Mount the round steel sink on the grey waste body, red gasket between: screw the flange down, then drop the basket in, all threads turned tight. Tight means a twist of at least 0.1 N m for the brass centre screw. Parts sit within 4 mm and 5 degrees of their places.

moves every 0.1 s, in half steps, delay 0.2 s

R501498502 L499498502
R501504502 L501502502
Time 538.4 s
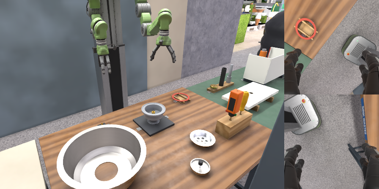C528 R440597528501600500534500406126t518426647i518574647m482574647r482426647e420553601 L533588540499600498406499534126t518574647i518426647m482426647r482574647e511552610

R499516502e500518500 L501516504e502518499
R499532502e500536500 L499532504e502536499
R501546504e500546500 L499546502e500544500
R501552502e500548500 L500552500e501542502
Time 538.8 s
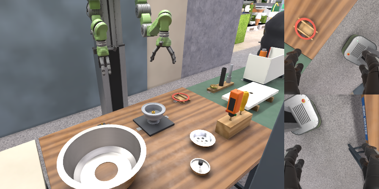C528 R439603528501600500534500406126t518426647i518574647m482574647r482426647e420557601 L533594540499600498406499534126t518574647i518426647m482426647r482574647e511556611

R499544502e500544500 L501546502e501542502
R499540502e500542500 L499542504e500542500
R499538504e500540500 L499536504e500540500
R501534502e501538498 L499532502e501538498
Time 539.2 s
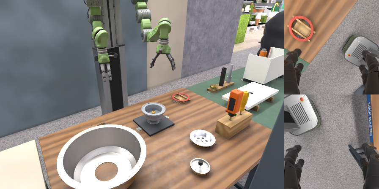C528 R439612528501600500534500406126t518426647i518574647m482574647r482426647e420567601 L533603540499600498406500534126t518574647i518426647m482426647r482574647e511565611

R501524502e501532496 L501522502e503534495
hold
hold
hold
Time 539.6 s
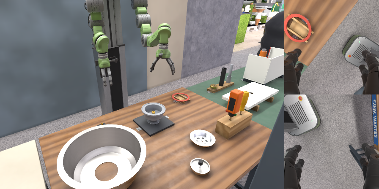C528 R440617528501600500534500406126t518426647i518574647m482574647r482426647e420573601 L533608540499600498406499534126t518574647i518426647m482426647r482574647e512572610

hold
hold
hold
Re501510496
Re502520493 Le501500498
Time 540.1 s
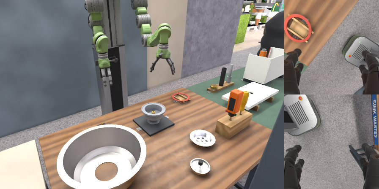C528 R440617528501600500534500406126t518426647i518574647m482574647r482426647e420573601 L533608540499600498406499534126t518574647i518426647m482426647r482574647e512572610

Re502520493
L499498502
hold
hold
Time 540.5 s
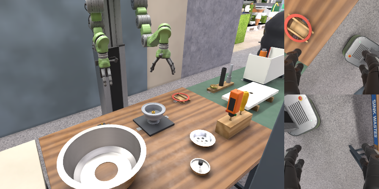C528 R440617528501600500534500406126t518426647i518574647m482574647r482426647e420576600 L533608540499600498406499534126t518574647i518426647m482426647r482574647e512572610

hold
B501499499
B505495496
B511489490
B518482484
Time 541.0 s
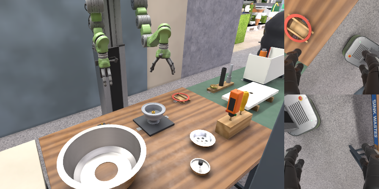C528 R439617528501600500534499406126t518426647i518574647m482574647r482426647e420576599 L533608539499600498406500534126t518574647i518426647m482426647r482574647e511572609

B525474478
B531468473
B535463468
B539458465
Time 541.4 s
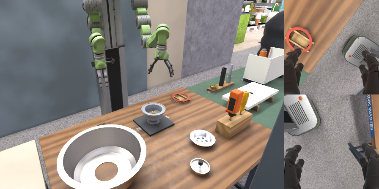C528 R432617517500600499529499404126t518426647i518574647m482574647r482426647e416576586 L527608524499600498408500539126t518574647i518426647m482426647r482574647e508572590

B543454462
B545452460
B545451458
B545451458
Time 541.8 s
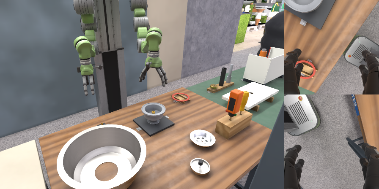C528 R413617489500600500516500401126t518426647i518574647m482574647r482426647e406576563 L507608484498600498414499550126t518574647i518426647m482426647r482574647e498572556

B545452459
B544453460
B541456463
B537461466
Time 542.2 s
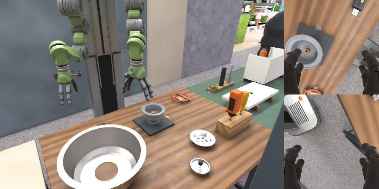C528 R393617468501600500505500400126t518426647i518574647m482574647r482426647e393576540 L486608452498600499420499560126t518574647i518426647m482426647r482574647e484572522

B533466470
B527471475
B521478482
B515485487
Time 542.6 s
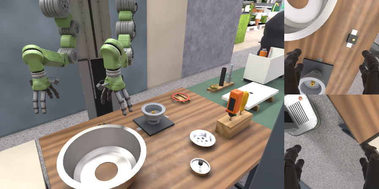C528 R371618450501600500494500400126t518426647i518574647m482574647r482426647e382576524 L463609424498600499427499568126t518574647i518426647m482426647r482574647e470573498

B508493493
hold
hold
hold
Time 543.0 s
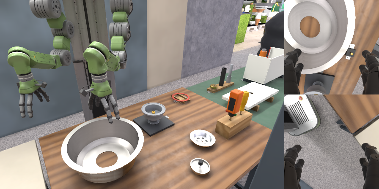C528 R366618446501600500492500400126t518426647i518574647m482574647r482426647e379576520 L457609418499600499428499570126t518574647i518426647m482426647r482574647e466573491

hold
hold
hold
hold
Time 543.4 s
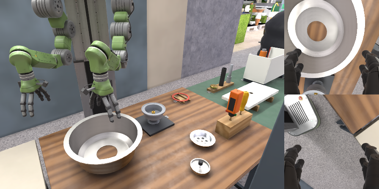C528 R367617447501600500492500400126t518426647i518574647m482574647r482426647e379576520 L457608419498600499428500570126t518574647i518426647m482426647r482574647e466572491

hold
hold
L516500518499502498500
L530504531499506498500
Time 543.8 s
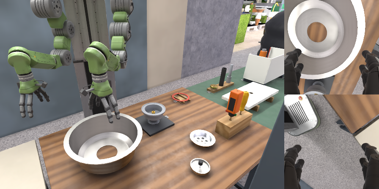C528 R367617446501600500492500400126t518426647i518574647m482574647r482426647e379576520 L457608418498600499428499570126t518574647i518426647m482426647r482574647e466572491

L539506538499508496500
L542506544499510496500
L546506549500512494500
L557508558500518492500
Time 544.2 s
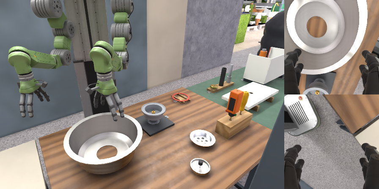C528 R367617446501600500492500400126t518426647i518574647m482574647r482426647e379576520 L465610426501600498432502574126t518574647i518426647m482426647r482574647e469576498

L569510569499522490500
L573510574498526488500
L575510574498530488500
L576508573500532487500
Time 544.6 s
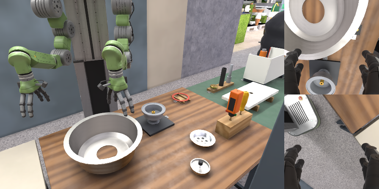C528 R367617446501600500492500400126t518426647i518574647m482574647r482426647e379576520 L477611438506600496443506582126t518574647i518426647m482426647r482574647e473580513

L576508571500532485500
L578506570499534484500
L578504570499534484500
L578502570502532485500
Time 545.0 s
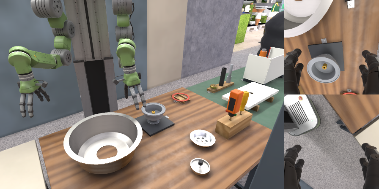C528 R367617446501600500492500400126t518426647i518574647m482574647r482426647e379576519 L496613455515598492469513594126t518574647i518426647m482426647r482574647e475584529

L580504570502532485500
L580506570501532483500
L577510569503530482500
L577514569504528484500
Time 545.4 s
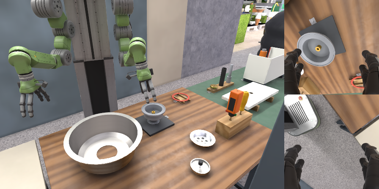C528 R367617446501600500492500400126t518426647i518574647m482574647r482426647e379576519 L512614468522597488491515599126t518574647i518426647m482426647r482574647e473586542

L578518570504526484500
L576520571504524484500
L575522569504524484500
L573526570506520486500
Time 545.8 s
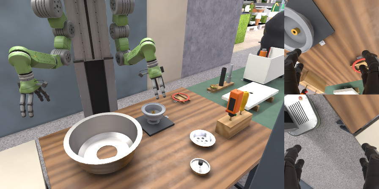C528 R367617446501600500492500400126t518426647i518574647m482574647r482426647e379576519 L531617484531594484516512598126t518574647i518426647m482426647r482574647e467587551

L573526570506518486500
L573528570506516486500
L573530570507512488500
L570534566505508490500
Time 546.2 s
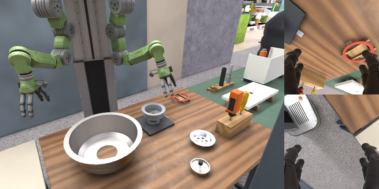C528 R367617446501600500492500400126t518426647i518574647m482574647r482426647e379576519 L547623499537591482531506595126t518574647i518426647m482426647r482574647e462588551

L564534560503504491500
L544534541504502493500
L523532520
L509522508
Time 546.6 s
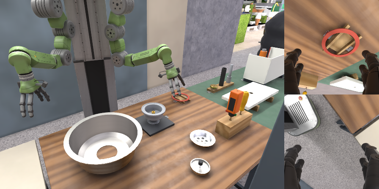C528 R367617446501600500492500400126t518426647i518574647m482574647r482426647e379576519 L559630511541589483536502593126t518574647i518426647m482426647r482574647e463589548

hold
hold
hold
hold
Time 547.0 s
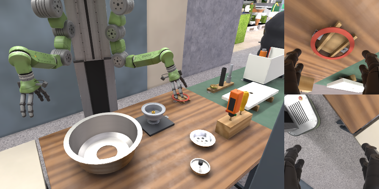C528 R367617446500600500492500400126t518426647i518574647m482574647r482426647e379576519 L561633512542589483536500593126t518574647i518426647m482426647r482574647e463589548

L510514499
L518528497
L513534496
L508530498
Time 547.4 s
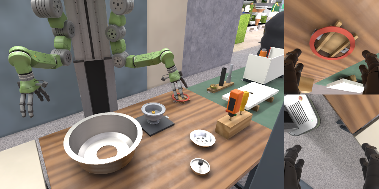C528 R367617446501600500492500400126t518426647i518574647m482574647r482426647e379576519 L564637512542589484536500593126t518574647i518426647m482426647r482574647e465589547

L502518501
hold
hold
L498498501
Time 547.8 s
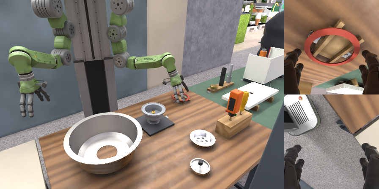C528 R367617446500600500492500400126t518426647i518574647m482574647r482426647e379576519 L565641511542589484536500593126t518574647i518426647m482426647r482574647e466590547

hold
hold
L500500500t500494500i500506500m500506500r500494500
L501502502t500489500i500511500m500511500r500489500
L501502502502500499500t500488500i500512500m500512500r500488500
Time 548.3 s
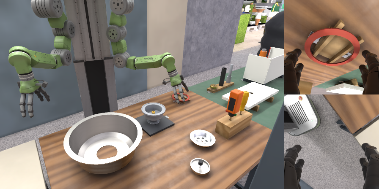C528 R367617446500600500492500400126t518426647i518574647m482574647r482426647e379576519 L564641511542589484536500593125t518571647i518429647m482429647r482571647e465590547

Lt500491500i500511500m500511500r500489500
Lt500493500i500511500m500511500r500489500
Lt500503501i500503501m500502501r500498501
L498498501t500499502i500508502m500505502r500495502
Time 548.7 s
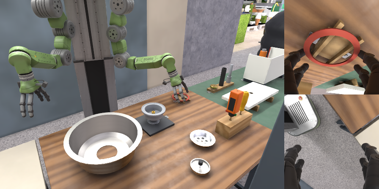C528 R367617446500600500492500400126t518426647i518574647m482574647r482426647e379576519 L565641511542589484536499593108t518562646i518438646m482442647r482558647e466590547

Lt500494503i500513503m500509502r500491502
Lt500491502i500512502
Lt500487501i500514501m500512500r500488500
Lt500486500i500515500m500509499r500491499
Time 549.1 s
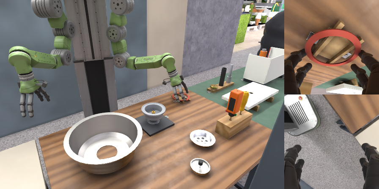C528 R367617446500600500492500400126t518426647i518574647m482574647r482426647e379576519 L564641511542589484536499593107t518564648i518441648m482450649r482550649e465590547

Li500516500
L500496500t500489501i500517501
L498482501m500500499r500500499
L494466495500502500500t500492501i500513501m500496500r500504500
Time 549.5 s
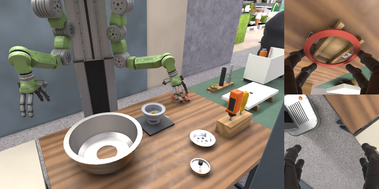C528 R367617446500600500492500400126t518426647i518574647m482574647r482426647e379576519 L564641511542589484536499593106t518562647i518440646m482459648r482541648e466590547

L480458477501508502500t500494501i500510501m500492500r500508500
L466456458501516502500t500495501i500507501m500491500r500509500
L453456443501522502500t500496501i500506501m500492500r500508500
L446454431501526504500
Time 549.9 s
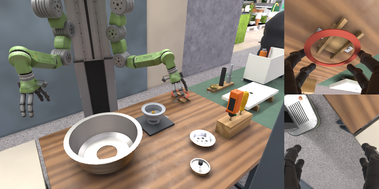C528 R367617446500600500492500400126t518426647i518574647m482574647r482426647e379576519 L560633506541590482541499591107t518563646i518440646m482452648r482548648e465589547

L442454426501528504500t500491501i500511501m500502500r500498500
L442454426499530502500t500487502i500516502m500509500r500491500
L442454426499530502500i500517502m500510500r500490500
L442454426501530502500t500484501i500522501m500511499r500488499
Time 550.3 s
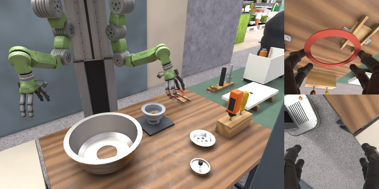C528 R367617446500600500492500400126t518426647i518574647m482574647r482426647e379576519 L548623490535590475559499581107t518563647i518440646m482451648r482549648e466588549

L441458424500530500500
L439466422498530501500t500486500i500519500m500503499r500497499
L438476420498530501500t500489501i500516501m500497500r500504500
L439482416498530501500t500491501i500513501m500493500r500508500
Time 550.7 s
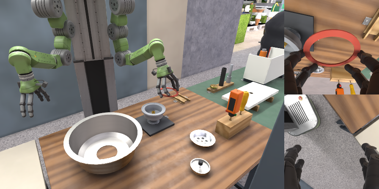C528 R367617446500600500492500400126t518426647i518574647m482574647r482426647e379576519 L533613471528590468577499564105t518562646i518441646m482461647r482538647e470587547

L439486416496530501500t500492501i500511501m500492500r500509500
L440490418496528499500t500493501i500510501m500493500r500507500
L448494430496524499500i500509501m500494500r500505500
L458500444496518499500t500494501r500504500
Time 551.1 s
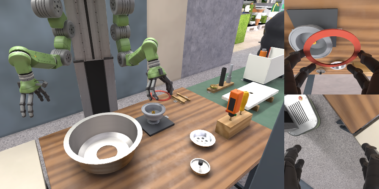C528 R367617446500600500492500400126t518426647i518574647m482574647r482426647e379576519 L521611455522590462588499548106t518563646i518440646m482454647r482546647e474587541

L475512466498512501500i500509501m500497500r500503500
L489520485498506501500m500498500r500503500
L497516497t500492501i500511501m500502500r500498500
L498504501t500487502i500517501m500508500r500492500
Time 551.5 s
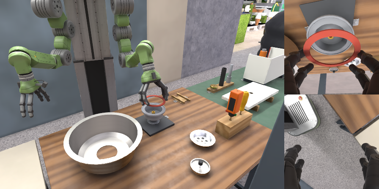C528 R367617446500600500492500400126t518426647i518574647m482574647r482426647e379576519 L515613447519589459592499540107t518563646i518440646m482450647r482550647e475587538

Lt500484502i500521501m500512500r500488500
Li500521501m500511500r500489500
Lt500488501i500518501m500503500r500497500
Lt500490501i500514501m500498500r500503500
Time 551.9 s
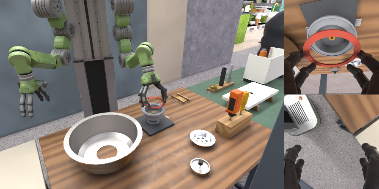C528 R367617446500600500492500400126t518426647i518574647m482574647r482426647e379576519 L515614447519589459592499540105t519562646i518441646m482457647r482539647e475587538

Lt500491501i500511502m500496500r500507500
L501498504t500492502i500510502m500494500r500508500
Lt500493502i500509502r500507500
L499498502t500494501i500509501m500496500r500505500
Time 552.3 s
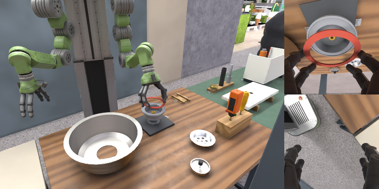C528 R367617446500600500492500400126t518426647i518574647m482574647r482426647e379576519 L515614447519589459592499540106t518563646i518440646m482454647r482545647e475587538

Lm500497500r500504500
Li500508501m500497500
L499504502t500492501i500511501m500501500r500498500
L499514502501500498500t500487502i500517502m500508500r500492500
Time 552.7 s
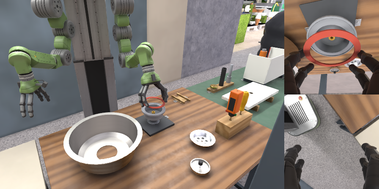C528 R367617446500600500492500400126t518426647i518574647m482574647r482426647e379576519 L515614447519589459592499540106t518563646i518440646m482450647r482550647e475587538

L496520501503500495500t500484502i500521502m500512500r500488500
L496522501i500521501
L498522501501500498500t500488501i500518501m500503500r500496500
L499520502t500490501i500514501m500498500r500503500
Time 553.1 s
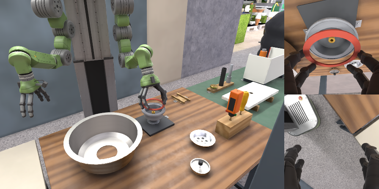C528 R367617446500600500492500400126t518426647i518574647m482574647r482426647e379576519 L514619447521589460592497540105t519562646i518442646m482457647r482540647e474588539

L499514502t500491501i500511501m500496500r500507500
Lt500492501i500510501m500494500r500508500
Lt500493501i500509501r500507499
Li500508501m500496499
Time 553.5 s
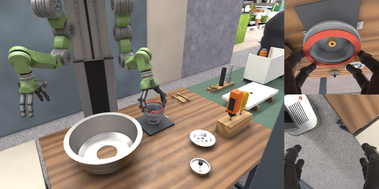C528 R367617446501600500492500400126t518426647i518574647m482574647r482426647e379576519 L514621447521589460592497540105t519563646i518441645m482455647r482545647e474588540

Lt500494501m500497499r500504499
R506498492498494501500t500505500i500495500m500495500r500505500 Lt500497501i500504501m500499500r500501500
R518494478497482503500t500511500i500489500m500489500r500511500 Lt500501500i500500501m500502500r500498500
R532490461495468506500t500512500i500489500m500489500r500511500 L499502502i500499500m500501501r500498501
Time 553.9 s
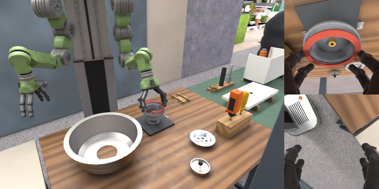C528 R368617445500600499496499400126t518429647i518571647m482571647r482429647e378577519 L514621447521589460592497540107t519564646i518441645m482451647r482550646e474588540

R546488446492456509500t500510499i500489499m500489499r500511499 Lt500501500i500498501m500500501r500500501
R552486438489448512500t500507500i500489500m500489500r500511500 Lt500501500i500497500m500498501r500502501
R552486438486444510500t500505500i500489500m500489500r500511500 Lt500502500i500496500m500497500r500503500
R550488443485442511500t500505500i500488500m500488500r500512500 L499494502t500504500i500490500m500488500r500512500
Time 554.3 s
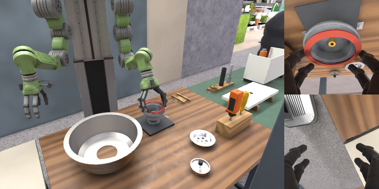C528 R378615432494599492530494405099t518442647i518556647m482556647r482444647e378577512 L514621447521589460592497540110t519566645i518441646m482450648r482550647e474588540

R548490446485444511500t500506500i500496500m500496500r500504500 L499476502t500506500i500483500m500483499r500517499
R547490448485444511500t500507500i500496500m500496500r500504500 L498464501t500506501i500484500m500481499r500519500
R548492450485444511500t500506500i500499500m500499500r500501500 L497462497500502500500t500502501i500494500r500513499
R548492452485444511500t500505500i500485499m500485499r500515499 L492468486498504499500i500503501
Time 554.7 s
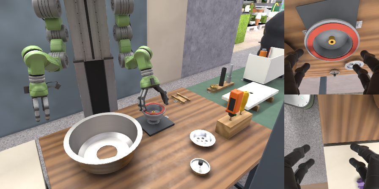C528 R388613420491597478568490427084t518449647i518549647m482549647r482451647e380577505 L514616446521589460592496540126t519573646i518423646m482432647r482568647e474588539

R550494451483444512500t500499500i500498500m500498500r500502500 L482476468498506499500i500506501
R551494449483444512500t500502500 L471484446496508499500
R553494448484444509500 L463488428494510500500t500499500
R556496450484444509500 L458492417494510502500
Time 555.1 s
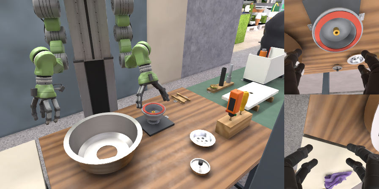C528 R398612409494594466590491458077t518451647i518544647m482544647r482456647e382578501 L510611439520588457593496536126t519572646i518429647m482429647r482571647e476587533

R560498450484444509500 L455496413494510502500
R567500452484446509500 L452502416494510502500
R572502455486448508500 L452510423497508503500
R567504465489456505500 L460514437499506502500
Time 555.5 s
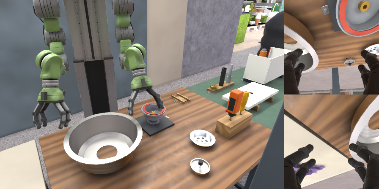C528 R412611397503589455600496499077t518453647i518546647m482546647r482454647e385578495 L500611420516587453596498529126t519571646i518429647m482429647r482571647e477584520

R554504477492468502500 L470510455499506502500
R533502490496482501500 L482504474
R512500498498492499500 L493500492500502500500
hold
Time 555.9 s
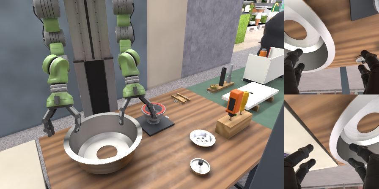C528 R424612391512587452597500524077t518453647i518546647m482546647r482454647e388578490 L493613409513587453597500525126t519571646i518429647m482429647r482571647e476582512

R499498502
hold
hold
R501510498t500502500i500498500m500498500r500502500 L501510496t500497500i500503500m500502500r500497500
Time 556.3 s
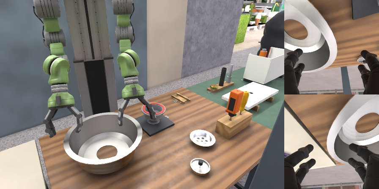C528 R424612391513587452597500525077t518453647i518546647m482546647r482454647e388578490 L493613409513587453597499525126t519571646i518429647m482429647r482571647e476582512

R502522493501500502500t500508500i500492500m500492500r500508500 L503522491498500501500t500491500i500508500m500508500r500492500
R503532491t500511500i500488500m500488500r500512500 L503530489t500488500i500512500m500511500r500488500
R505538490t500512500i500488500m500488500r500512500 L503534489t500490500i500511500m500511500r500489500
R506538494t500512500i500488500m500488500r500512500 L498534492t500493500i500511500m500511500r500489500
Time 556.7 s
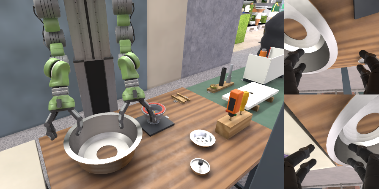C528 R425618389512587452597500525060t518462647i518538647m482538647r482462647e389578489 L494619407513587452597500525106t519561647i518439647m482438647r482562647e476582511

R508532498t500512500i500488500m500488500r500512500 L495532497498500501500t500495500i500511500m500511500r500489500
R507528502t500504499i500493499m500493499r500507499 L493528498t500496500i500511500m500511500r500489500
R506524505t500515495i500478493m500478493r500522493 L494526500t500495500i500511500m500511500r500489500
R506524505t500503500i500497500m500497500r500503500 L494522500t500493500i500511500m500511500r500489500
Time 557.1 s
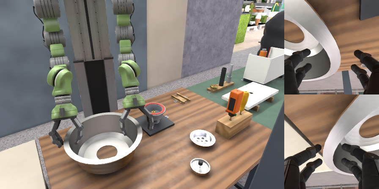C528 R427625388512587452597500525038t518473647i518527647m482527647r482473647e389579489 L493625405512587452597500525089t519555647i518450647m482449647r482551647e476583512

R506522505t500509498i500489497m500489497r500511497 L494518502t500492500i500512500m500511500r500489500
R503512503t500496502i500507503m500507503r500493503 L496510501t500491500i500512500m500511500r500488500
Lt500491500i500512500m500512500r500488500
Lt500491500i500512500m500512500r500488500
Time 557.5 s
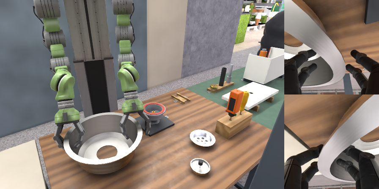C528 R428629389512587452597500525021t518481645i518517644m482517644r482483644e389580489 L492629405512587452597500525067t519546647i518463647m482461647r482538647e476583512

Rt500498501 Lt500490500i500505500m500512500r500489500
Lt500488500i500506500m500506500r500494500
Lt500488500i500504500m500504500r500496500
Lt500499500i500504499m500504499r500497499
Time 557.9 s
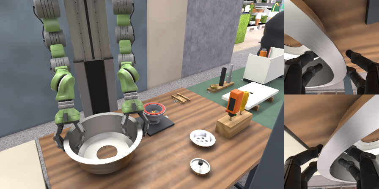C528 R428629389512587452597500525031t518476646i518523646m482523646r482477646e389580489 L492629405512587452597500525043t519532647i518473647m482474647r482525647e476583512

R499496502 L499500502t500497499i500510498m500509498r500491498
Lt500496500i500501500m500501500r500499500
Lt500495499i500503499m500503499r500497499
Lt500499501i500496501m500496501r500504501
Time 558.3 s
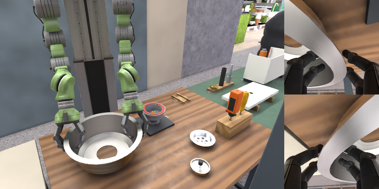C528 R428629389512587452597500525031t518476647i518523646m482523646r482477646e389580490 L492629405512587452597500525031t519526646i518479646m482479646r482520646e476583512

L501498502t500499500i500499500m500499500r500501500
Rt500505500i500495500m500495500r500505500 Lt500496501i500503501m500504501r500497501
Lt500495500m500505500
Rt500505500 Lt500495500i500504500
Rt500505500i500495500m500495500r500505500 Lt500494500i500505500m500505500r500495500
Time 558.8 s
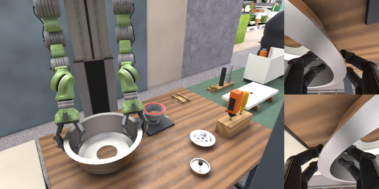C528 R428629389512587452597500525024t518480647i518520646m482520646r482480646e389580490 L492629405512587452597500525025t519522647i518481647m482482647r482519647e476583512

Rt500505500i500495500m500495500r500505500 Lt500494500i500505500m500505500r500495500
Rt500505500 Lt500495500i500505500m500505500r500495500
Rt500505500i500495500m500495500r500505500 Lt500494500i500505500m500505500r500495500
Rt500505500i500495500m500495500r500505500 Lt500494500i500505500m500505500r500494500
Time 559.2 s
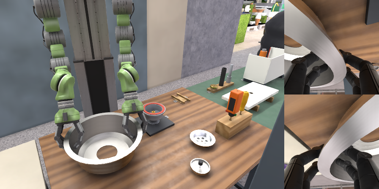C528 R428629389512587452597500525013t518486647i518515646m482515646r482485646e389580490 L492629405512587452597500525013t519515647i518486647m482487647r482514647e476583512

Rt500505500i500495500m500495500r500505500 Lt500494500i500505500m500505500r500494500
Rt500505500i500495500m500495500r500505500 Lt500494500i500506500m500505500r500494500
Rt500505500i500495500m500495500r500505500 Lt500494500i500500499m500505500r500499500
Rt500505500i500500499m500495500r500505500 Lt500497499i500506498m500505498r500494498
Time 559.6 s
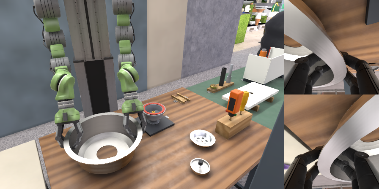C528 R428629389512587452597500525003t518492647i518510647m482510647r482491647e389580490 L492629405512587452597500525003t519508647i518489648m482492647r482509648e476583512

Rt500501500i500497499m500498499r500501499 Lt500489494i500520490m500518490r500480490
Rt500508496i500484493m500486493r500514493 Lt500480486i500535478m500533477r500465477
Rt500519487i500468481m500469480r500530481 Lt500473480i500544466m500541466r500457466
Rt500529479i500457467m500458467r500540469 Lt500475482i500542468m500540469r500459468
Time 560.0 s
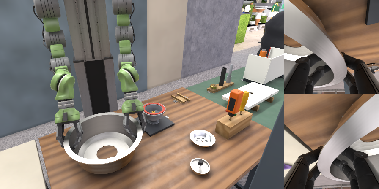C528 R428629389512587452597500525000t518495646i518509646m482508646r482494645e389580490 L492629405512587452597501525000t519503644i518491646m482494645r482506645e476583512

Lr500460469
R497490503t500526481r500537471 L501488502i500541469
R499476502m500460469r500537472 L501474502
R499462504 L500464506501498498500
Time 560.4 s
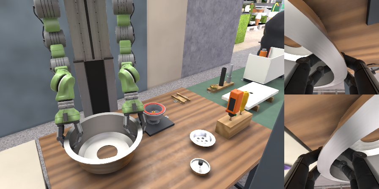C528 R428628389513587453597499525000t519497645i518508646m482506645r482496644e389580490 L492628405511587451597501524000t519502644i518492645m482495645r482506645e476583512

R498458513t499526482 L498460515
R499458530499498502500 L498458534
R498454549 L498452555501496498500
R498448563501496502500e488492537 L496452570501494498500e497506518
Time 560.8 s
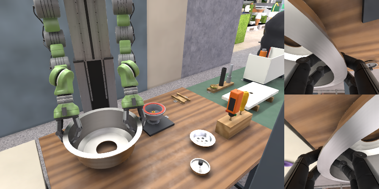C528 R428620393513587453597500526000t519497645i518508645m482506645r482496644e388580492 L491621410511587452597502525000t519502644i518492646m482495645r482506645e476583514

R498448568501496502500 L496452576501494498500e493514546
R500454569499496502500 L495454579499494498500e492510550
R500456569499496502500e492498523 L497456578501494498500e493502552
R499456567500494500500e484498538 L495456579501492498500e495500525
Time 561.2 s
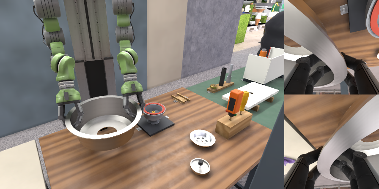C528 R428611406514587453596500529000t519497645i518508645m482506645r482496645e385579501 L491612424512587452596502528000t519502644i518492645m482495645r482506645e474586525

R499456567498494501500 L495456579501492498500
R498460563499494502500 L494460575501494496500
R500464554 L493464565501494496500
R499470544501496502500 L493472554501494498500
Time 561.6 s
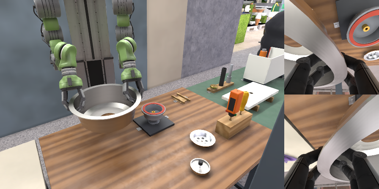C528 R428602421516587453594500533000t519497645i518508645m482506645r482496645e381578510 L490602442515587452595501532000t519502644i518492645m482495645r482506645e473588536

R501474537500496500500 L496476543501494498500
R503482524 L499482530
R502492512 L498490515
hold
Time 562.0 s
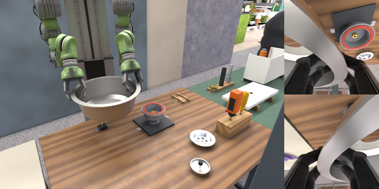C528 R428598427518587454594499535000t519497645i518507645m482506645r482496645e378577514 L490598450516586452594501535000t519503644i518492645m482495645r482506645e472587543

hold
hold
R499496504499500502500 B500503500
B501511500
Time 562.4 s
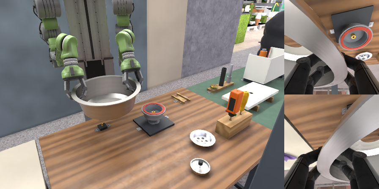C528 R428598427518587454594499535000t519497645i518507645m482506645r482496645e378577514 L490598450516587453594501535000t519503644i518492645m482495645r482506645e472587543

B502524499
B503536498
B504546498
B505553498
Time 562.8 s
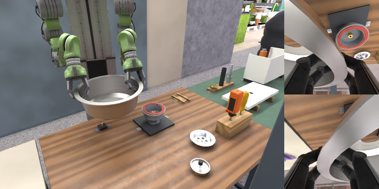C528 R438598430518587454594499535000t519497645i518507645m482506645r482495645e387577516 L500598452517587453594501534000t519503644i518492645m482495645r482506645e481587545

B505557498
R499496502 B505558498
Ri501459468m501460469r501537473 B505556498
B505552498
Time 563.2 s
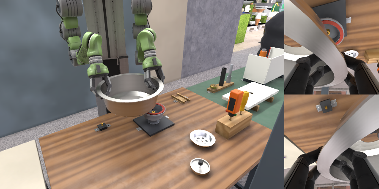C528 R463598435517587454594500534000t519497645i518507645m482506645r482496645e411577522 L525598457516587453594502534000t519503644i518492645m482495645r482506645e505587549

B504545498
B503536499
B502525499
B501513500
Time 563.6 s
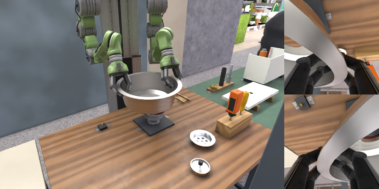C528 R481598439516587453594500534000t519497645i518507645m482506645r482495645e431577526 L543598461515587452594502533000t519503644i518492645m482495645r482506645e525587553

hold
hold
hold
hold
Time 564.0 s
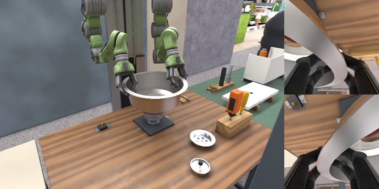C528 R482598439517587454594500534000t519497645i518507645m482506645r482495645e434577527 L544598461516587452594501533000t519503644i518492645m482495645r482506645e528587554

hold
hold
hold
hold
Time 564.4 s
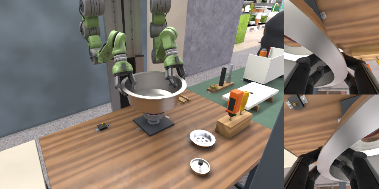C528 R482598439517587454594500534000t519497645i518507645m482506645r482495645e434577527 L544598461516587453594501533000t519503644i518492645m482495645r482506645e528587554

hold
R497498503500500500500 L496500501500500500500
R496510501 L498514501
R498524501 L498526501
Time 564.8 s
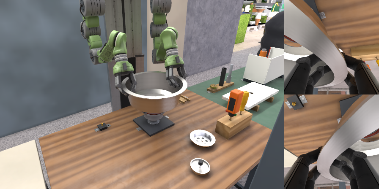C528 R482598439518587454594499534000t519497645i518507645m482506645r482496645e434577527 L544598461514587452594503533000t519503644i518492645m482495645r482506645e528587554

R498526501t498526481i501459468m501460469r501536473 L496528501
R498522501 L496524501
R499518502 L498520501t499476483
R499512502 L499514502
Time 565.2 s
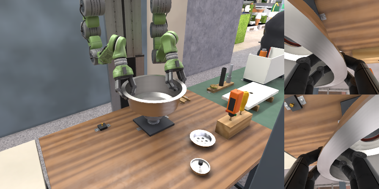C528 R482604439517587454594499534000t518496645i518507645m482506645r482495645e433579528 L544604460514587452594503533000t519503644i518492645m482495645r482506645e528588557

L499506502
R499498502
hold
hold
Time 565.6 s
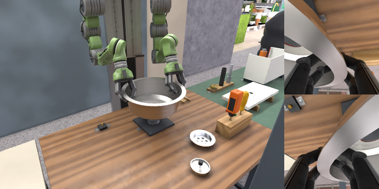C528 R482606439517587454594499534000t518496645i518507645m482506645r482495645e433579529 L544606460514587452594503533000t519503644i518492645m482495645r482506645e528589558

R499500502t500521487i501467478m501468479r501529482 Lt500481488i501533478m501531479r501468479
R499502502t500508496i500487494m500488494r500511495 L499500502t500493497i500513495m500512495r500488495
Rt500499500i500500501m500501500r500500501 Lt500501500i500500501m500499500r500501500
Rt500499500i500501500r500499500 Lt500501500i500499500
Rt500498500i500501500m500501500r500499500 Lt500502499i500499499m500498499r500501499
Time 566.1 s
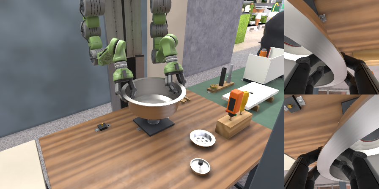C528 R482606439517587453594499534000t519495645i518509646m482508646r482493646e433579529 L543606460515587452594502533000t519504645i518491647m482494646r482508646e528589558

Rt500498500i500502499m500501500r500499499 Lt500502499i500498499m500498499r500501499
Rt500494500i500505499m500505500r500495499 Lt500506500i500495500m500494500r500505500
R499498502t500487501i500513500m500513500r500486500 L501496504t500514501i500487500m500486501r500513500
R491482498t500482501i500518500m500519500r500481501 L508480506t500518502i500483500m500482501r500517501
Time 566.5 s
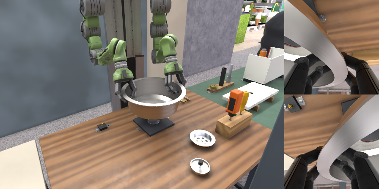C528 R482606439517587454594500534003t519492645i518511646m482510646r482492645e433579529 L543607460515587453594502533003t519507644i518488646m482491645r482510645e528589558

R484462496t500480501i500519501m500520501r500479502 L515460508t500521502i500481500m500480501r500519501
R487442498t500481501i500519501m500520501r500480501 L512438505t500520501i500481501m500480501r500519501
R496426501t500485500i500514500m500515500r500485500 L505422503t500519501i500481501m500481501r500519501
R498430501i500509500m500509500 L510418499501498502500t500519500i500481500m500481500r500519500
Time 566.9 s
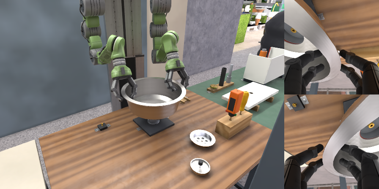C528 R479597438517587453594500534051t519467647i518534647m482533647r482467647e433577527 L546596461515587452594502533052t519533647i518466647m482467647r482532647e528588554

R496442499r500495500 L524424495502494501500t500518500i500481500m500481500r500519500
R482450489 L543428485506490500500t500518500i500481500m500481500r500519500
R466452477501502502500 L560432471507486502500t500517500i500481500m500481500r500520500
R448460466502506501500 L568442454507486502500t500518500i500481500m500481500r500519500
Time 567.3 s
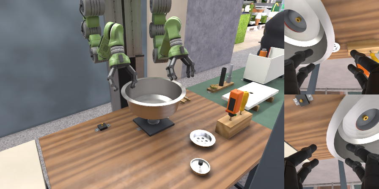C528 R477584436517587454594500534063t519460647i518539647m482539647r482461647e436573522 L553580459517588456592502538097t519556647i518443647m482445647r482555647e531581541

R437468458502506501500 L567452440506490500500t500513500i500486499m500484499r500516499
R443482465503506503500 L558468424506496500500r500509499
R460492479501506502500 L549484412506500500500t500506500
R479498492 L536498405504502501500t500503500m500499500
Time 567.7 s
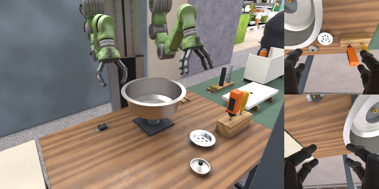C528 R465579428514588455596500530063t519460647i518540647m482539647r482460647e437569516 L567572444518591462590500544126t519572647i518427647m482426646r482574647e538570523

R494498500501502502500 L527510404502504501500
R499498502 L520520402502506499500
L517528403500508500500
L511538405498510501500
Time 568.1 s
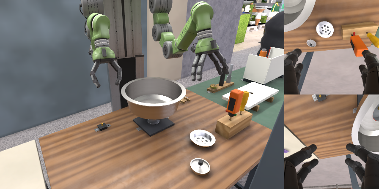C528 R463579428512588455596501528063t519460647i518540647m482539647r482460647e437569515 L573575422516592465591499541126t519575647i518426646m482426646r482574647e544563505

L504546409498510499500
L497558415498510499500
L494568426496508499500
L491578450496508499500
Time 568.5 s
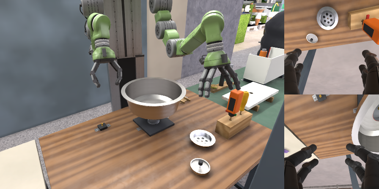C528 R463579428512588455596501528063t519460647i518540647m482539647r482460647e437569515 L574584405514593465594499535126t519575647i518426646m482426646r482574647e546558494

L487584477494506500500
L483592505493506498500
L480598529493506498500
L478598544493504498500
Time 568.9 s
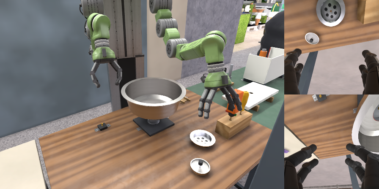C528 R463579427512588455596501528063t519460647i518540647m482539647r482460647e437569516 L572604399513592463595499530126t519575647i518426646m482426646r482574647e545561495

L480592552493504498500
L484588551493504498500
L489582545494502500500
L492566530496500499500
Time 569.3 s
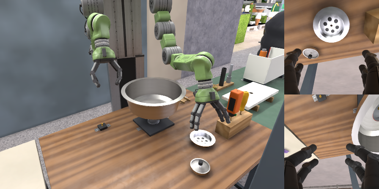C528 R463579428512588455596501528063t519460647i518540647m482539647r482460647e437569515 L569622408513590459596499527126t519575647i518426646m482426646r482574647e541575509

L496548514
L497524505e500496506
hold
L499500502
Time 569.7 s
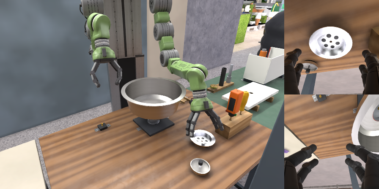C528 R463579428512588455596501529063t519460647i518540647m482539647r482460647e437569516 L568633412513589457596499527126t519575647i518426646m482426646r482574647e539578514

hold
hold
hold
L502508491498502501500
L503520482499502502500
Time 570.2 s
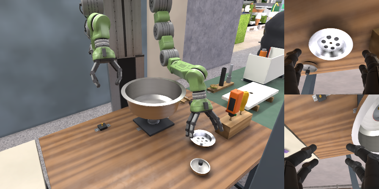C528 R463579428512588455596501528063t519460647i518540647m482539647r482460647e437568516 L568633412513589457596499527126t519575647i518426646m482426646r482574647e539578514

L502526487
L500524494498500501500
L500516500
hold
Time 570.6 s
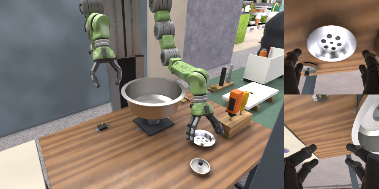C528 R463579427512588455596501528063t519460647i518540647m482539647r482460647e437568516 L568638409512589457596500527126t519575647i518426646m482426646r482574647e540576511

hold
hold
L499500502t500497500i500503500m500503500r500497500
L497502503502500499500t500491500i500509500m500509500r500491500
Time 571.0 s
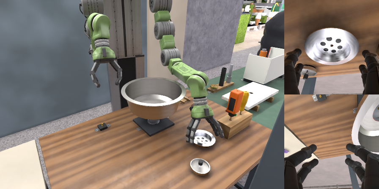C528 R463579428512588455596501528063t519460647i518540647m482539647r482460647e437568516 L568639409512589456596500527126t519575647i518426646m482426646r482574647e540576511

Lt500488500i500512500m500512500r500488500
Lt500490500i500512500m500512500r500489500
Lt500492500i500511500m500512500r500489500
Li500501500m500505500r500496500
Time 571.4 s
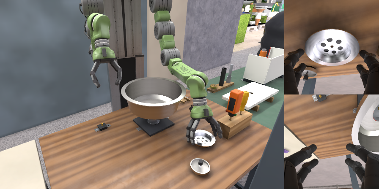C528 R463579427512588455596501528063t519460647i518540647m482539647r482460647e437568516 L568640409512589457596500527109t519563647i518438647m482438647r482562647e540576511

Lt500506500i500499500m500505500r500496500
Lt500505500i500502501m500501500r500500499
Lt500498501i500510502m500508501r500493501
Lt500488501i500518501m500515500r500485500
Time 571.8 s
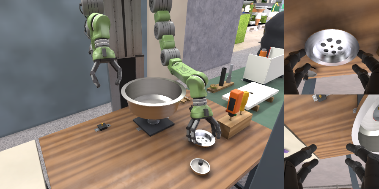C528 R463579428512588455596501528063t519460647i518540647m482539647r482460647e437568516 L568640409512589457596500527112t519566647i518438646m482444647r482556647e540576511

Lt500484501i500522500m500520500r500480500
hold
L501496502t500482501i500524500m500512499r500488499
L501480502t500485501i500520500m500504499r500497500
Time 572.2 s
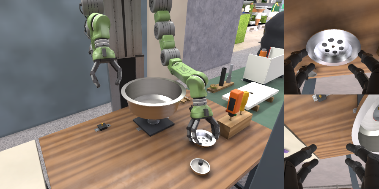C528 R463579428512588455596501528063t519460647i518540647m482539647r482460647e437568516 L568640409512589457596500527105t519563647i518443647m482460647r482541647e540576511

L501458502501500502500t500488501i500516500m500497500r500503500
L504432499502498501500t500490501i500513501m500491501r500508501
L508412498504498501500t500493501i500511501m500490501r500510501
L509400495507498502500t500494501i500510501m500491500r500509500
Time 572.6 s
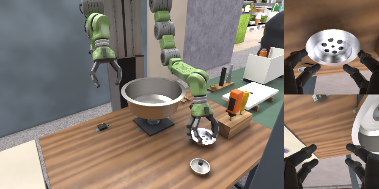C528 R463579428512588455596501528063t519460647i518540647m482539647r482460647e437568516 L568634410512590457596500527105t519562646i518441646m482465646r482537647e540576511

L508394493507500502500t500495501i500509501m500494500r500507500
L500390494507502502500i500508501m500495500
L489390497507502502500r500503500
L470394503507504502500t500495501i500507501m500497500r500503500
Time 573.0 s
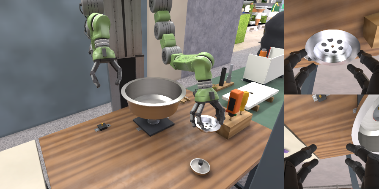C528 R463579428512588455596501528063t519460647i518540647m482539647r482460647e437568516 L570613408511591461596500527106t519563646i518441646m482455647r482547647e542570505

L453400510504508501500
L437414521504512501500
L426428531504514501500t500492501i500513501m500504500r500495500
L417446542502514501500t500488502i500519501m500510500r500489500
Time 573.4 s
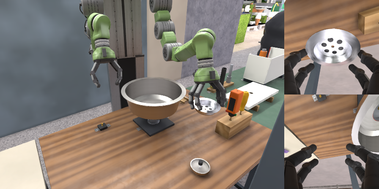C528 R463579427512588455596501528063t519460647i518540647m482539647r482460647e437568516 L562591410508593463597500523106t519563646i518441646m482452647r482549647e540565501

L414462553500514500500t500486501i500522500m500513499r500487499
L414478562500516500500t500487502i500519501m500508500r500492500
L413492566500518500500t500490501i500515501m500500499r500501500
L416506569498518501500t500491501i500512501m500494500r500506500
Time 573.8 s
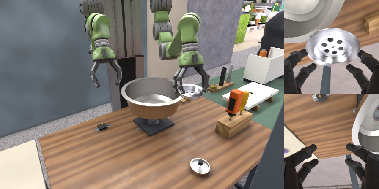C528 R463579428512588455596501528063t519460647i518540647m482539647r482460647e437568516 L542581421504593463599500511105t519563646i518442646m482462647r482538647e533567507

L419518571498518501500t500492501i500510501m500493500r500508500
L423532569496518501500t500493501i500509501m500493500r500507500
L428546566496518501500t500494501i500508501m500495500r500505500
L436562559496518501500i500507501m500496500r500504500
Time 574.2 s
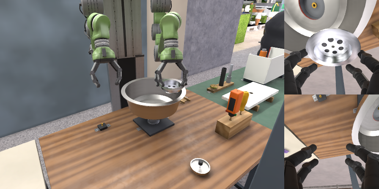C528 R463579428512588455596501528063t519460647i518540647m482539647r482460647e437568516 L525584436499592460600500498106t519563646i518441646m482456647r482545647e527575521

L448574549494514502500t500495501m500497500
L467582535494510502500i500507501m500497500r500502500
L483580520494506502500r500502500
L492566509
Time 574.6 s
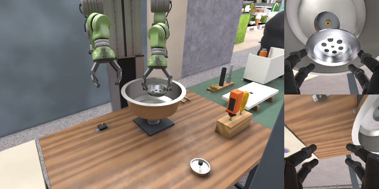C528 R463579428512588455596501528063t519460647i518540647m482539647r482460647e437568516 L514600446495590456599500487106t519563646i518441646m482452647r482549647e526584538

L497548505t499493501i500510501m500503500r500498500
L499526502t499490501i500516501m500508500r500492500
L501506502t500488502i500519501m500511500r500489500
Li500517501m500507500r500492500
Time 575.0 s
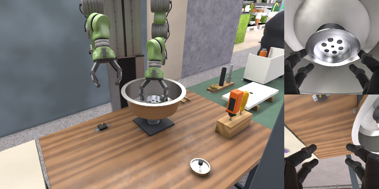C528 R463579427512588455596501528063t519460647i518540647m482539647r482460647e437568516 L513611447493589455599500486106t518563646i518441646m482454647r482547647e526587544

Lt500491501i500514501m500501500r500499500
L501500502t500493501i500510501m500495500r500505500
L499508502502500499500t500494501i500509501m500493500r500507500
L496518501504500499500i500508501m500494500r500506500
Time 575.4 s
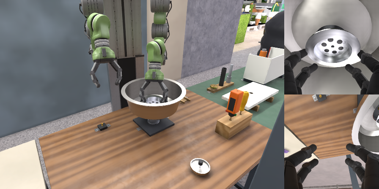C528 R463579428512588455596501528063t519460647i518540647m482539647r482460647e437568516 L513611447493589455599500486105t519563646i518441646m482460647r482541647e526587544

L496522501t500494501m500495500r500505500
L497524503t500495501i500507501
L499522502r500503500
L499520502i500506501m500498500
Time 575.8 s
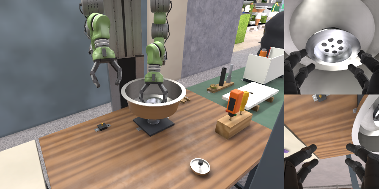C528 R463579427512588455596501528063t519460647i518540647m482539647r482460647e437568516 L512616447494590457599500486106t519563646i518441646m482452647r482548647e526587545

L501510504i500508501m500499500r500500499
L501502504t500492501i500514501m500505500r500495500
Lt500489502i500519501m500510500r500490500
Lt500488502i500520501m500511500r500490500
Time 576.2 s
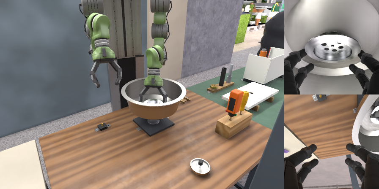C528 R463579428512588455596501528063t519460647i518540647m482539647r482460647e437568516 L512619447494590457599500486106t518563646i518441646m482452647r482548647e526588546

Lt500491501i500515501m500504500r500496500
L501496502496500501500t500493501i500512501m500497500r500502500
L502494501492500500500t500494501i500511501m500494500r500506500
L503496503490500501500t500494501i500509501m500494500r500506500
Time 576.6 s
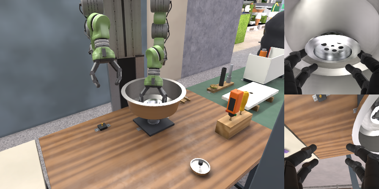C528 R463579428512588455596501528063t519460647i518540647m482539647r482460647e437568516 L512619447494590456599500486105t518562646i518441646m482461647r482541647e527588546

L501500504488500502500t500495501i500508501m500495500r500505500
L501502504490500501500m500496500r500504500
L501502504i499507501m500497500r500503500
Lt500495501r500503500
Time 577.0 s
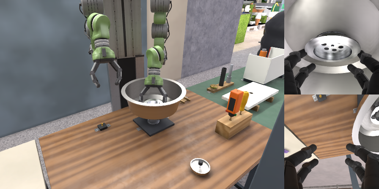C528 R463579428512588455596501528063t519460647i518540647m482539647r482460647e437568516 L512619447493586450599500487106t518563646i518441646m482454647r482547647e527588551

L501500502498500501500t500496501i499507501m500498500
Lt500495501i499508501m500500499r500500499
Lt500492501i499514501m500505500r500495500
R499502504t500503500i500497500m500497500r500503500 Li499512501m500506500r500494500
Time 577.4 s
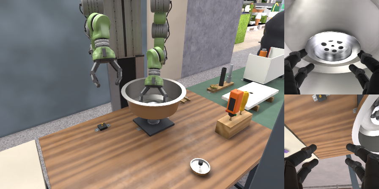C528 R463579428512588455596501528063t519460647i518540647m482539647r482460647e437568516 L512619447493585448599500487106t518563646i518441646m482451647r482550647e527589552

R490514509499502498500t500508500i500492500m500492500r500508500 Lt500498501i500504501m500501501r500499501
R479532515499504498500t500512500i500488500m500488500r500512500 L501500502t500501500i500499500m500496500r500504500
R468554520500508500500t500512500i500488500m500488500r500512500 Lt500502500i500498500m500494500r500506500
R459572525500510500500t500512500i500488500m500488500r500512500 Lt500502500i500498500m500494500r500506500
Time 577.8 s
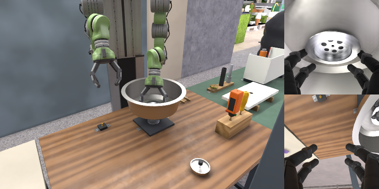C528 R461581429513588455596500527054t519465647i518535647m482535647r482465647e436571519 L512619447493585448599500487107t518563646i518441646m482455647r482546647e527589552

R458586525500510500500t500505499i500493499m500493499r500507499 L499500502t500503500i500497500m500495500r500505500
R461592524500510500500t500515495i500478493m500478493r500522493 L499496502t500505500i500494500m500492500r500508500
R470594524502508499500t500502500i500497500m500498500r500503500 L501480502t500506500i500488500m500484500r500514500
R474596525504508501500t500508498i500488497m500489497r500512497 L501460502t500507500i500488501m500481500r500517500
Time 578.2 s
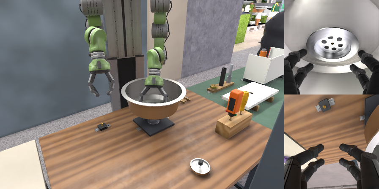C528 R452600434509588454598500520025t519479645i518520645m482520645r482480645e433577531 L512619447493585448599500487114t518567646i518437646m482447647r482554647e527589552

R480594525t500495502i500508503m500508503r500492503 L502434501502500499500t500503500i500494500r500513499
R486588523502504499500t500496502i500506502m500506502 L506416500502498499500i500501500
R492570515 L521408500502494499500t500498500i500503500
R496546507 L535410500504490499500r500501500
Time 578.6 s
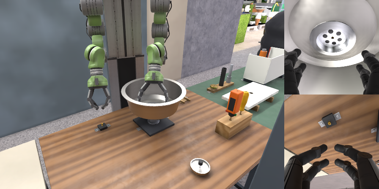C528 R448619438508590456599500516017t519483645i518515645m482515645r482485645e431581541 L513608447493586449599500487126t518573646i518426646m482429647r482570647e527587547

R499524504 L554416500504486501500
R501506502501500502500 L569428500504482501500
L581442498504480499500
R501498502 L589454498504478499500
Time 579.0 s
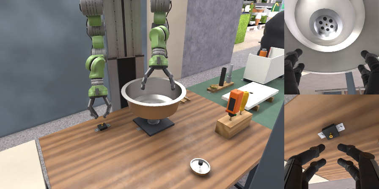C528 R447628439507590456599499515026t519479647i518521646m482521646r482479646e431581542 L522590447497587450600500495126t518571646i518428646m482428647r482571647e527583537

L596470500502474499500
L597480502502474499500
L593484503499476498500
L586484501499478498500
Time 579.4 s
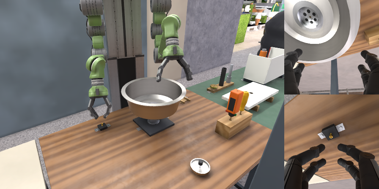C528 R447628439507590457599500515026t519479647i518521646m482521646r482479646e431581542 L542582446506588452599500512126t518571646i518428646m482428647r482571647e532579531

L567488501499482498500
L545492503499488498500
L522494504
L505496503500498500500
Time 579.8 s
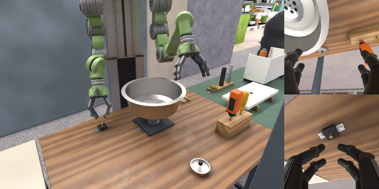C528 R447628439507590457599500515026t519479647i518521646m482521646r482479646e431581542 L560579446513587453596500527126t518571646i518428646m482428647r482571647e536577529

hold
hold
hold
R499512498
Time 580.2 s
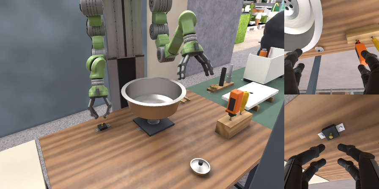C528 R447628439507590457599500515026t519479647i518521646m482521646r482479646e431581542 L560579446513588454596500528126t518571646i518428646m482428647r482571647e536577528

R499526496
R498536494
R500540494
R499536498
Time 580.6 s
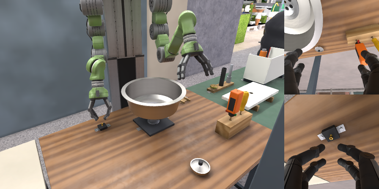C528 R447633438507590457599500515026t519479647i518521646m482521646r482479646e431582542 L560579446514588454596500528126t518571646i518428646m482428647r482571647e536577528

R501526502
R501512502
hold
hold
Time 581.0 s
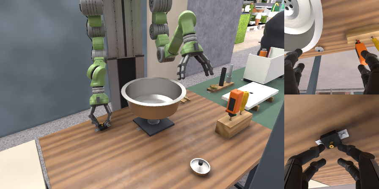C528 R447639438507590457599500515026t519479647i518521646m482521646r482479646e431583541 L560579446514588454596500528126t518571646i518428646m482428647r482571647e536577528

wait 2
R498500501t500506499i500495500m500495500r500504500
R498500501501500502500
Rt500506500r500504500
Rt500504500i500495500m500495500r500504500
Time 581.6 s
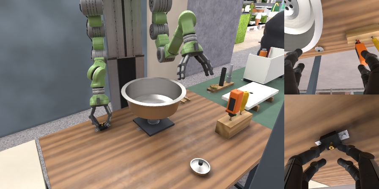C528 R447639438506590457599500515019t519483646i518518647m482518647r482481646e431583541 L560579446514588454596500528126t518571646i518428646m482428647r482571647e536577528

R501500502t500504500i500495500m500495500r500504500
Rr500504500
Ri500498499m500498499r500502499
Ri500498499m500498499r500502499
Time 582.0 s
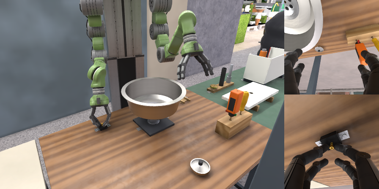C528 R447639438506590457599501515010t519487646i518513647m482513647r482486646e431583541 L560579446514588454596500528126t518571646i518428646m482428647r482571647e536577528

Rt500502499i500498499
hold
hold
Rt500501500
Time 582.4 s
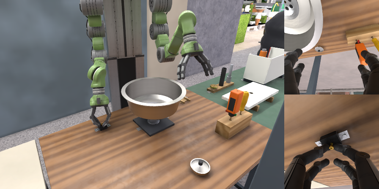C528 R447639438506590457599501515009t519488646i518513646m482511646r482487646e431583541 L560579446514588454596500528126t518571646i518428646m482428647r482571647e536577528

hold
hold
R499490502
R499480502
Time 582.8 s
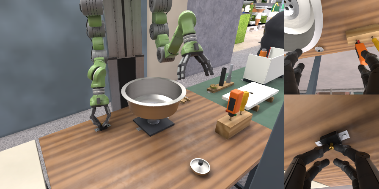C528 R447639438506590457599501515009t519488646i518513646m482511646r482487646e431583541 L560579446514588454596500528126t518571646i518428646m482428647r482571647e536577528

R500472500
R500464500
R500448500502500499500
R502432501504498501500
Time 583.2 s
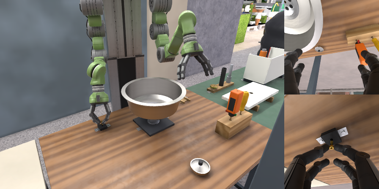C528 R447632438506590457599501515009t519488646i518513646m482511646r482487646e431582541 L560579446514588454596500528126t518571646i518428646m482428647r482571647e536577528

R507416502507498502500
R511406503509496502500
R521400502509492502500e506474458 Le500502500
R530400503506490500500
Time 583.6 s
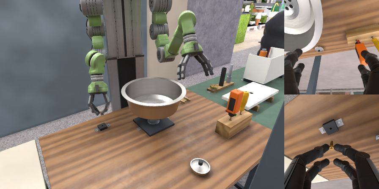C528 R448616438506592461599501517009t519488646i518513646m482511646r482487645e432580536 L560579446514588454596500528126t518571646i518428646m482428647r482571647e536577528

R544406506506486500500
R554414507505484503500
R565422507504480501500
R573430507504478499500t500502499
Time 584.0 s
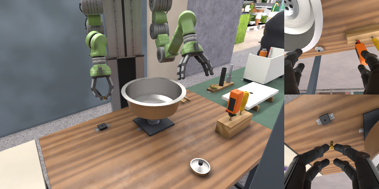C528 R457596439509593466596501527009t519488646i518513646m482511646r482487645e434573526 L560579446514588454596500528126t518571646i518428646m482428647r482571647e536577528

R580444507502476499500
R585464510500474500500
R589490513499474498500
R592512514498474499500
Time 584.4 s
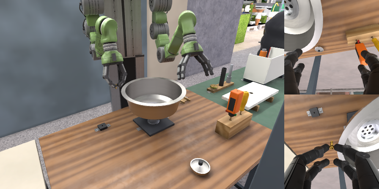C528 R475585440514594469590501543008t519489646i518513646m482511646r482487645e438568518 L560579446514588454596500528126t518571646i518428646m482428647r482571647e536577528

R588534515497476497500t500501500e519518492
R585548518496478495500e511520501
R581558519494478495500
R577562519494480494500
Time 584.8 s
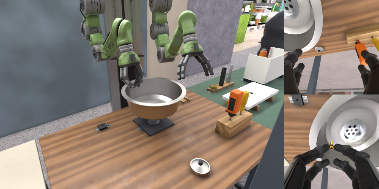C528 R495591443520593471581501559009t519488646i518513646m482511646r482487645e442570516 L560579446514588454596500528126t518571646i518428646m482428647r482571647e536577528

R570568518493482492500
R563570516494484494500
R548568513496488493500
R530564510496492493500
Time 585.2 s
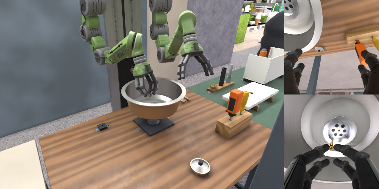C528 R511605447527591470572501569009t519488646i518513646m482511646r482487645e444576517 L560579446514588454596500528126t518571646i518428646m482428647r482571647e536577528

R512556507
R501544504
R498524501
hold
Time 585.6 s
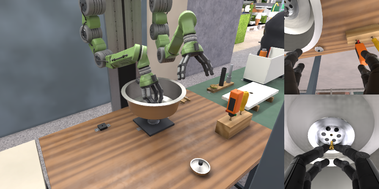C528 R515618448531590470569501572009t519488646i518513646m482511646r482487645e442580519 L560579446514588454596500528126t518571646i518428646m482428647r482571647e536577528

hold
hold
hold
R501502502500500506500
R501506502501500510500
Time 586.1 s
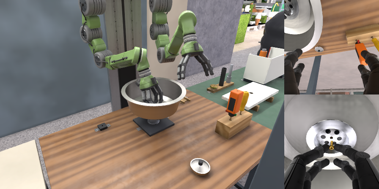C528 R515618448531590469570500572009t519488646i518513646m482511646r482487645e442580519 L560579446513588454596500528126t518571646i518428646m482428647r482571647e536577528

R500506500500500508500
R500508500
R501508502
R499510502
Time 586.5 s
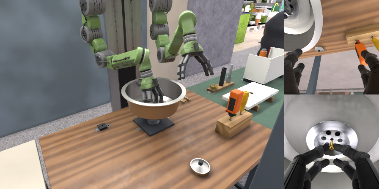C528 R516620447526592470569504572009t519488646i518513646m482511646r482487645e444579518 L560579446513588454596500528126t518571646i518428646m482428647r482571647e536577528

R497510503
R498508501
R498506501
hold
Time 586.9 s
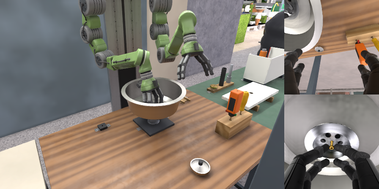C528 R516622447526592470569504572009t519488646i518513646m482511646r482487645e444580518 L560579446514588454596500528126t518571646i518428646m482428647r482571647e536577528

R499500502
hold
hold
R499496502
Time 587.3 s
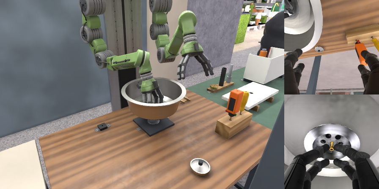C528 R516623447526592470569504572008t519488646i518513646m482511646r482487645e444580518 L560579446513588454596500528126t518571646i518428646m482428647r482571647e536577528

R500492500
R500492500
R500496500
R500500500
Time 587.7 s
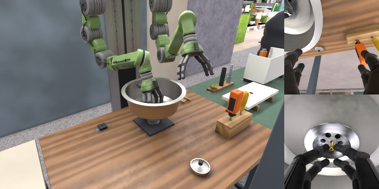C528 R516621447526592470569504572008t519488646i518513646m482511646r482487645e444580518 L560579446513588454596500528126t518571646i518428646m482428647r482571647e536577528

R500502500
R499502502
hold
hold
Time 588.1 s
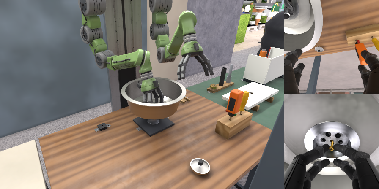C528 R516622447526592470569504572008t519488646i518513646m482511646r482487645e444580518 L560579446513588454596500528126t518571646i518428646m482428647r482571647e536577528

R498500501
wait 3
R501498504
hold
hold
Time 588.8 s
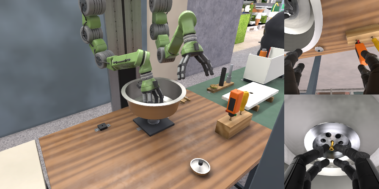C528 R516622447526592470569504572008t519488646i518513646m482511646r482487645e444580518 L560579446513588454596500528126t518571646i518428646m482428647r482571647e536577528

hold
R498502501
R498504501
R499502502
hold
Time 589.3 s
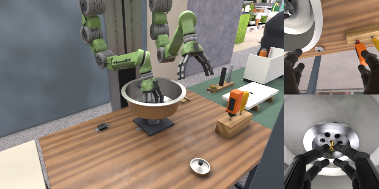C528 R516623447526592470569504572008t519489646i518513646m482511646r482487645e444580518 L560579446513588454596500528126t518571646i518428646m482428647r482571647e536577528

hold
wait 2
R498496501
R498494501
R496494499
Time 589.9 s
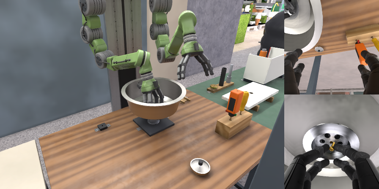C528 R516622447526592470569504572008t519489646i518512646m482511646r482487645e444580518 L560579446513588454596500528126t518571646i518428646m482428647r482571647e536577528

R493496496
hold
R496500499
hold
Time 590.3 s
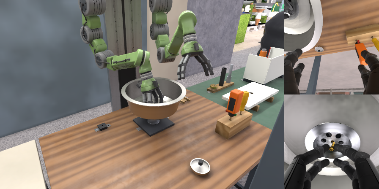C528 R515622447526592470570504572008t519489646i518512646m482511646r482487645e444580518 L560579446513588454596500528126t518571646i518428646m482428647r482571647e536577528

hold
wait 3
R498502501
R498504501
R499504502
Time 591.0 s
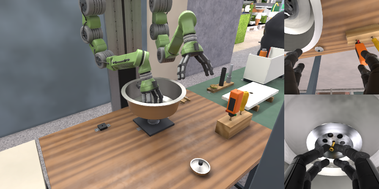C528 R515622446526592470569504572008t519489646i518512646m482511646r482487645e444580518 L560579446513588454596500528126t518571646i518428646m482428647r482571647e536577528

R499504502
hold
hold
Rr500500501
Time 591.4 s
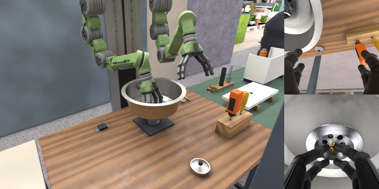C528 R515623447526592470569504572008t519489646i518512646m482511646r482488645e444580518 L560579446513588454596500528126t518571646i518428646m482428647r482571647e536577528

hold
hold
R501502502
R501506502i500498499m500499500
R503506503
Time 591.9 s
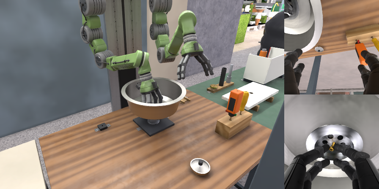C528 R515623447526592470569504572008t519489646i518512646m482511646r482488646e443580518 L560579446514588454596500528126t518571646i518428646m482428647r482571647e536577528

R504506505i500498500
R504506505m500501501
R504506505t500502500m500502501
Rt500501500m500501501
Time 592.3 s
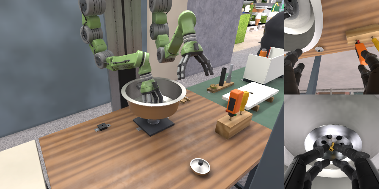C528 R515623447526591469570504572007t519489646i518512646m482509645r482489645e444580518 L560579446514588454596500528126t518571646i518428646m482428647r482571647e536577528

hold
Rm500502501
hold
Ri500501500m500503501
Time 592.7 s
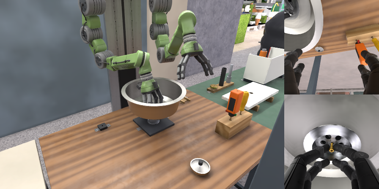C528 R516623447526591469570504572005t519490646i518511646m482508645r482488646e444580518 L560579446514588454596500528126t518571646i518428646m482428647r482571647e536577528

hold
Rr500499501
Rt500499500
hold
R501506502498500499500
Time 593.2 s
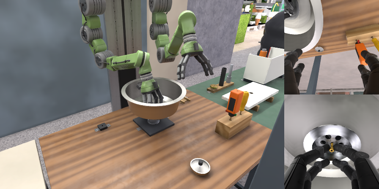C528 R516623447526591469570504572006t519489646i518512646m482509645r482488646e444580518 L560579446514588454596500528126t518571646i518428646m482428647r482571647e536577528

R499506504494500494500t500501500i500499500r500500501
R499504504493500492500m500502501
R499504502494500494500r500501500
R499502502494500494500
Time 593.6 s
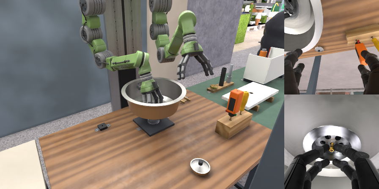C528 R516624447530589465570504571006t519489646i518511646m482509645r482487646e441581520 L560579446514588454596500528126t518571646i518428646m482428647r482571647e536577528

R499502502494498495500
R499502502495500497500
Rt500499500
R498502501500500500500
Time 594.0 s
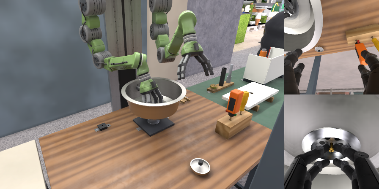C528 R516624448533586462570505571005t519490646i518510646m482510646r482488646e439582523 L560579446513588454596500528126t518571646i518428646m482428647r482571647e536577528

hold
hold
Ri500501500m500501500r500499500
R498500501t500497500i500504501m500503501r500498501
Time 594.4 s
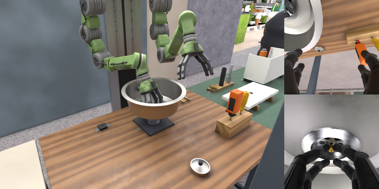C528 R516624447533586462570505571006t519489646i518510646m482510646r482488646e439582523 L560579446513588454596500528126t518571646i518428646m482428647r482571647e536577528

Rt500495500i500506501m500506501r500495501
Rt500495500i500507501m500506501
R499500502i500507501m500507501
Rt500498500i500507501m500507501r500497500
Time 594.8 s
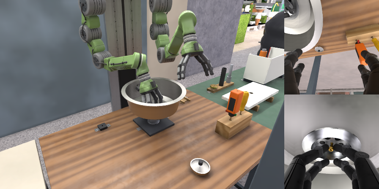C528 R516624447533586462570505571011t519485646i518512646m482512646r482486647e439582523 L560579446513588454596500528126t518571646i518428646m482428647r482571647e536577528

hold
Ri500506501m500506501r500497500
Ri500506501
Ri500506501m500505501
Ri500506501
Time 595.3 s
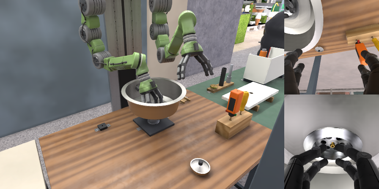C528 R515623447533586462570505571017t519483647i518516646m482517646r482483646e439582523 L560579446514588454596500528126t518571646i518428646m482428647r482571647e536577528

Ri500507501r500498501
R501498504 L502498501t500497501i500504501m500502500r500497500
R501482504m500504502 L514488492504506499500t500491501i500509501m500508500r500492500
R501460504 L528478481508514498500t500488500i500513500m500511499r500488499
R493438496501502502500m500499500r500501500 L546470473515528493500t500490500i500511500m500510500r500489500
R479426487503506503500i500497500m500496499 L562466471519540492500t500493499i500510499m500510499r500489499
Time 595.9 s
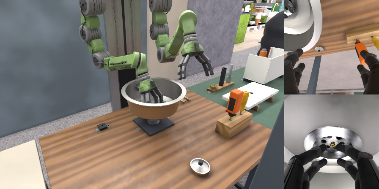C528 R515619448533586462570505571023t519483647i518521647m482521648r482481647e439581522 L563576444512589456597499523111t518563647i518437647m482436647r482564647e538574524

R462420478506512505500i500496500 L567466473520548492500t500496500i500511500m500511500r500488500
R448418472506516505500i500496500 L566470478520550492500t500496500i500512500m500511500r500488500
R436422469507518504500 L562474483520552492500t500494500i500512500m500512500r500489500
R429426467507520504500 L560480486520552492500t500492500i500505500m500505500r500494500
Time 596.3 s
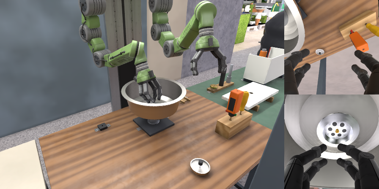C528 R508603443528588462575504566020t519483647i518519647m482518647r482482647e442577519 L577570437504594467599492489090t518556647i518450647m482448647r482550646e549559513

R423432465506522505500 L560488486520552492500t500491500i500504500m500505500r500496500
R416440465506524505500 L562496485520552492500t500491500i500502500m500504500
R410452467505526503500 L564510485520552492500t500501500i500506500m500506500r500494500
R406462466504526501500 L560526484519552492500t500498500i500512499m500512499r500488499
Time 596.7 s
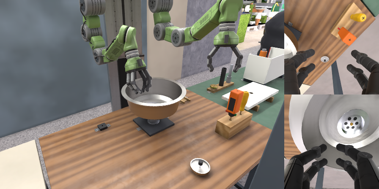C528 R494590437521590463583503556019t519483647i518518647m482518647r482482647e442572514 L589567434499598480589492454075t518547647i518456647m482455647r482544646e558542504

R402472467502528501500 L550546487517550493500i500501500m500501500r500500501
R399480470502528499500e484484494 L538560488515546493500t500496500i500501500m500502500r500499500
R395486471500530500500 L523558493510532493500t500497500i500494501m500495501r500506501
R395492471498530501500 L508544498505518494500i500496500m500497500
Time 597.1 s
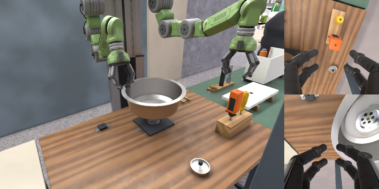C528 R471582429513591462593501536019t519483647i518518647m482517647r482482647e439568512 L603576431498600497562499421066t518544647i518462646m482461646r482539647e564535496

R396496473498530499500 L498526501501508498500m500497500r500503500
R398498473496530499500
R398498473494528500500
R400498472494528500500
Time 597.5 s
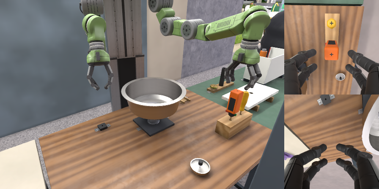C528 R451581423507591459599500517019t519483647i518518647m482517647r482482647e436568511 L604583430500600500555500416068t518542647i518458647m482458647r482542647e565536495

R401496471494528500500
R410492473494524500500
R429492480494518502500
R452494487496512501500
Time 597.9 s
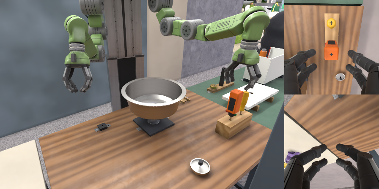C528 R429580417499589454600500497019t519483647i518518647m482517647r482482647e432569508 L604583430500600499555499416069t518542647i518458647m482458647r482542647e565537495

R476496497496506501500 Le495468506
Le495468506
R499498502
hold
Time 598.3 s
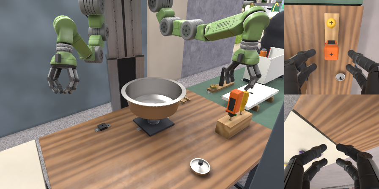C528 R420579414495588452599500489019t519483647i518518647m482517647r482482647e431569506 L604583430500600500555499416069t518542647i518458647m482458647r482542647e564535496

L499502502t500497500i500503500m500503500r500497500
Re501502498 L499516502t500495500i500505500m500505500r500495500e499498502
L499534502t500495500e499510502
L499554502498498501500t500495500i500505500m500505500r500495500e499526502
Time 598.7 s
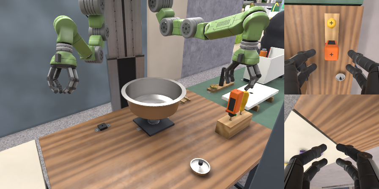C528 R420579414495587452599500489019t519483647i518518647m482517647r482482647e431570506 L604584430501600499555499416064t518540647i518460647m482460647r482540647e564534496

Re500490500 L499568502t500495500i500505500m500505500r500495500
L499574502t500495500i500505500m500505500r500495500
L499572502t500495500i500505500m500505500r500495500
L498558501t500495500i500505500m500505500r500495500
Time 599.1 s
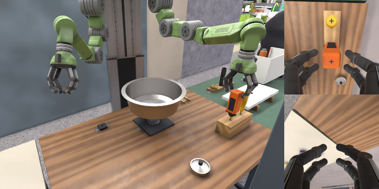C528 R420579414495587452599500489019t519483647i518518647m482517647r482482647e431570506 L604598430500600499555499417053t518534647i518465647m482465647r482534647e564541497

L500540500t500495500i500505500m500505500r500495500
L499520502t500494500i500505500m500505500r500495500
Lt500494500i500505500m500505500r500494500
L499498502t500494500i500505500m500505500r500494500
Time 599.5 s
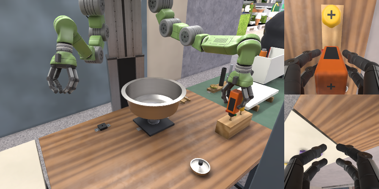C528 R421579414495587452599500489019t519483647i518518647m482517647r482482647e431570506 L604608430500600499556499417041t518528647i518471647m482471647r482529647e564545497

Lt500500499i500501500m500501500r500498500
Lt500487495i500519494m500519494r500482494
Lt500474489i500536484m500536484r500465484
Lt500465483i500547474m500547474r500453473
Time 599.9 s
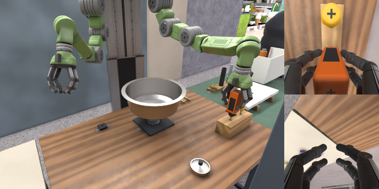C528 R420579414495587452599500489019t519483647i518518647m482517647r482482647e431570506 L604608430500600499556499417038t518526647i518472647m482472647r482526647e564545497

Li500546475r500455474
Lt500467484r500455475
hold
hold
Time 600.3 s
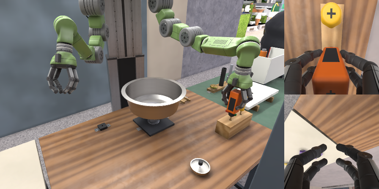C528 R421579414495587452599500489019t519483647i518518647m482517647r482482647e431570506 L604608430500600499556499417035t519524646i518473646m482474646r482525646e564545497

hold
L499494502
hold
hold
L497494503
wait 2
L499476502
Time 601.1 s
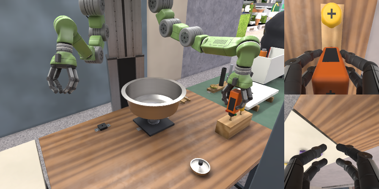C528 R421579414495587452599500489019t519483647i518518647m482517647r482482647e431570506 L604608430500600499555499417035t519524646i518473646m482474646r482525646e563545497

L499454504
L499434504
L495422504
L490420503499502498500
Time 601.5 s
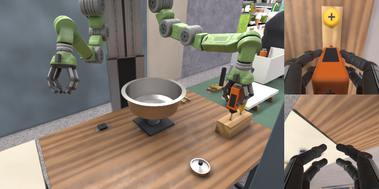C528 R421579414495587452599500489019t519483647i518518647m482517647r482482647e431570506 L604598430500600498556499417035t519524646i518473646m482474646r482525646e563542497

L480426504498502499500
L454438506493504498500
L428446505488508495500
L411452508486510494500
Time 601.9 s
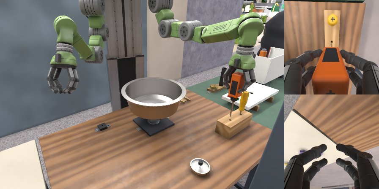C528 R421579414495588452599500489019t519483647i518518647m482517647r482482647e431570506 L597584431502600494553494416035t519524646i518473646m482474646r482525646e560538499

L404450508485512492500
L402452507486512494500
L402454507484512496500
L404454506483512499500
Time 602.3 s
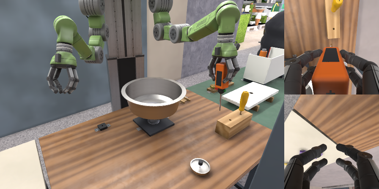C528 R420579414495587452599500489019t519483647i518518647m482517647r482482647e431570506 L580575431506598483546482413035t519524646i518473646m482474646r482525646e548543508

L406452506483512499500
L406452506485512500500
L406452506487512500500
L404454506488512502500
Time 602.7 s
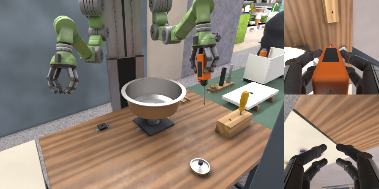C528 R420579414495588452599500489019t519483647i518518647m482517647r482482647e431570506 L556563432506595469537469412035t519524646i518473646m482474646r482525646e539546514

L402458507489512503500
L400464507490514503500
L398470510490516503500
L400478514493516504500
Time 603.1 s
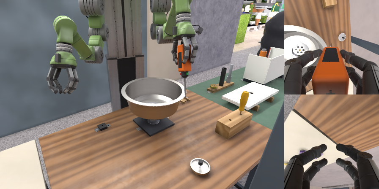C528 R420579414495588452599500489019t519483647i518518647m482517647r482482647e431570506 L535555433501592461529462412035t519524646i518473646m482474646r482525646e531546517

L400484516495516504500
L398488514497516505500
L396494517499518504500
L398496516501518504500
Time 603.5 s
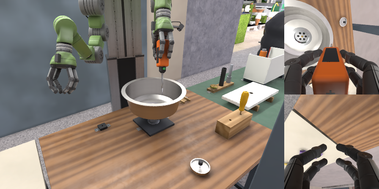C528 R420579414495587452599500489019t519483647i518518647m482517647r482482647e431570506 L515552435495591458521460411035t519524646i518473646m482474646r482525646e524546519

L400496516502518501500
L403496517502518501500
L408498515502518501500
L431498513504514501500
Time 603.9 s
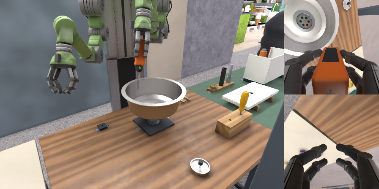C528 R420579414495588452599500489019t519483647i518518647m482517647r482482647e431570506 L492552439489591461509461408035t519524646i518473646m482474646r482525646e517545519

L453496510502510501500t499468485i501547474m501545475r501455475
L477496507501506502500
hold
hold
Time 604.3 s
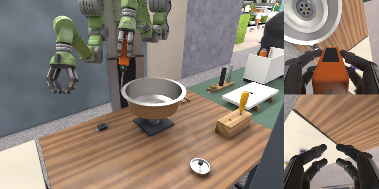C528 R420579414495588452599500489019t519483647i518518647m482517647r482482647e431570506 L481553440486592464501463407035t518524646i518473646m482474646r482525646e512544518

hold
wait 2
L503498503
hold
L504498505
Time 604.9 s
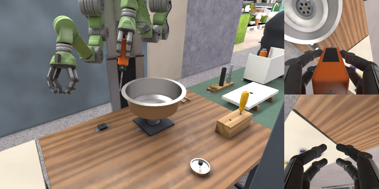C528 R420579414495588452599500489019t519483647i518518647m482517647r482482647e431570506 L481553440485592464501463407035t518524646i518473646m482474646r482525646e512544518

hold
hold
hold
B500499504
B499496515
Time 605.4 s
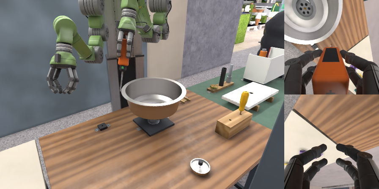C528 R420579414495587452599500489019t519483647i518518647m482517647r482482647e431570506 L481553440485592464501463407035t518524646i518473646m482474646r482525646e513544518

B497490530
B496485544
B496482556
B496479565
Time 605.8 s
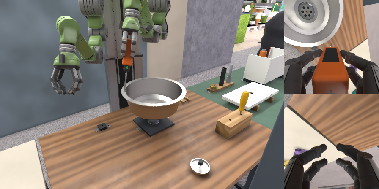C528 R429579410499587452600500498019t519483647i518518647m482517647r482482647e431570503 L488553441488592463509463407035t518524646i518473646m482474646r482525646e512544521

B495478569
B495477570
B496479567
B496481561
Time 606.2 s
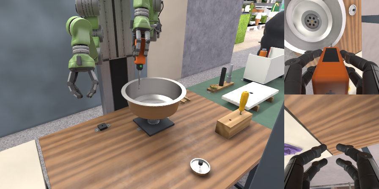C528 R454579401510588453598500521019t519483647i518518647m482517647r482482647e435570494 L503553446497592461530463412035t518524646i518473646m482474646r482525646e510544528

B497484550
B497488536
B498493521
hold
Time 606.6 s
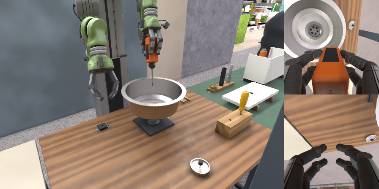C528 R468579399516588454594500533019t519483647i518518647m482517647r482482647e438570487 L512553450502592461541463417035t518524646i518473646m482474646r482525646e507545533

hold
hold
hold
hold
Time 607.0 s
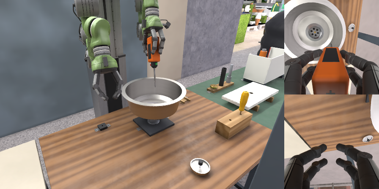C528 R470579400517587455594500534019t519483647i518518647m482517647r482482647e439570487 L513553450503592461542463417035t518524646i518473646m482474646r482525646e507545534

hold
L499514502504500501500
L501532502511500501500
L502550501520500502500
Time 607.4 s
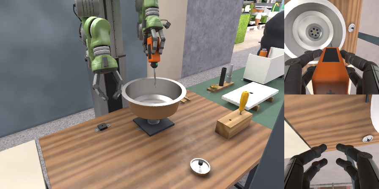C528 R470579399517587455594500534019t519483647i518518647m482517647r482482647e439570487 L513555450503593463542466416035t518524646i518473646m482474646r482525646e507545534

L502562501528500502500
Re499502498 L502566499532500503500e503478476
L501564498532500503500t500469486m501545475
L500566500530498501500
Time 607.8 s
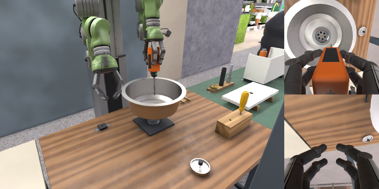C528 R470579399517588455594500534019t519483647i518518647m482517647r482482647e439570487 L513569450501599484543485411035t518524646i518473646m482474646r482525646e507543530

L501568502526498503500
Re501502498 L501554504513500502500e502500487
L501536504
L500518506500500500500
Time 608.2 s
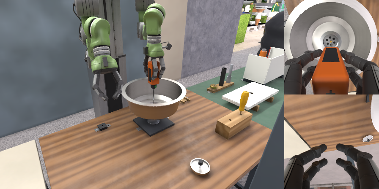C528 R470580399517588455594500534019t519483647i518518647m482517647r482482647e439570487 L513582450500600500543500410035t519524646i518473646m482474646r482525646e508541524

hold
L499496502
hold
hold
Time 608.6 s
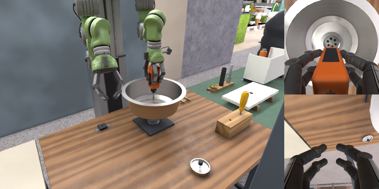C528 R470579400517587455594500534019t519483647i518518647m482517647r482482647e439570487 L513585450500600500543500410035t519524646i518473646m482474646r482525646e508542525

hold
hold
hold
L499502504
L501512502
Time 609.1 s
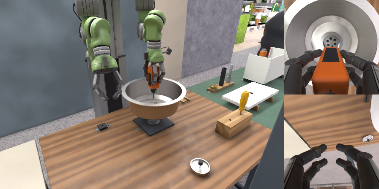C528 R470579399517587455594500534019t519483647i518518647m482517647r482482647e439570487 L513585450500600500543500410035t519524646i518473646m482474646r482525646e508542525

L501514502499500498500
L501510502
L499506504500500500500
L499506504
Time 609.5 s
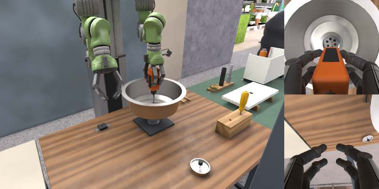C528 R470579399517588455594500534019t519483647i518518647m482517647r482482647e439570487 L513588450500600500543500410035t519524646i518473646m482474646r482525646e507544525

L501508504
L501508504
L499510504
L499514504
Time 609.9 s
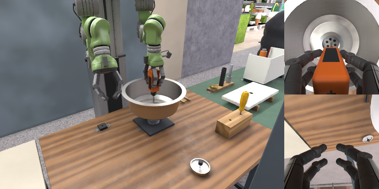C528 R470579400517587454594500534019t519483647i518518647m482517647r482482647e439570487 L513589450500600500543500410035t519524646i518473646m482474646r482525646e508545525

hold
L501516504
L501518504
Li501546475m501544476r501455475
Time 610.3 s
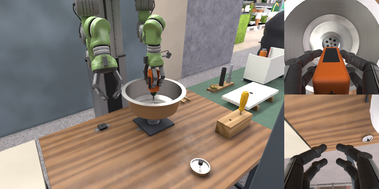C528 R470579400517587454594500534019t519483647i518518647m482517647r482482647e439570487 L513589450500600499543499410035t519524646i518473646m482475645r482525646e508546524

hold
hold
hold
hold
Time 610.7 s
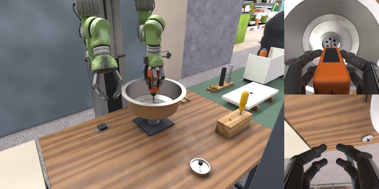C528 R470579400517587454594500534019t519483647i518518647m482517647r482482647e439570487 L513590449500600499543499410035t519524646i518473645m482475645r482525646e508546524

L502518506
hold
hold
hold
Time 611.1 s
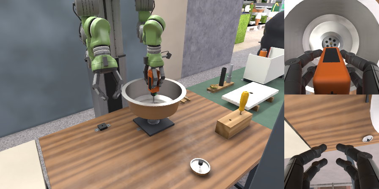C528 R470579400517587454594500534019t519483647i518518647m482517647r482482647e439570487 L513590450500600499543499410035t519524646i518473645m482475645r482525646e508546524

hold
L500518506
hold
hold
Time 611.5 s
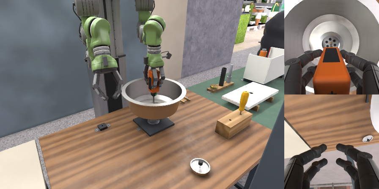C528 R470579400517587455594500534019t519483647i518518647m482517647r482482647e439570487 L513590449500600499543499410035t519524646i518473645m482475645r482525646e508546524

hold
hold
L501518504
hold
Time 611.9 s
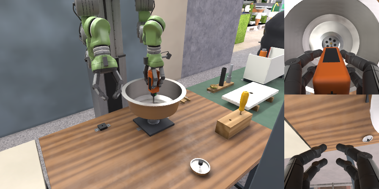C528 R470579400517587454594500534019t519483647i518518647m482517647r482482647e439570487 L513590450500600499543499410035t519524646i518473645m482475645r482525646e508546525

L500518506
hold
hold
hold
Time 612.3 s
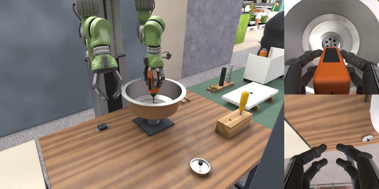C528 R470579400517587454594500534019t519483647i518518647m482517647r482482647e439570487 L513591449500600499543499410035t519524646i518473645m482475645r482525646e508546524

L500518506
hold
L500518506
L502518506i501546475m501544476r501455474
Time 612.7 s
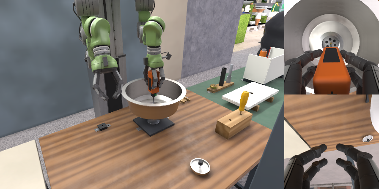C528 R470579400517587454594500534019t519483647i518518647m482517647r482482647e439570487 L513591450500600499544499410035t519524646i518473645m482475645r482525646e508546525

hold
Lt499470487i501546475m501543477r501454474
L504520505i501548474m501543477r501454474
Li501548474m501543477r501455474
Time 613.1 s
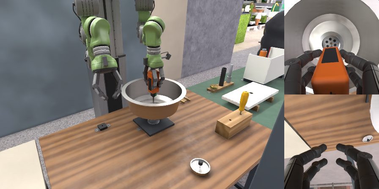C528 R470579400517587454594500534019t519483647i518518647m482517647r482482647e439570487 L513591450500600499545499411034t520522645i518472645m482476645r482525646e508547525

Lt499469485i500546477r500455476
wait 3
L502500506
L502480506
L506458505
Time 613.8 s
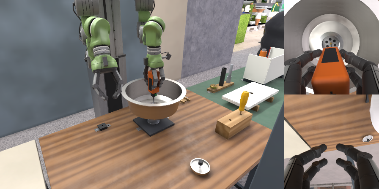C528 R470579400517587454594500534019t519483647i518518647m482517647r482482647e439570487 L513591450500600500545499411034t520523645i518472646m482476645r482525646e508546524

L512430505i500547475r500455475
L531396505
L549374510
L562410519500500500500
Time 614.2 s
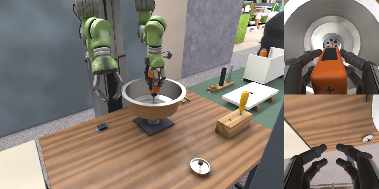C528 R470579399517588455594500534019t519483647i518518647m482517647r482482647e439570487 L517580449500600499544500410035t520523646i518472647m482475646r482525646e509539524

L574418511
L582428509502498499500
Re501502498 L585436512e538450493
Re501504498 L592450520499498498500e541468496
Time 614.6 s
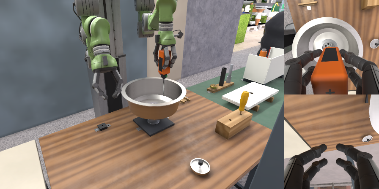C528 R470579400517587454594500534019t519483647i518518647m482517647r482482647e439570487 L532562452500600500545500411035t520523646i518472647m482475646r482525646e516525523

Re501504498 L596464527499496498500e544480499
L599488531e546492501
L599510531500496500500
L597530531
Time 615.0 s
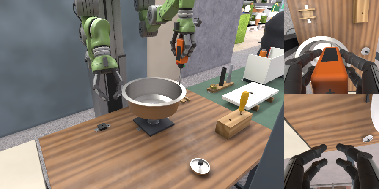C528 R470579399517587454594500534019t519483647i518518647m482517647r482482647e439571487 L553555456500600500546500411034t520523646i518472647m482475646r482525646e525520523

L595542530
L588550530499498498500
L583554531
L581560532500498500500
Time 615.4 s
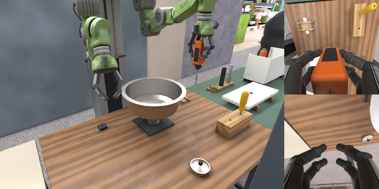C528 R470579399517588455594500534019t519483647i518518647m482517647r482482647e439571486 L572562461500600500548500412034t520523646i518472647m482475646r482525646e535526524

L579562533502498499500
L576560531501496498500
L571558527499496498500
L554546521
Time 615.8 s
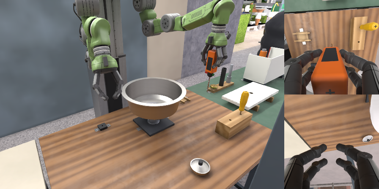C528 R470579400517587454594500534019t519483647i518518647m482517647r482482647e439571487 L592578468499600502550502413034t520523646i518472647m482475646r482525646e544534525

L536530514499498498500
L515512508
hold
hold
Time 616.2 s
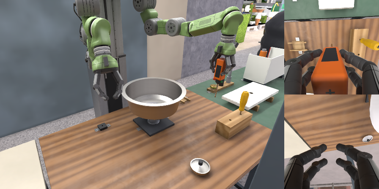C528 R470579400517587455594500534019t519483647i518518647m482517647r482482647e439571487 L601586471499600502551502414034t520523646i518472647m482475646r482525646e549537526

hold
hold
L498498501
hold
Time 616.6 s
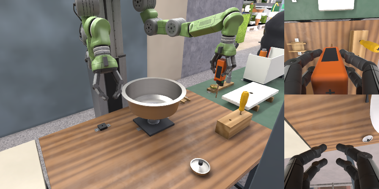C528 R470579400517587455594500534019t519483647i518518647m482517647r482482647e439571487 L601585471500600501551501414034t520523646i518472647m482475646r482525646e549537526

L496496501
hold
hold
hold
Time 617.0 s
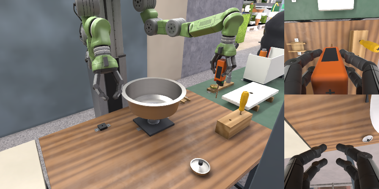C528 R470579400517587455594500534019t519483647i518518647m482517647r482482647e439571487 L600586471500600501551501414034t520523646i518472647m482475646r482525646e549537526

B503498500
B511492500
B523483500
B533475499
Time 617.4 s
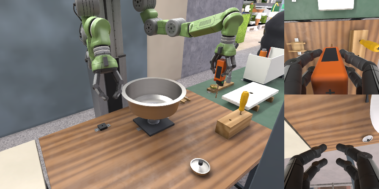C528 R470579399517587454594500534019t519483647i518518647m482517647r482482647e439571484 L601585470500600501551501414034t520523646i518472647m482475646r482525646e549537524

B541470499
B544467499
B544467500
B540470500
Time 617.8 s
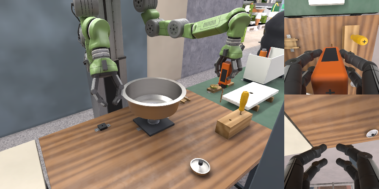C528 R472580376516588455594500534019t519483647i518518647m482517647r482482647e441571463 L603586447500600501551501414034t520523646i518472647m482475646r482525646e551537503

B533476500
B522483499
B511492500
hold
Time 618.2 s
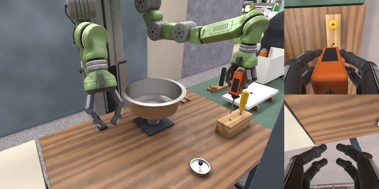C528 R474580357516588455594500534019t519483647i518518647m482517647r482482647e443571446 L604586428500600502551502414034t520523646i518472647m482475646r482525646e553538485

hold
hold
hold
hold
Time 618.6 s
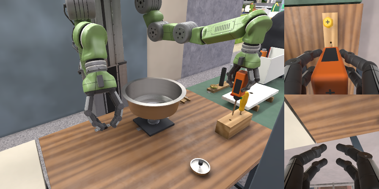C528 R474579359517587454594500534019t519483647i518518647m482517647r482482647e443571445 L605585430500600501551501414034t520523646i518472647m482475646r482525646e553537484

hold
hold
hold
hold
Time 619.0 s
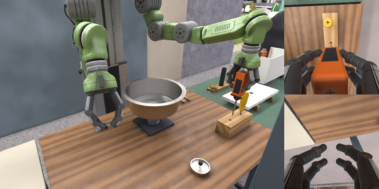C528 R474580357516588455594500534019t519483647i518518647m482517647r482482647e443571445 L605586428500600502551501414034t520523646i518472647m482475646r482525646e553537484

L497506509500502500500
L496518507500504500500
L496522507500504500500
L497520505499504498500
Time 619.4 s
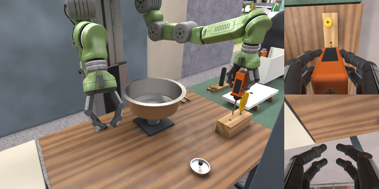C528 R474579358517587454594500534019t519483647i518518647m482517647r482482647e443571445 L604588430500600501550501413034t520523646i518472647m482475646r482525646e553539485

L497520505
L495520506
L497526503
L499538502
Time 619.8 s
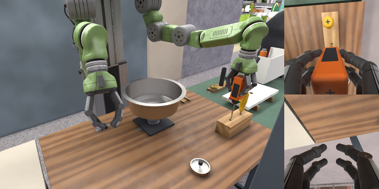C528 R474579358516588455594500534019t519483647i518518647m482517647r482482647e443571445 L604592430501600501548501412034t520523646i518472647m482475646r482525646e552543486

L499550502
L499550502
L499542502
L499530502
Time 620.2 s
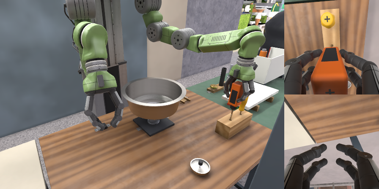C528 R474579358517587454594500534019t519483647i518518647m482517647r482482647e443571445 L604603430501600501548501412034t520523646i518472647m482475646r482525646e551548486

L499512502t499468484i500546476m500544475
hold
hold
hold
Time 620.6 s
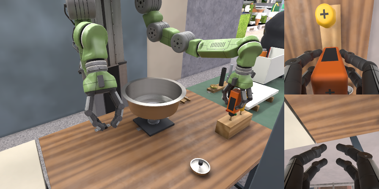C528 R474579358517587454594500534019t519483647i518518647m482517647r482482647e443571445 L604608430501600501548501412034t520523646i518472647m482475646r482525646e551550486

hold
R516508506500496500500t500494500i500505500m500506500r500495500 L499500502t499483494i500526492m500525491r500475491
R535520510500490500500t500492500i500507500m500508500r500492500 Lt500501500i500501500m500501500r500499500
R557532514500486500500m500507500r500493500 Li500499500m500499500r500501500
R574542517500482500500 Lt500501500i500499500m500499500r500501500
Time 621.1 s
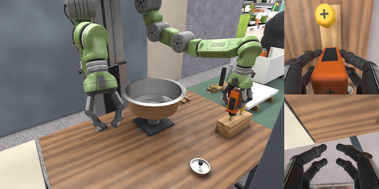C528 R478582358518588455593500537027t519478647i518521647m482521647r482479647e444571445 L604608430501600501548501412036t520524646i518471647m482474647r482526646e551550486

R583548519500480500500 L499498502t500501500i500499500m500499500r500501500
R585550520500480500500 L499496502t500502500i500498500m500499500r500502500
R585550520499480498500 L499478502t499510500i500492500m500492500r500508500
R587548519499478498500 L499456504t499512500i500489499m500489500r500512500
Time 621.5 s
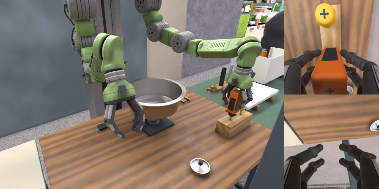C528 R493590361523588458588501548034t519475647i518525647m482525647r482475647e447575446 L604608430501600501548501412041t520526646i518469647m482472647r482528647e551550486

R587548519499480498500 L497436505i500493499m500491500r500509500
R589548519499482498500 L497424503501498502500i500498500
R589548519499482498500 L498422501499492502500i500501500r500501500
R587548519500482500500 L499432502497482505500
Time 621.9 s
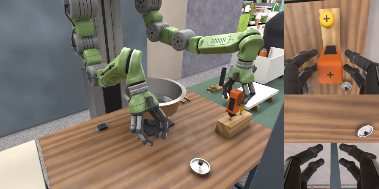C528 R513602365529588462580500561034t519475647i518525647m482525647r482475647e452577445 L604598430501600501548500412061t519537646i518461647m482463647r482538647e552544486

R587550519500482500500 L495450506496466507500
R589550519499482498500 L493466511492452509500
R587550519499484498500 L491478513490446507500
R585548520499486498500 L490482514489444505500
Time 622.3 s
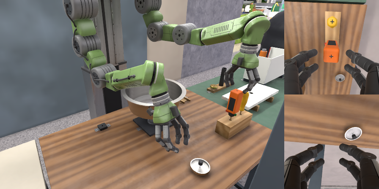C528 R535614369533588467570501572034t519475647i518525647m482525647r482475647e460576442 L603584431497600497568500427061t519538646i518461647m482462647r482538647e553540487

R581548517499486498500 L487484512489444503500
R571548514499488498500 L488488514488446502500
R547542509 L488490514488446502500
R521534506499496498500 L485492513486446502500
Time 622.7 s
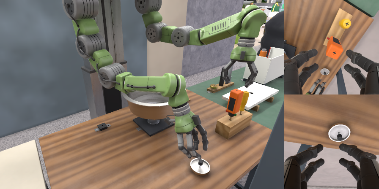C528 R551624372536588470563501578034t519475647i518525647m482525647r482475647e469574439 L602581433497599487590497457061t519538646i518461647m482462647r482538647e550546492

R505518503 L483494513485446500500
L484494515485446498500
L484494515484446496500
L484496515484448496500
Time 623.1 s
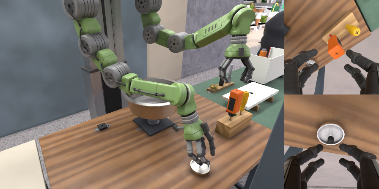C528 R557630373537588471561500579034t519475647i518525647m482525647r482475647e471574439 L599580435505597477600495497061t519538646i518461647m482462647r482538647e546556498

L484498515482448497500
L482498516480448498500
L482498516480448498500
L482498516480452496500
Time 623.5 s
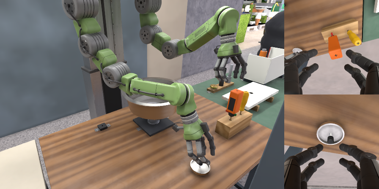C528 R556630373538588471561500579034t519475647i518525647m482525647r482475647e471574439 L596579438518593468593494537061t519538646i518461647m482462647r482538647e538566503

L482500516482462495500
L485500513487474498500
R498500501 L492500509494486500500
R498500501
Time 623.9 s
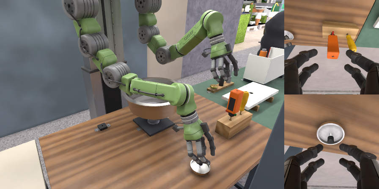C528 R556630373538588471561500579034t519475647i518525647m482525647r482475647e471574439 L593579442533587463575500566061t519538646i518461647m482462647r482538647e532573508

hold
hold
R499510498
R501522496
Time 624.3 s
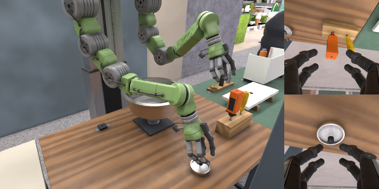C528 R556631373538588471561500579034t519475647i518525647m482525647r482475647e471574439 L593579442533587463573501568061t519538646i518461647m482462647r482538647e531573508

R499526498
R498524501 L498498501
R499514502
R498502501499500498500
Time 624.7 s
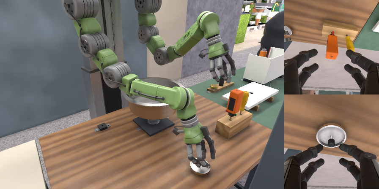C528 R557636373538588471561500579034t519475647i518525647m482525647r482475647e472574438 L593579442533587463573501568061t519538646i518461647m482462647r482538647e531573508

hold
hold
Rt500503500i500496500m500497500r500504500
R498500501t500508500i500491500m500491500r500509500
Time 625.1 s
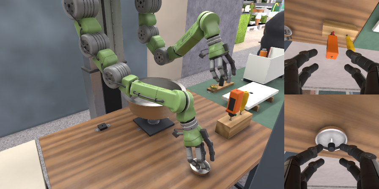C528 R557637373538588471561500579034t519475647i518525647m482525647r482475647e471574438 L593579442533587463574501568061t519538646i518461647m482462647r482538647e531573508

Rt500512500i500487500m500488500r500513500
Rt500512500i500492500m500488500r500511500
Rt500505500i500493500m500494500r500506500
R499498502t500501499i500497498m500498499r500502499
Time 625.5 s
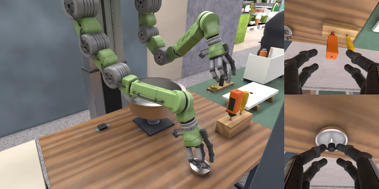C528 R557637372538588471561500579013t519486647i518515648m482513647r482487647e471574438 L593579442533587463574501568061t519538646i518461647m482462647r482538647e531573508

Rt500503498i500490496m500496497r500506497
Rt500507497i500487495m500492496r500509496
Ri500489496
Rt500508497
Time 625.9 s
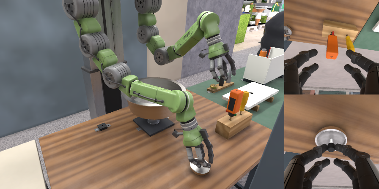C528 R557637373538588471561500579012t519485647i518513647m482508644r482493644e471574438 L593579442533587463574501568061t519538646i518461647m482462647r482538647e531573508

R498494501
R498478501
R499456504501500502500
R498432515503498503500
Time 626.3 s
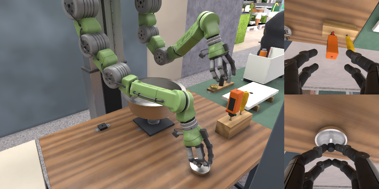C528 R557635373538588471561500579012t519485646i518513647m482507644r482494644e471574438 L593579442533587463574501568061t519538646i518461647m482462647r482538647e531573508

R495414531504496505500
R490404543504494505500
R485406553504494505500
R479408554504494505500
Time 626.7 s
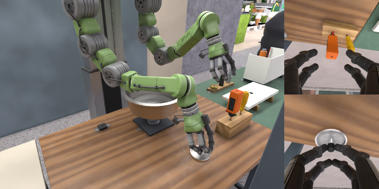C528 R556618378536589473559500581012t519485646i518513647m482507644r482494644e471573440 L593579442533587463574501568061t519538646i518461647m482462647r482538647e531573508

R475408556504494505500
R471410555503494503500
R467412558503494503500
R464416561503492503500
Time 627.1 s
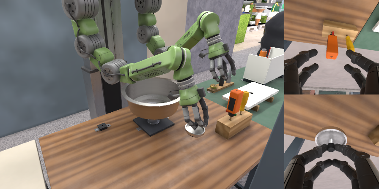C528 R551598390535590476556500583012t519485646i518513647m482507644r482494644e468571444 L593579442533587463574501568061t519538646i518461647m482462647r482538647e531573508

R461420566501492504500
R455432572501490502500
R451444580501488502500
R446466585501488502500
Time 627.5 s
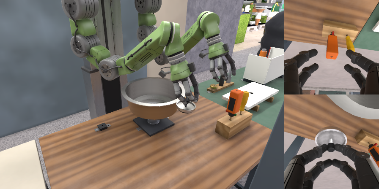C528 R542582404536591479550500586012t519485646i518513647m482507644r482494644e464568449 L593579442533587463574501568061t519538646i518461647m482462647r482538647e531573508

R444486590500486500500
R446512590501484498500e428516545
R448532589501482498500
R448546585499482498500
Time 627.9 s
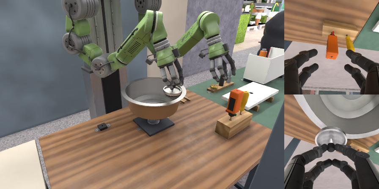C528 R531578423539590482541500591012t519485646i518513647m482507644r482494644e452569459 L593579442533587463574501568061t519538646i518461647m482462647r482538647e531573508

R451556580499482496500
R456566574499482496500
R458572569499482496500
R466572554501484496500
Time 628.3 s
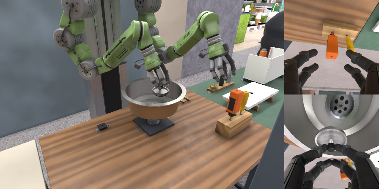C528 R520592443544589487527501596012t519485646i518513647m482507644r482494644e432577466 L593579442533587463574501568061t519538646i518461647m482462647r482538647e531573508

R477568536501490496500
R489558520501494498500
R494546508
R498524501500500500500
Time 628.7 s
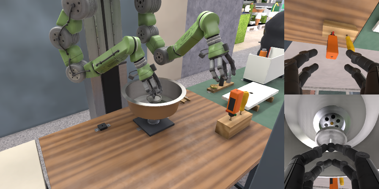C528 R517606450547588490520500598012t519485646i518513647m482507644r482494644e418580469 L593579442533587463574500568061t519538646i518461647m482462647r482538647e531573508

hold
hold
hold
R497512503
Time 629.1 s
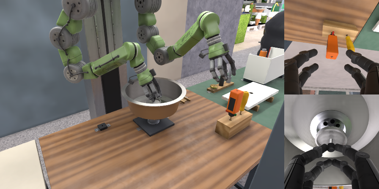C528 R517608449547588490521500598012t519485646i518513647m482507644r482494644e416580469 L593579442533587463574501568061t519538646i518461647m482462647r482538647e531573508

R497524503498500501500
R497528503
R497526503
R499526502
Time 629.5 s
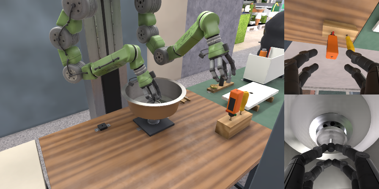C528 R516612450547588489521501598012t519485646i518513647m482507644r482494644e415581469 L593579442533587463574500568061t519538646i518461647m482462647r482538647e531573508

R498522501
R498514501
hold
hold
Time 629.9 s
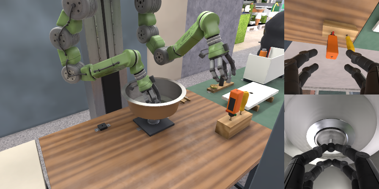C528 R516617450547588489521501598012t519485646i518513647m482507644r482494644e413581469 L593579442533587463574501568061t519538646i518461647m482462647r482538647e531573508

hold
Rt500504498i500495498m500498499r500502499
R498500501t501500500i500499500m500499500r500501500
Rt500499500i500501500m500501500r500499500
Rt500498500i500502500m500502500r500498500
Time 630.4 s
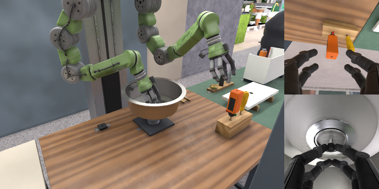C528 R516617450547588489521501598012t519485646i518513647m482507644r482494644e413581469 L593579442533587463574501568061t519538646i518461647m482462647r482538647e531573508

R499500502t499498500i500502500m500503500r500497500
R499496502t500497500i500503500m500503500r500497500
R499480502t500492500i500509500m500511502r500487502
R498462501t500491500i500511500m500515502r500484502
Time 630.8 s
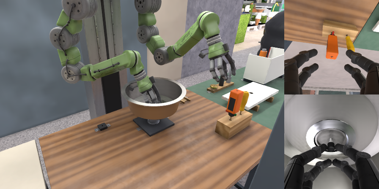C528 R516617450547588489521501598018t519482647i518516647m482510644r482491644e413581469 L593579442533587463574500568061t519538646i518461647m482462647r482538647e531573508

R498452494500502500500r500486502
R497448484500506500500m500509501r500491501
R494444466501512502500
R493440448501520504500
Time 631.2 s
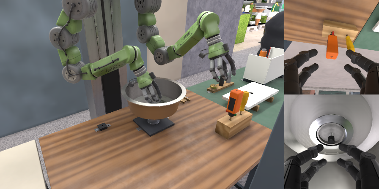C528 R516609449547588489522501598036t519474647i518525647m482523646r482477646e416580469 L593579442533587463574501568061t519538646i518461647m482462647r482538647e531573508

R492436433501524504500
R491436428501524504500r500499500
R489440422501526504500
R490446419501528504500
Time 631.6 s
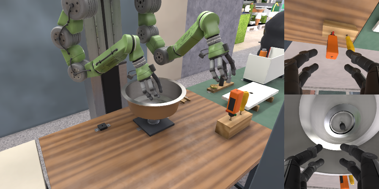C528 R514594434542589483538500593037t519473647i518527647m482526646r482474647e426579469 L593579442533587463574501568061t519538646i518461647m482462647r482538647e531573508

R488458414499528502500
R485468408498528501500
R484474407498526499500
R485476408498526499500
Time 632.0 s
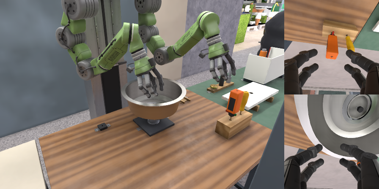C528 R511585415537590475556500583038t519473647i518527647m482526646r482474647e437575465 L593579442533587463574501568061t519538646i518461647m482462647r482538647e531573508

R483478411497524497500
R484480419497522497500
R488482439496516499500
R492486459496510499500
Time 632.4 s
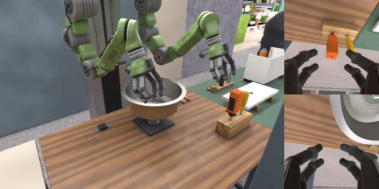C528 R508580395533589468570499572038t519473647i518527647m482526646r482474647e444573457 L593579442533587463574501568061t519538646i518461647m482462647r482538647e531573508

R494492481498506499500
R497498497
hold
hold
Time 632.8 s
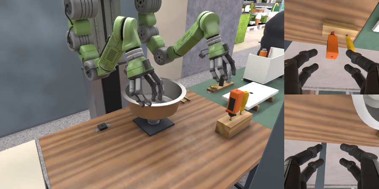C528 R507579389532588466573500568038t519473647i518527647m482526646r482474647e446573454 L593579442533587463574500568061t519538646i518461647m482462647r482538647e531573508

hold
hold
hold
hold
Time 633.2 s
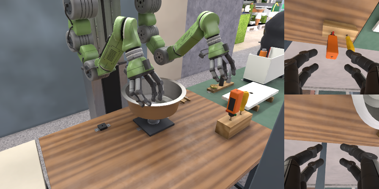C528 R507579389532588465573500568038t519473647i518527647m482526646r482474647e446573454 L593579442533587463574500568061t519538646i518461647m482462647r482538647e531573508

hold
hold
hold
hold
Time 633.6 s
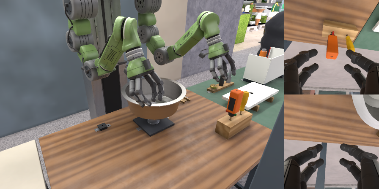C528 R507579389532588465573500568038t519473647i518527647m482526646r482474647e446573454 L593579442533587463574500568061t519538646i518461647m482462647r482538647e531573508

done
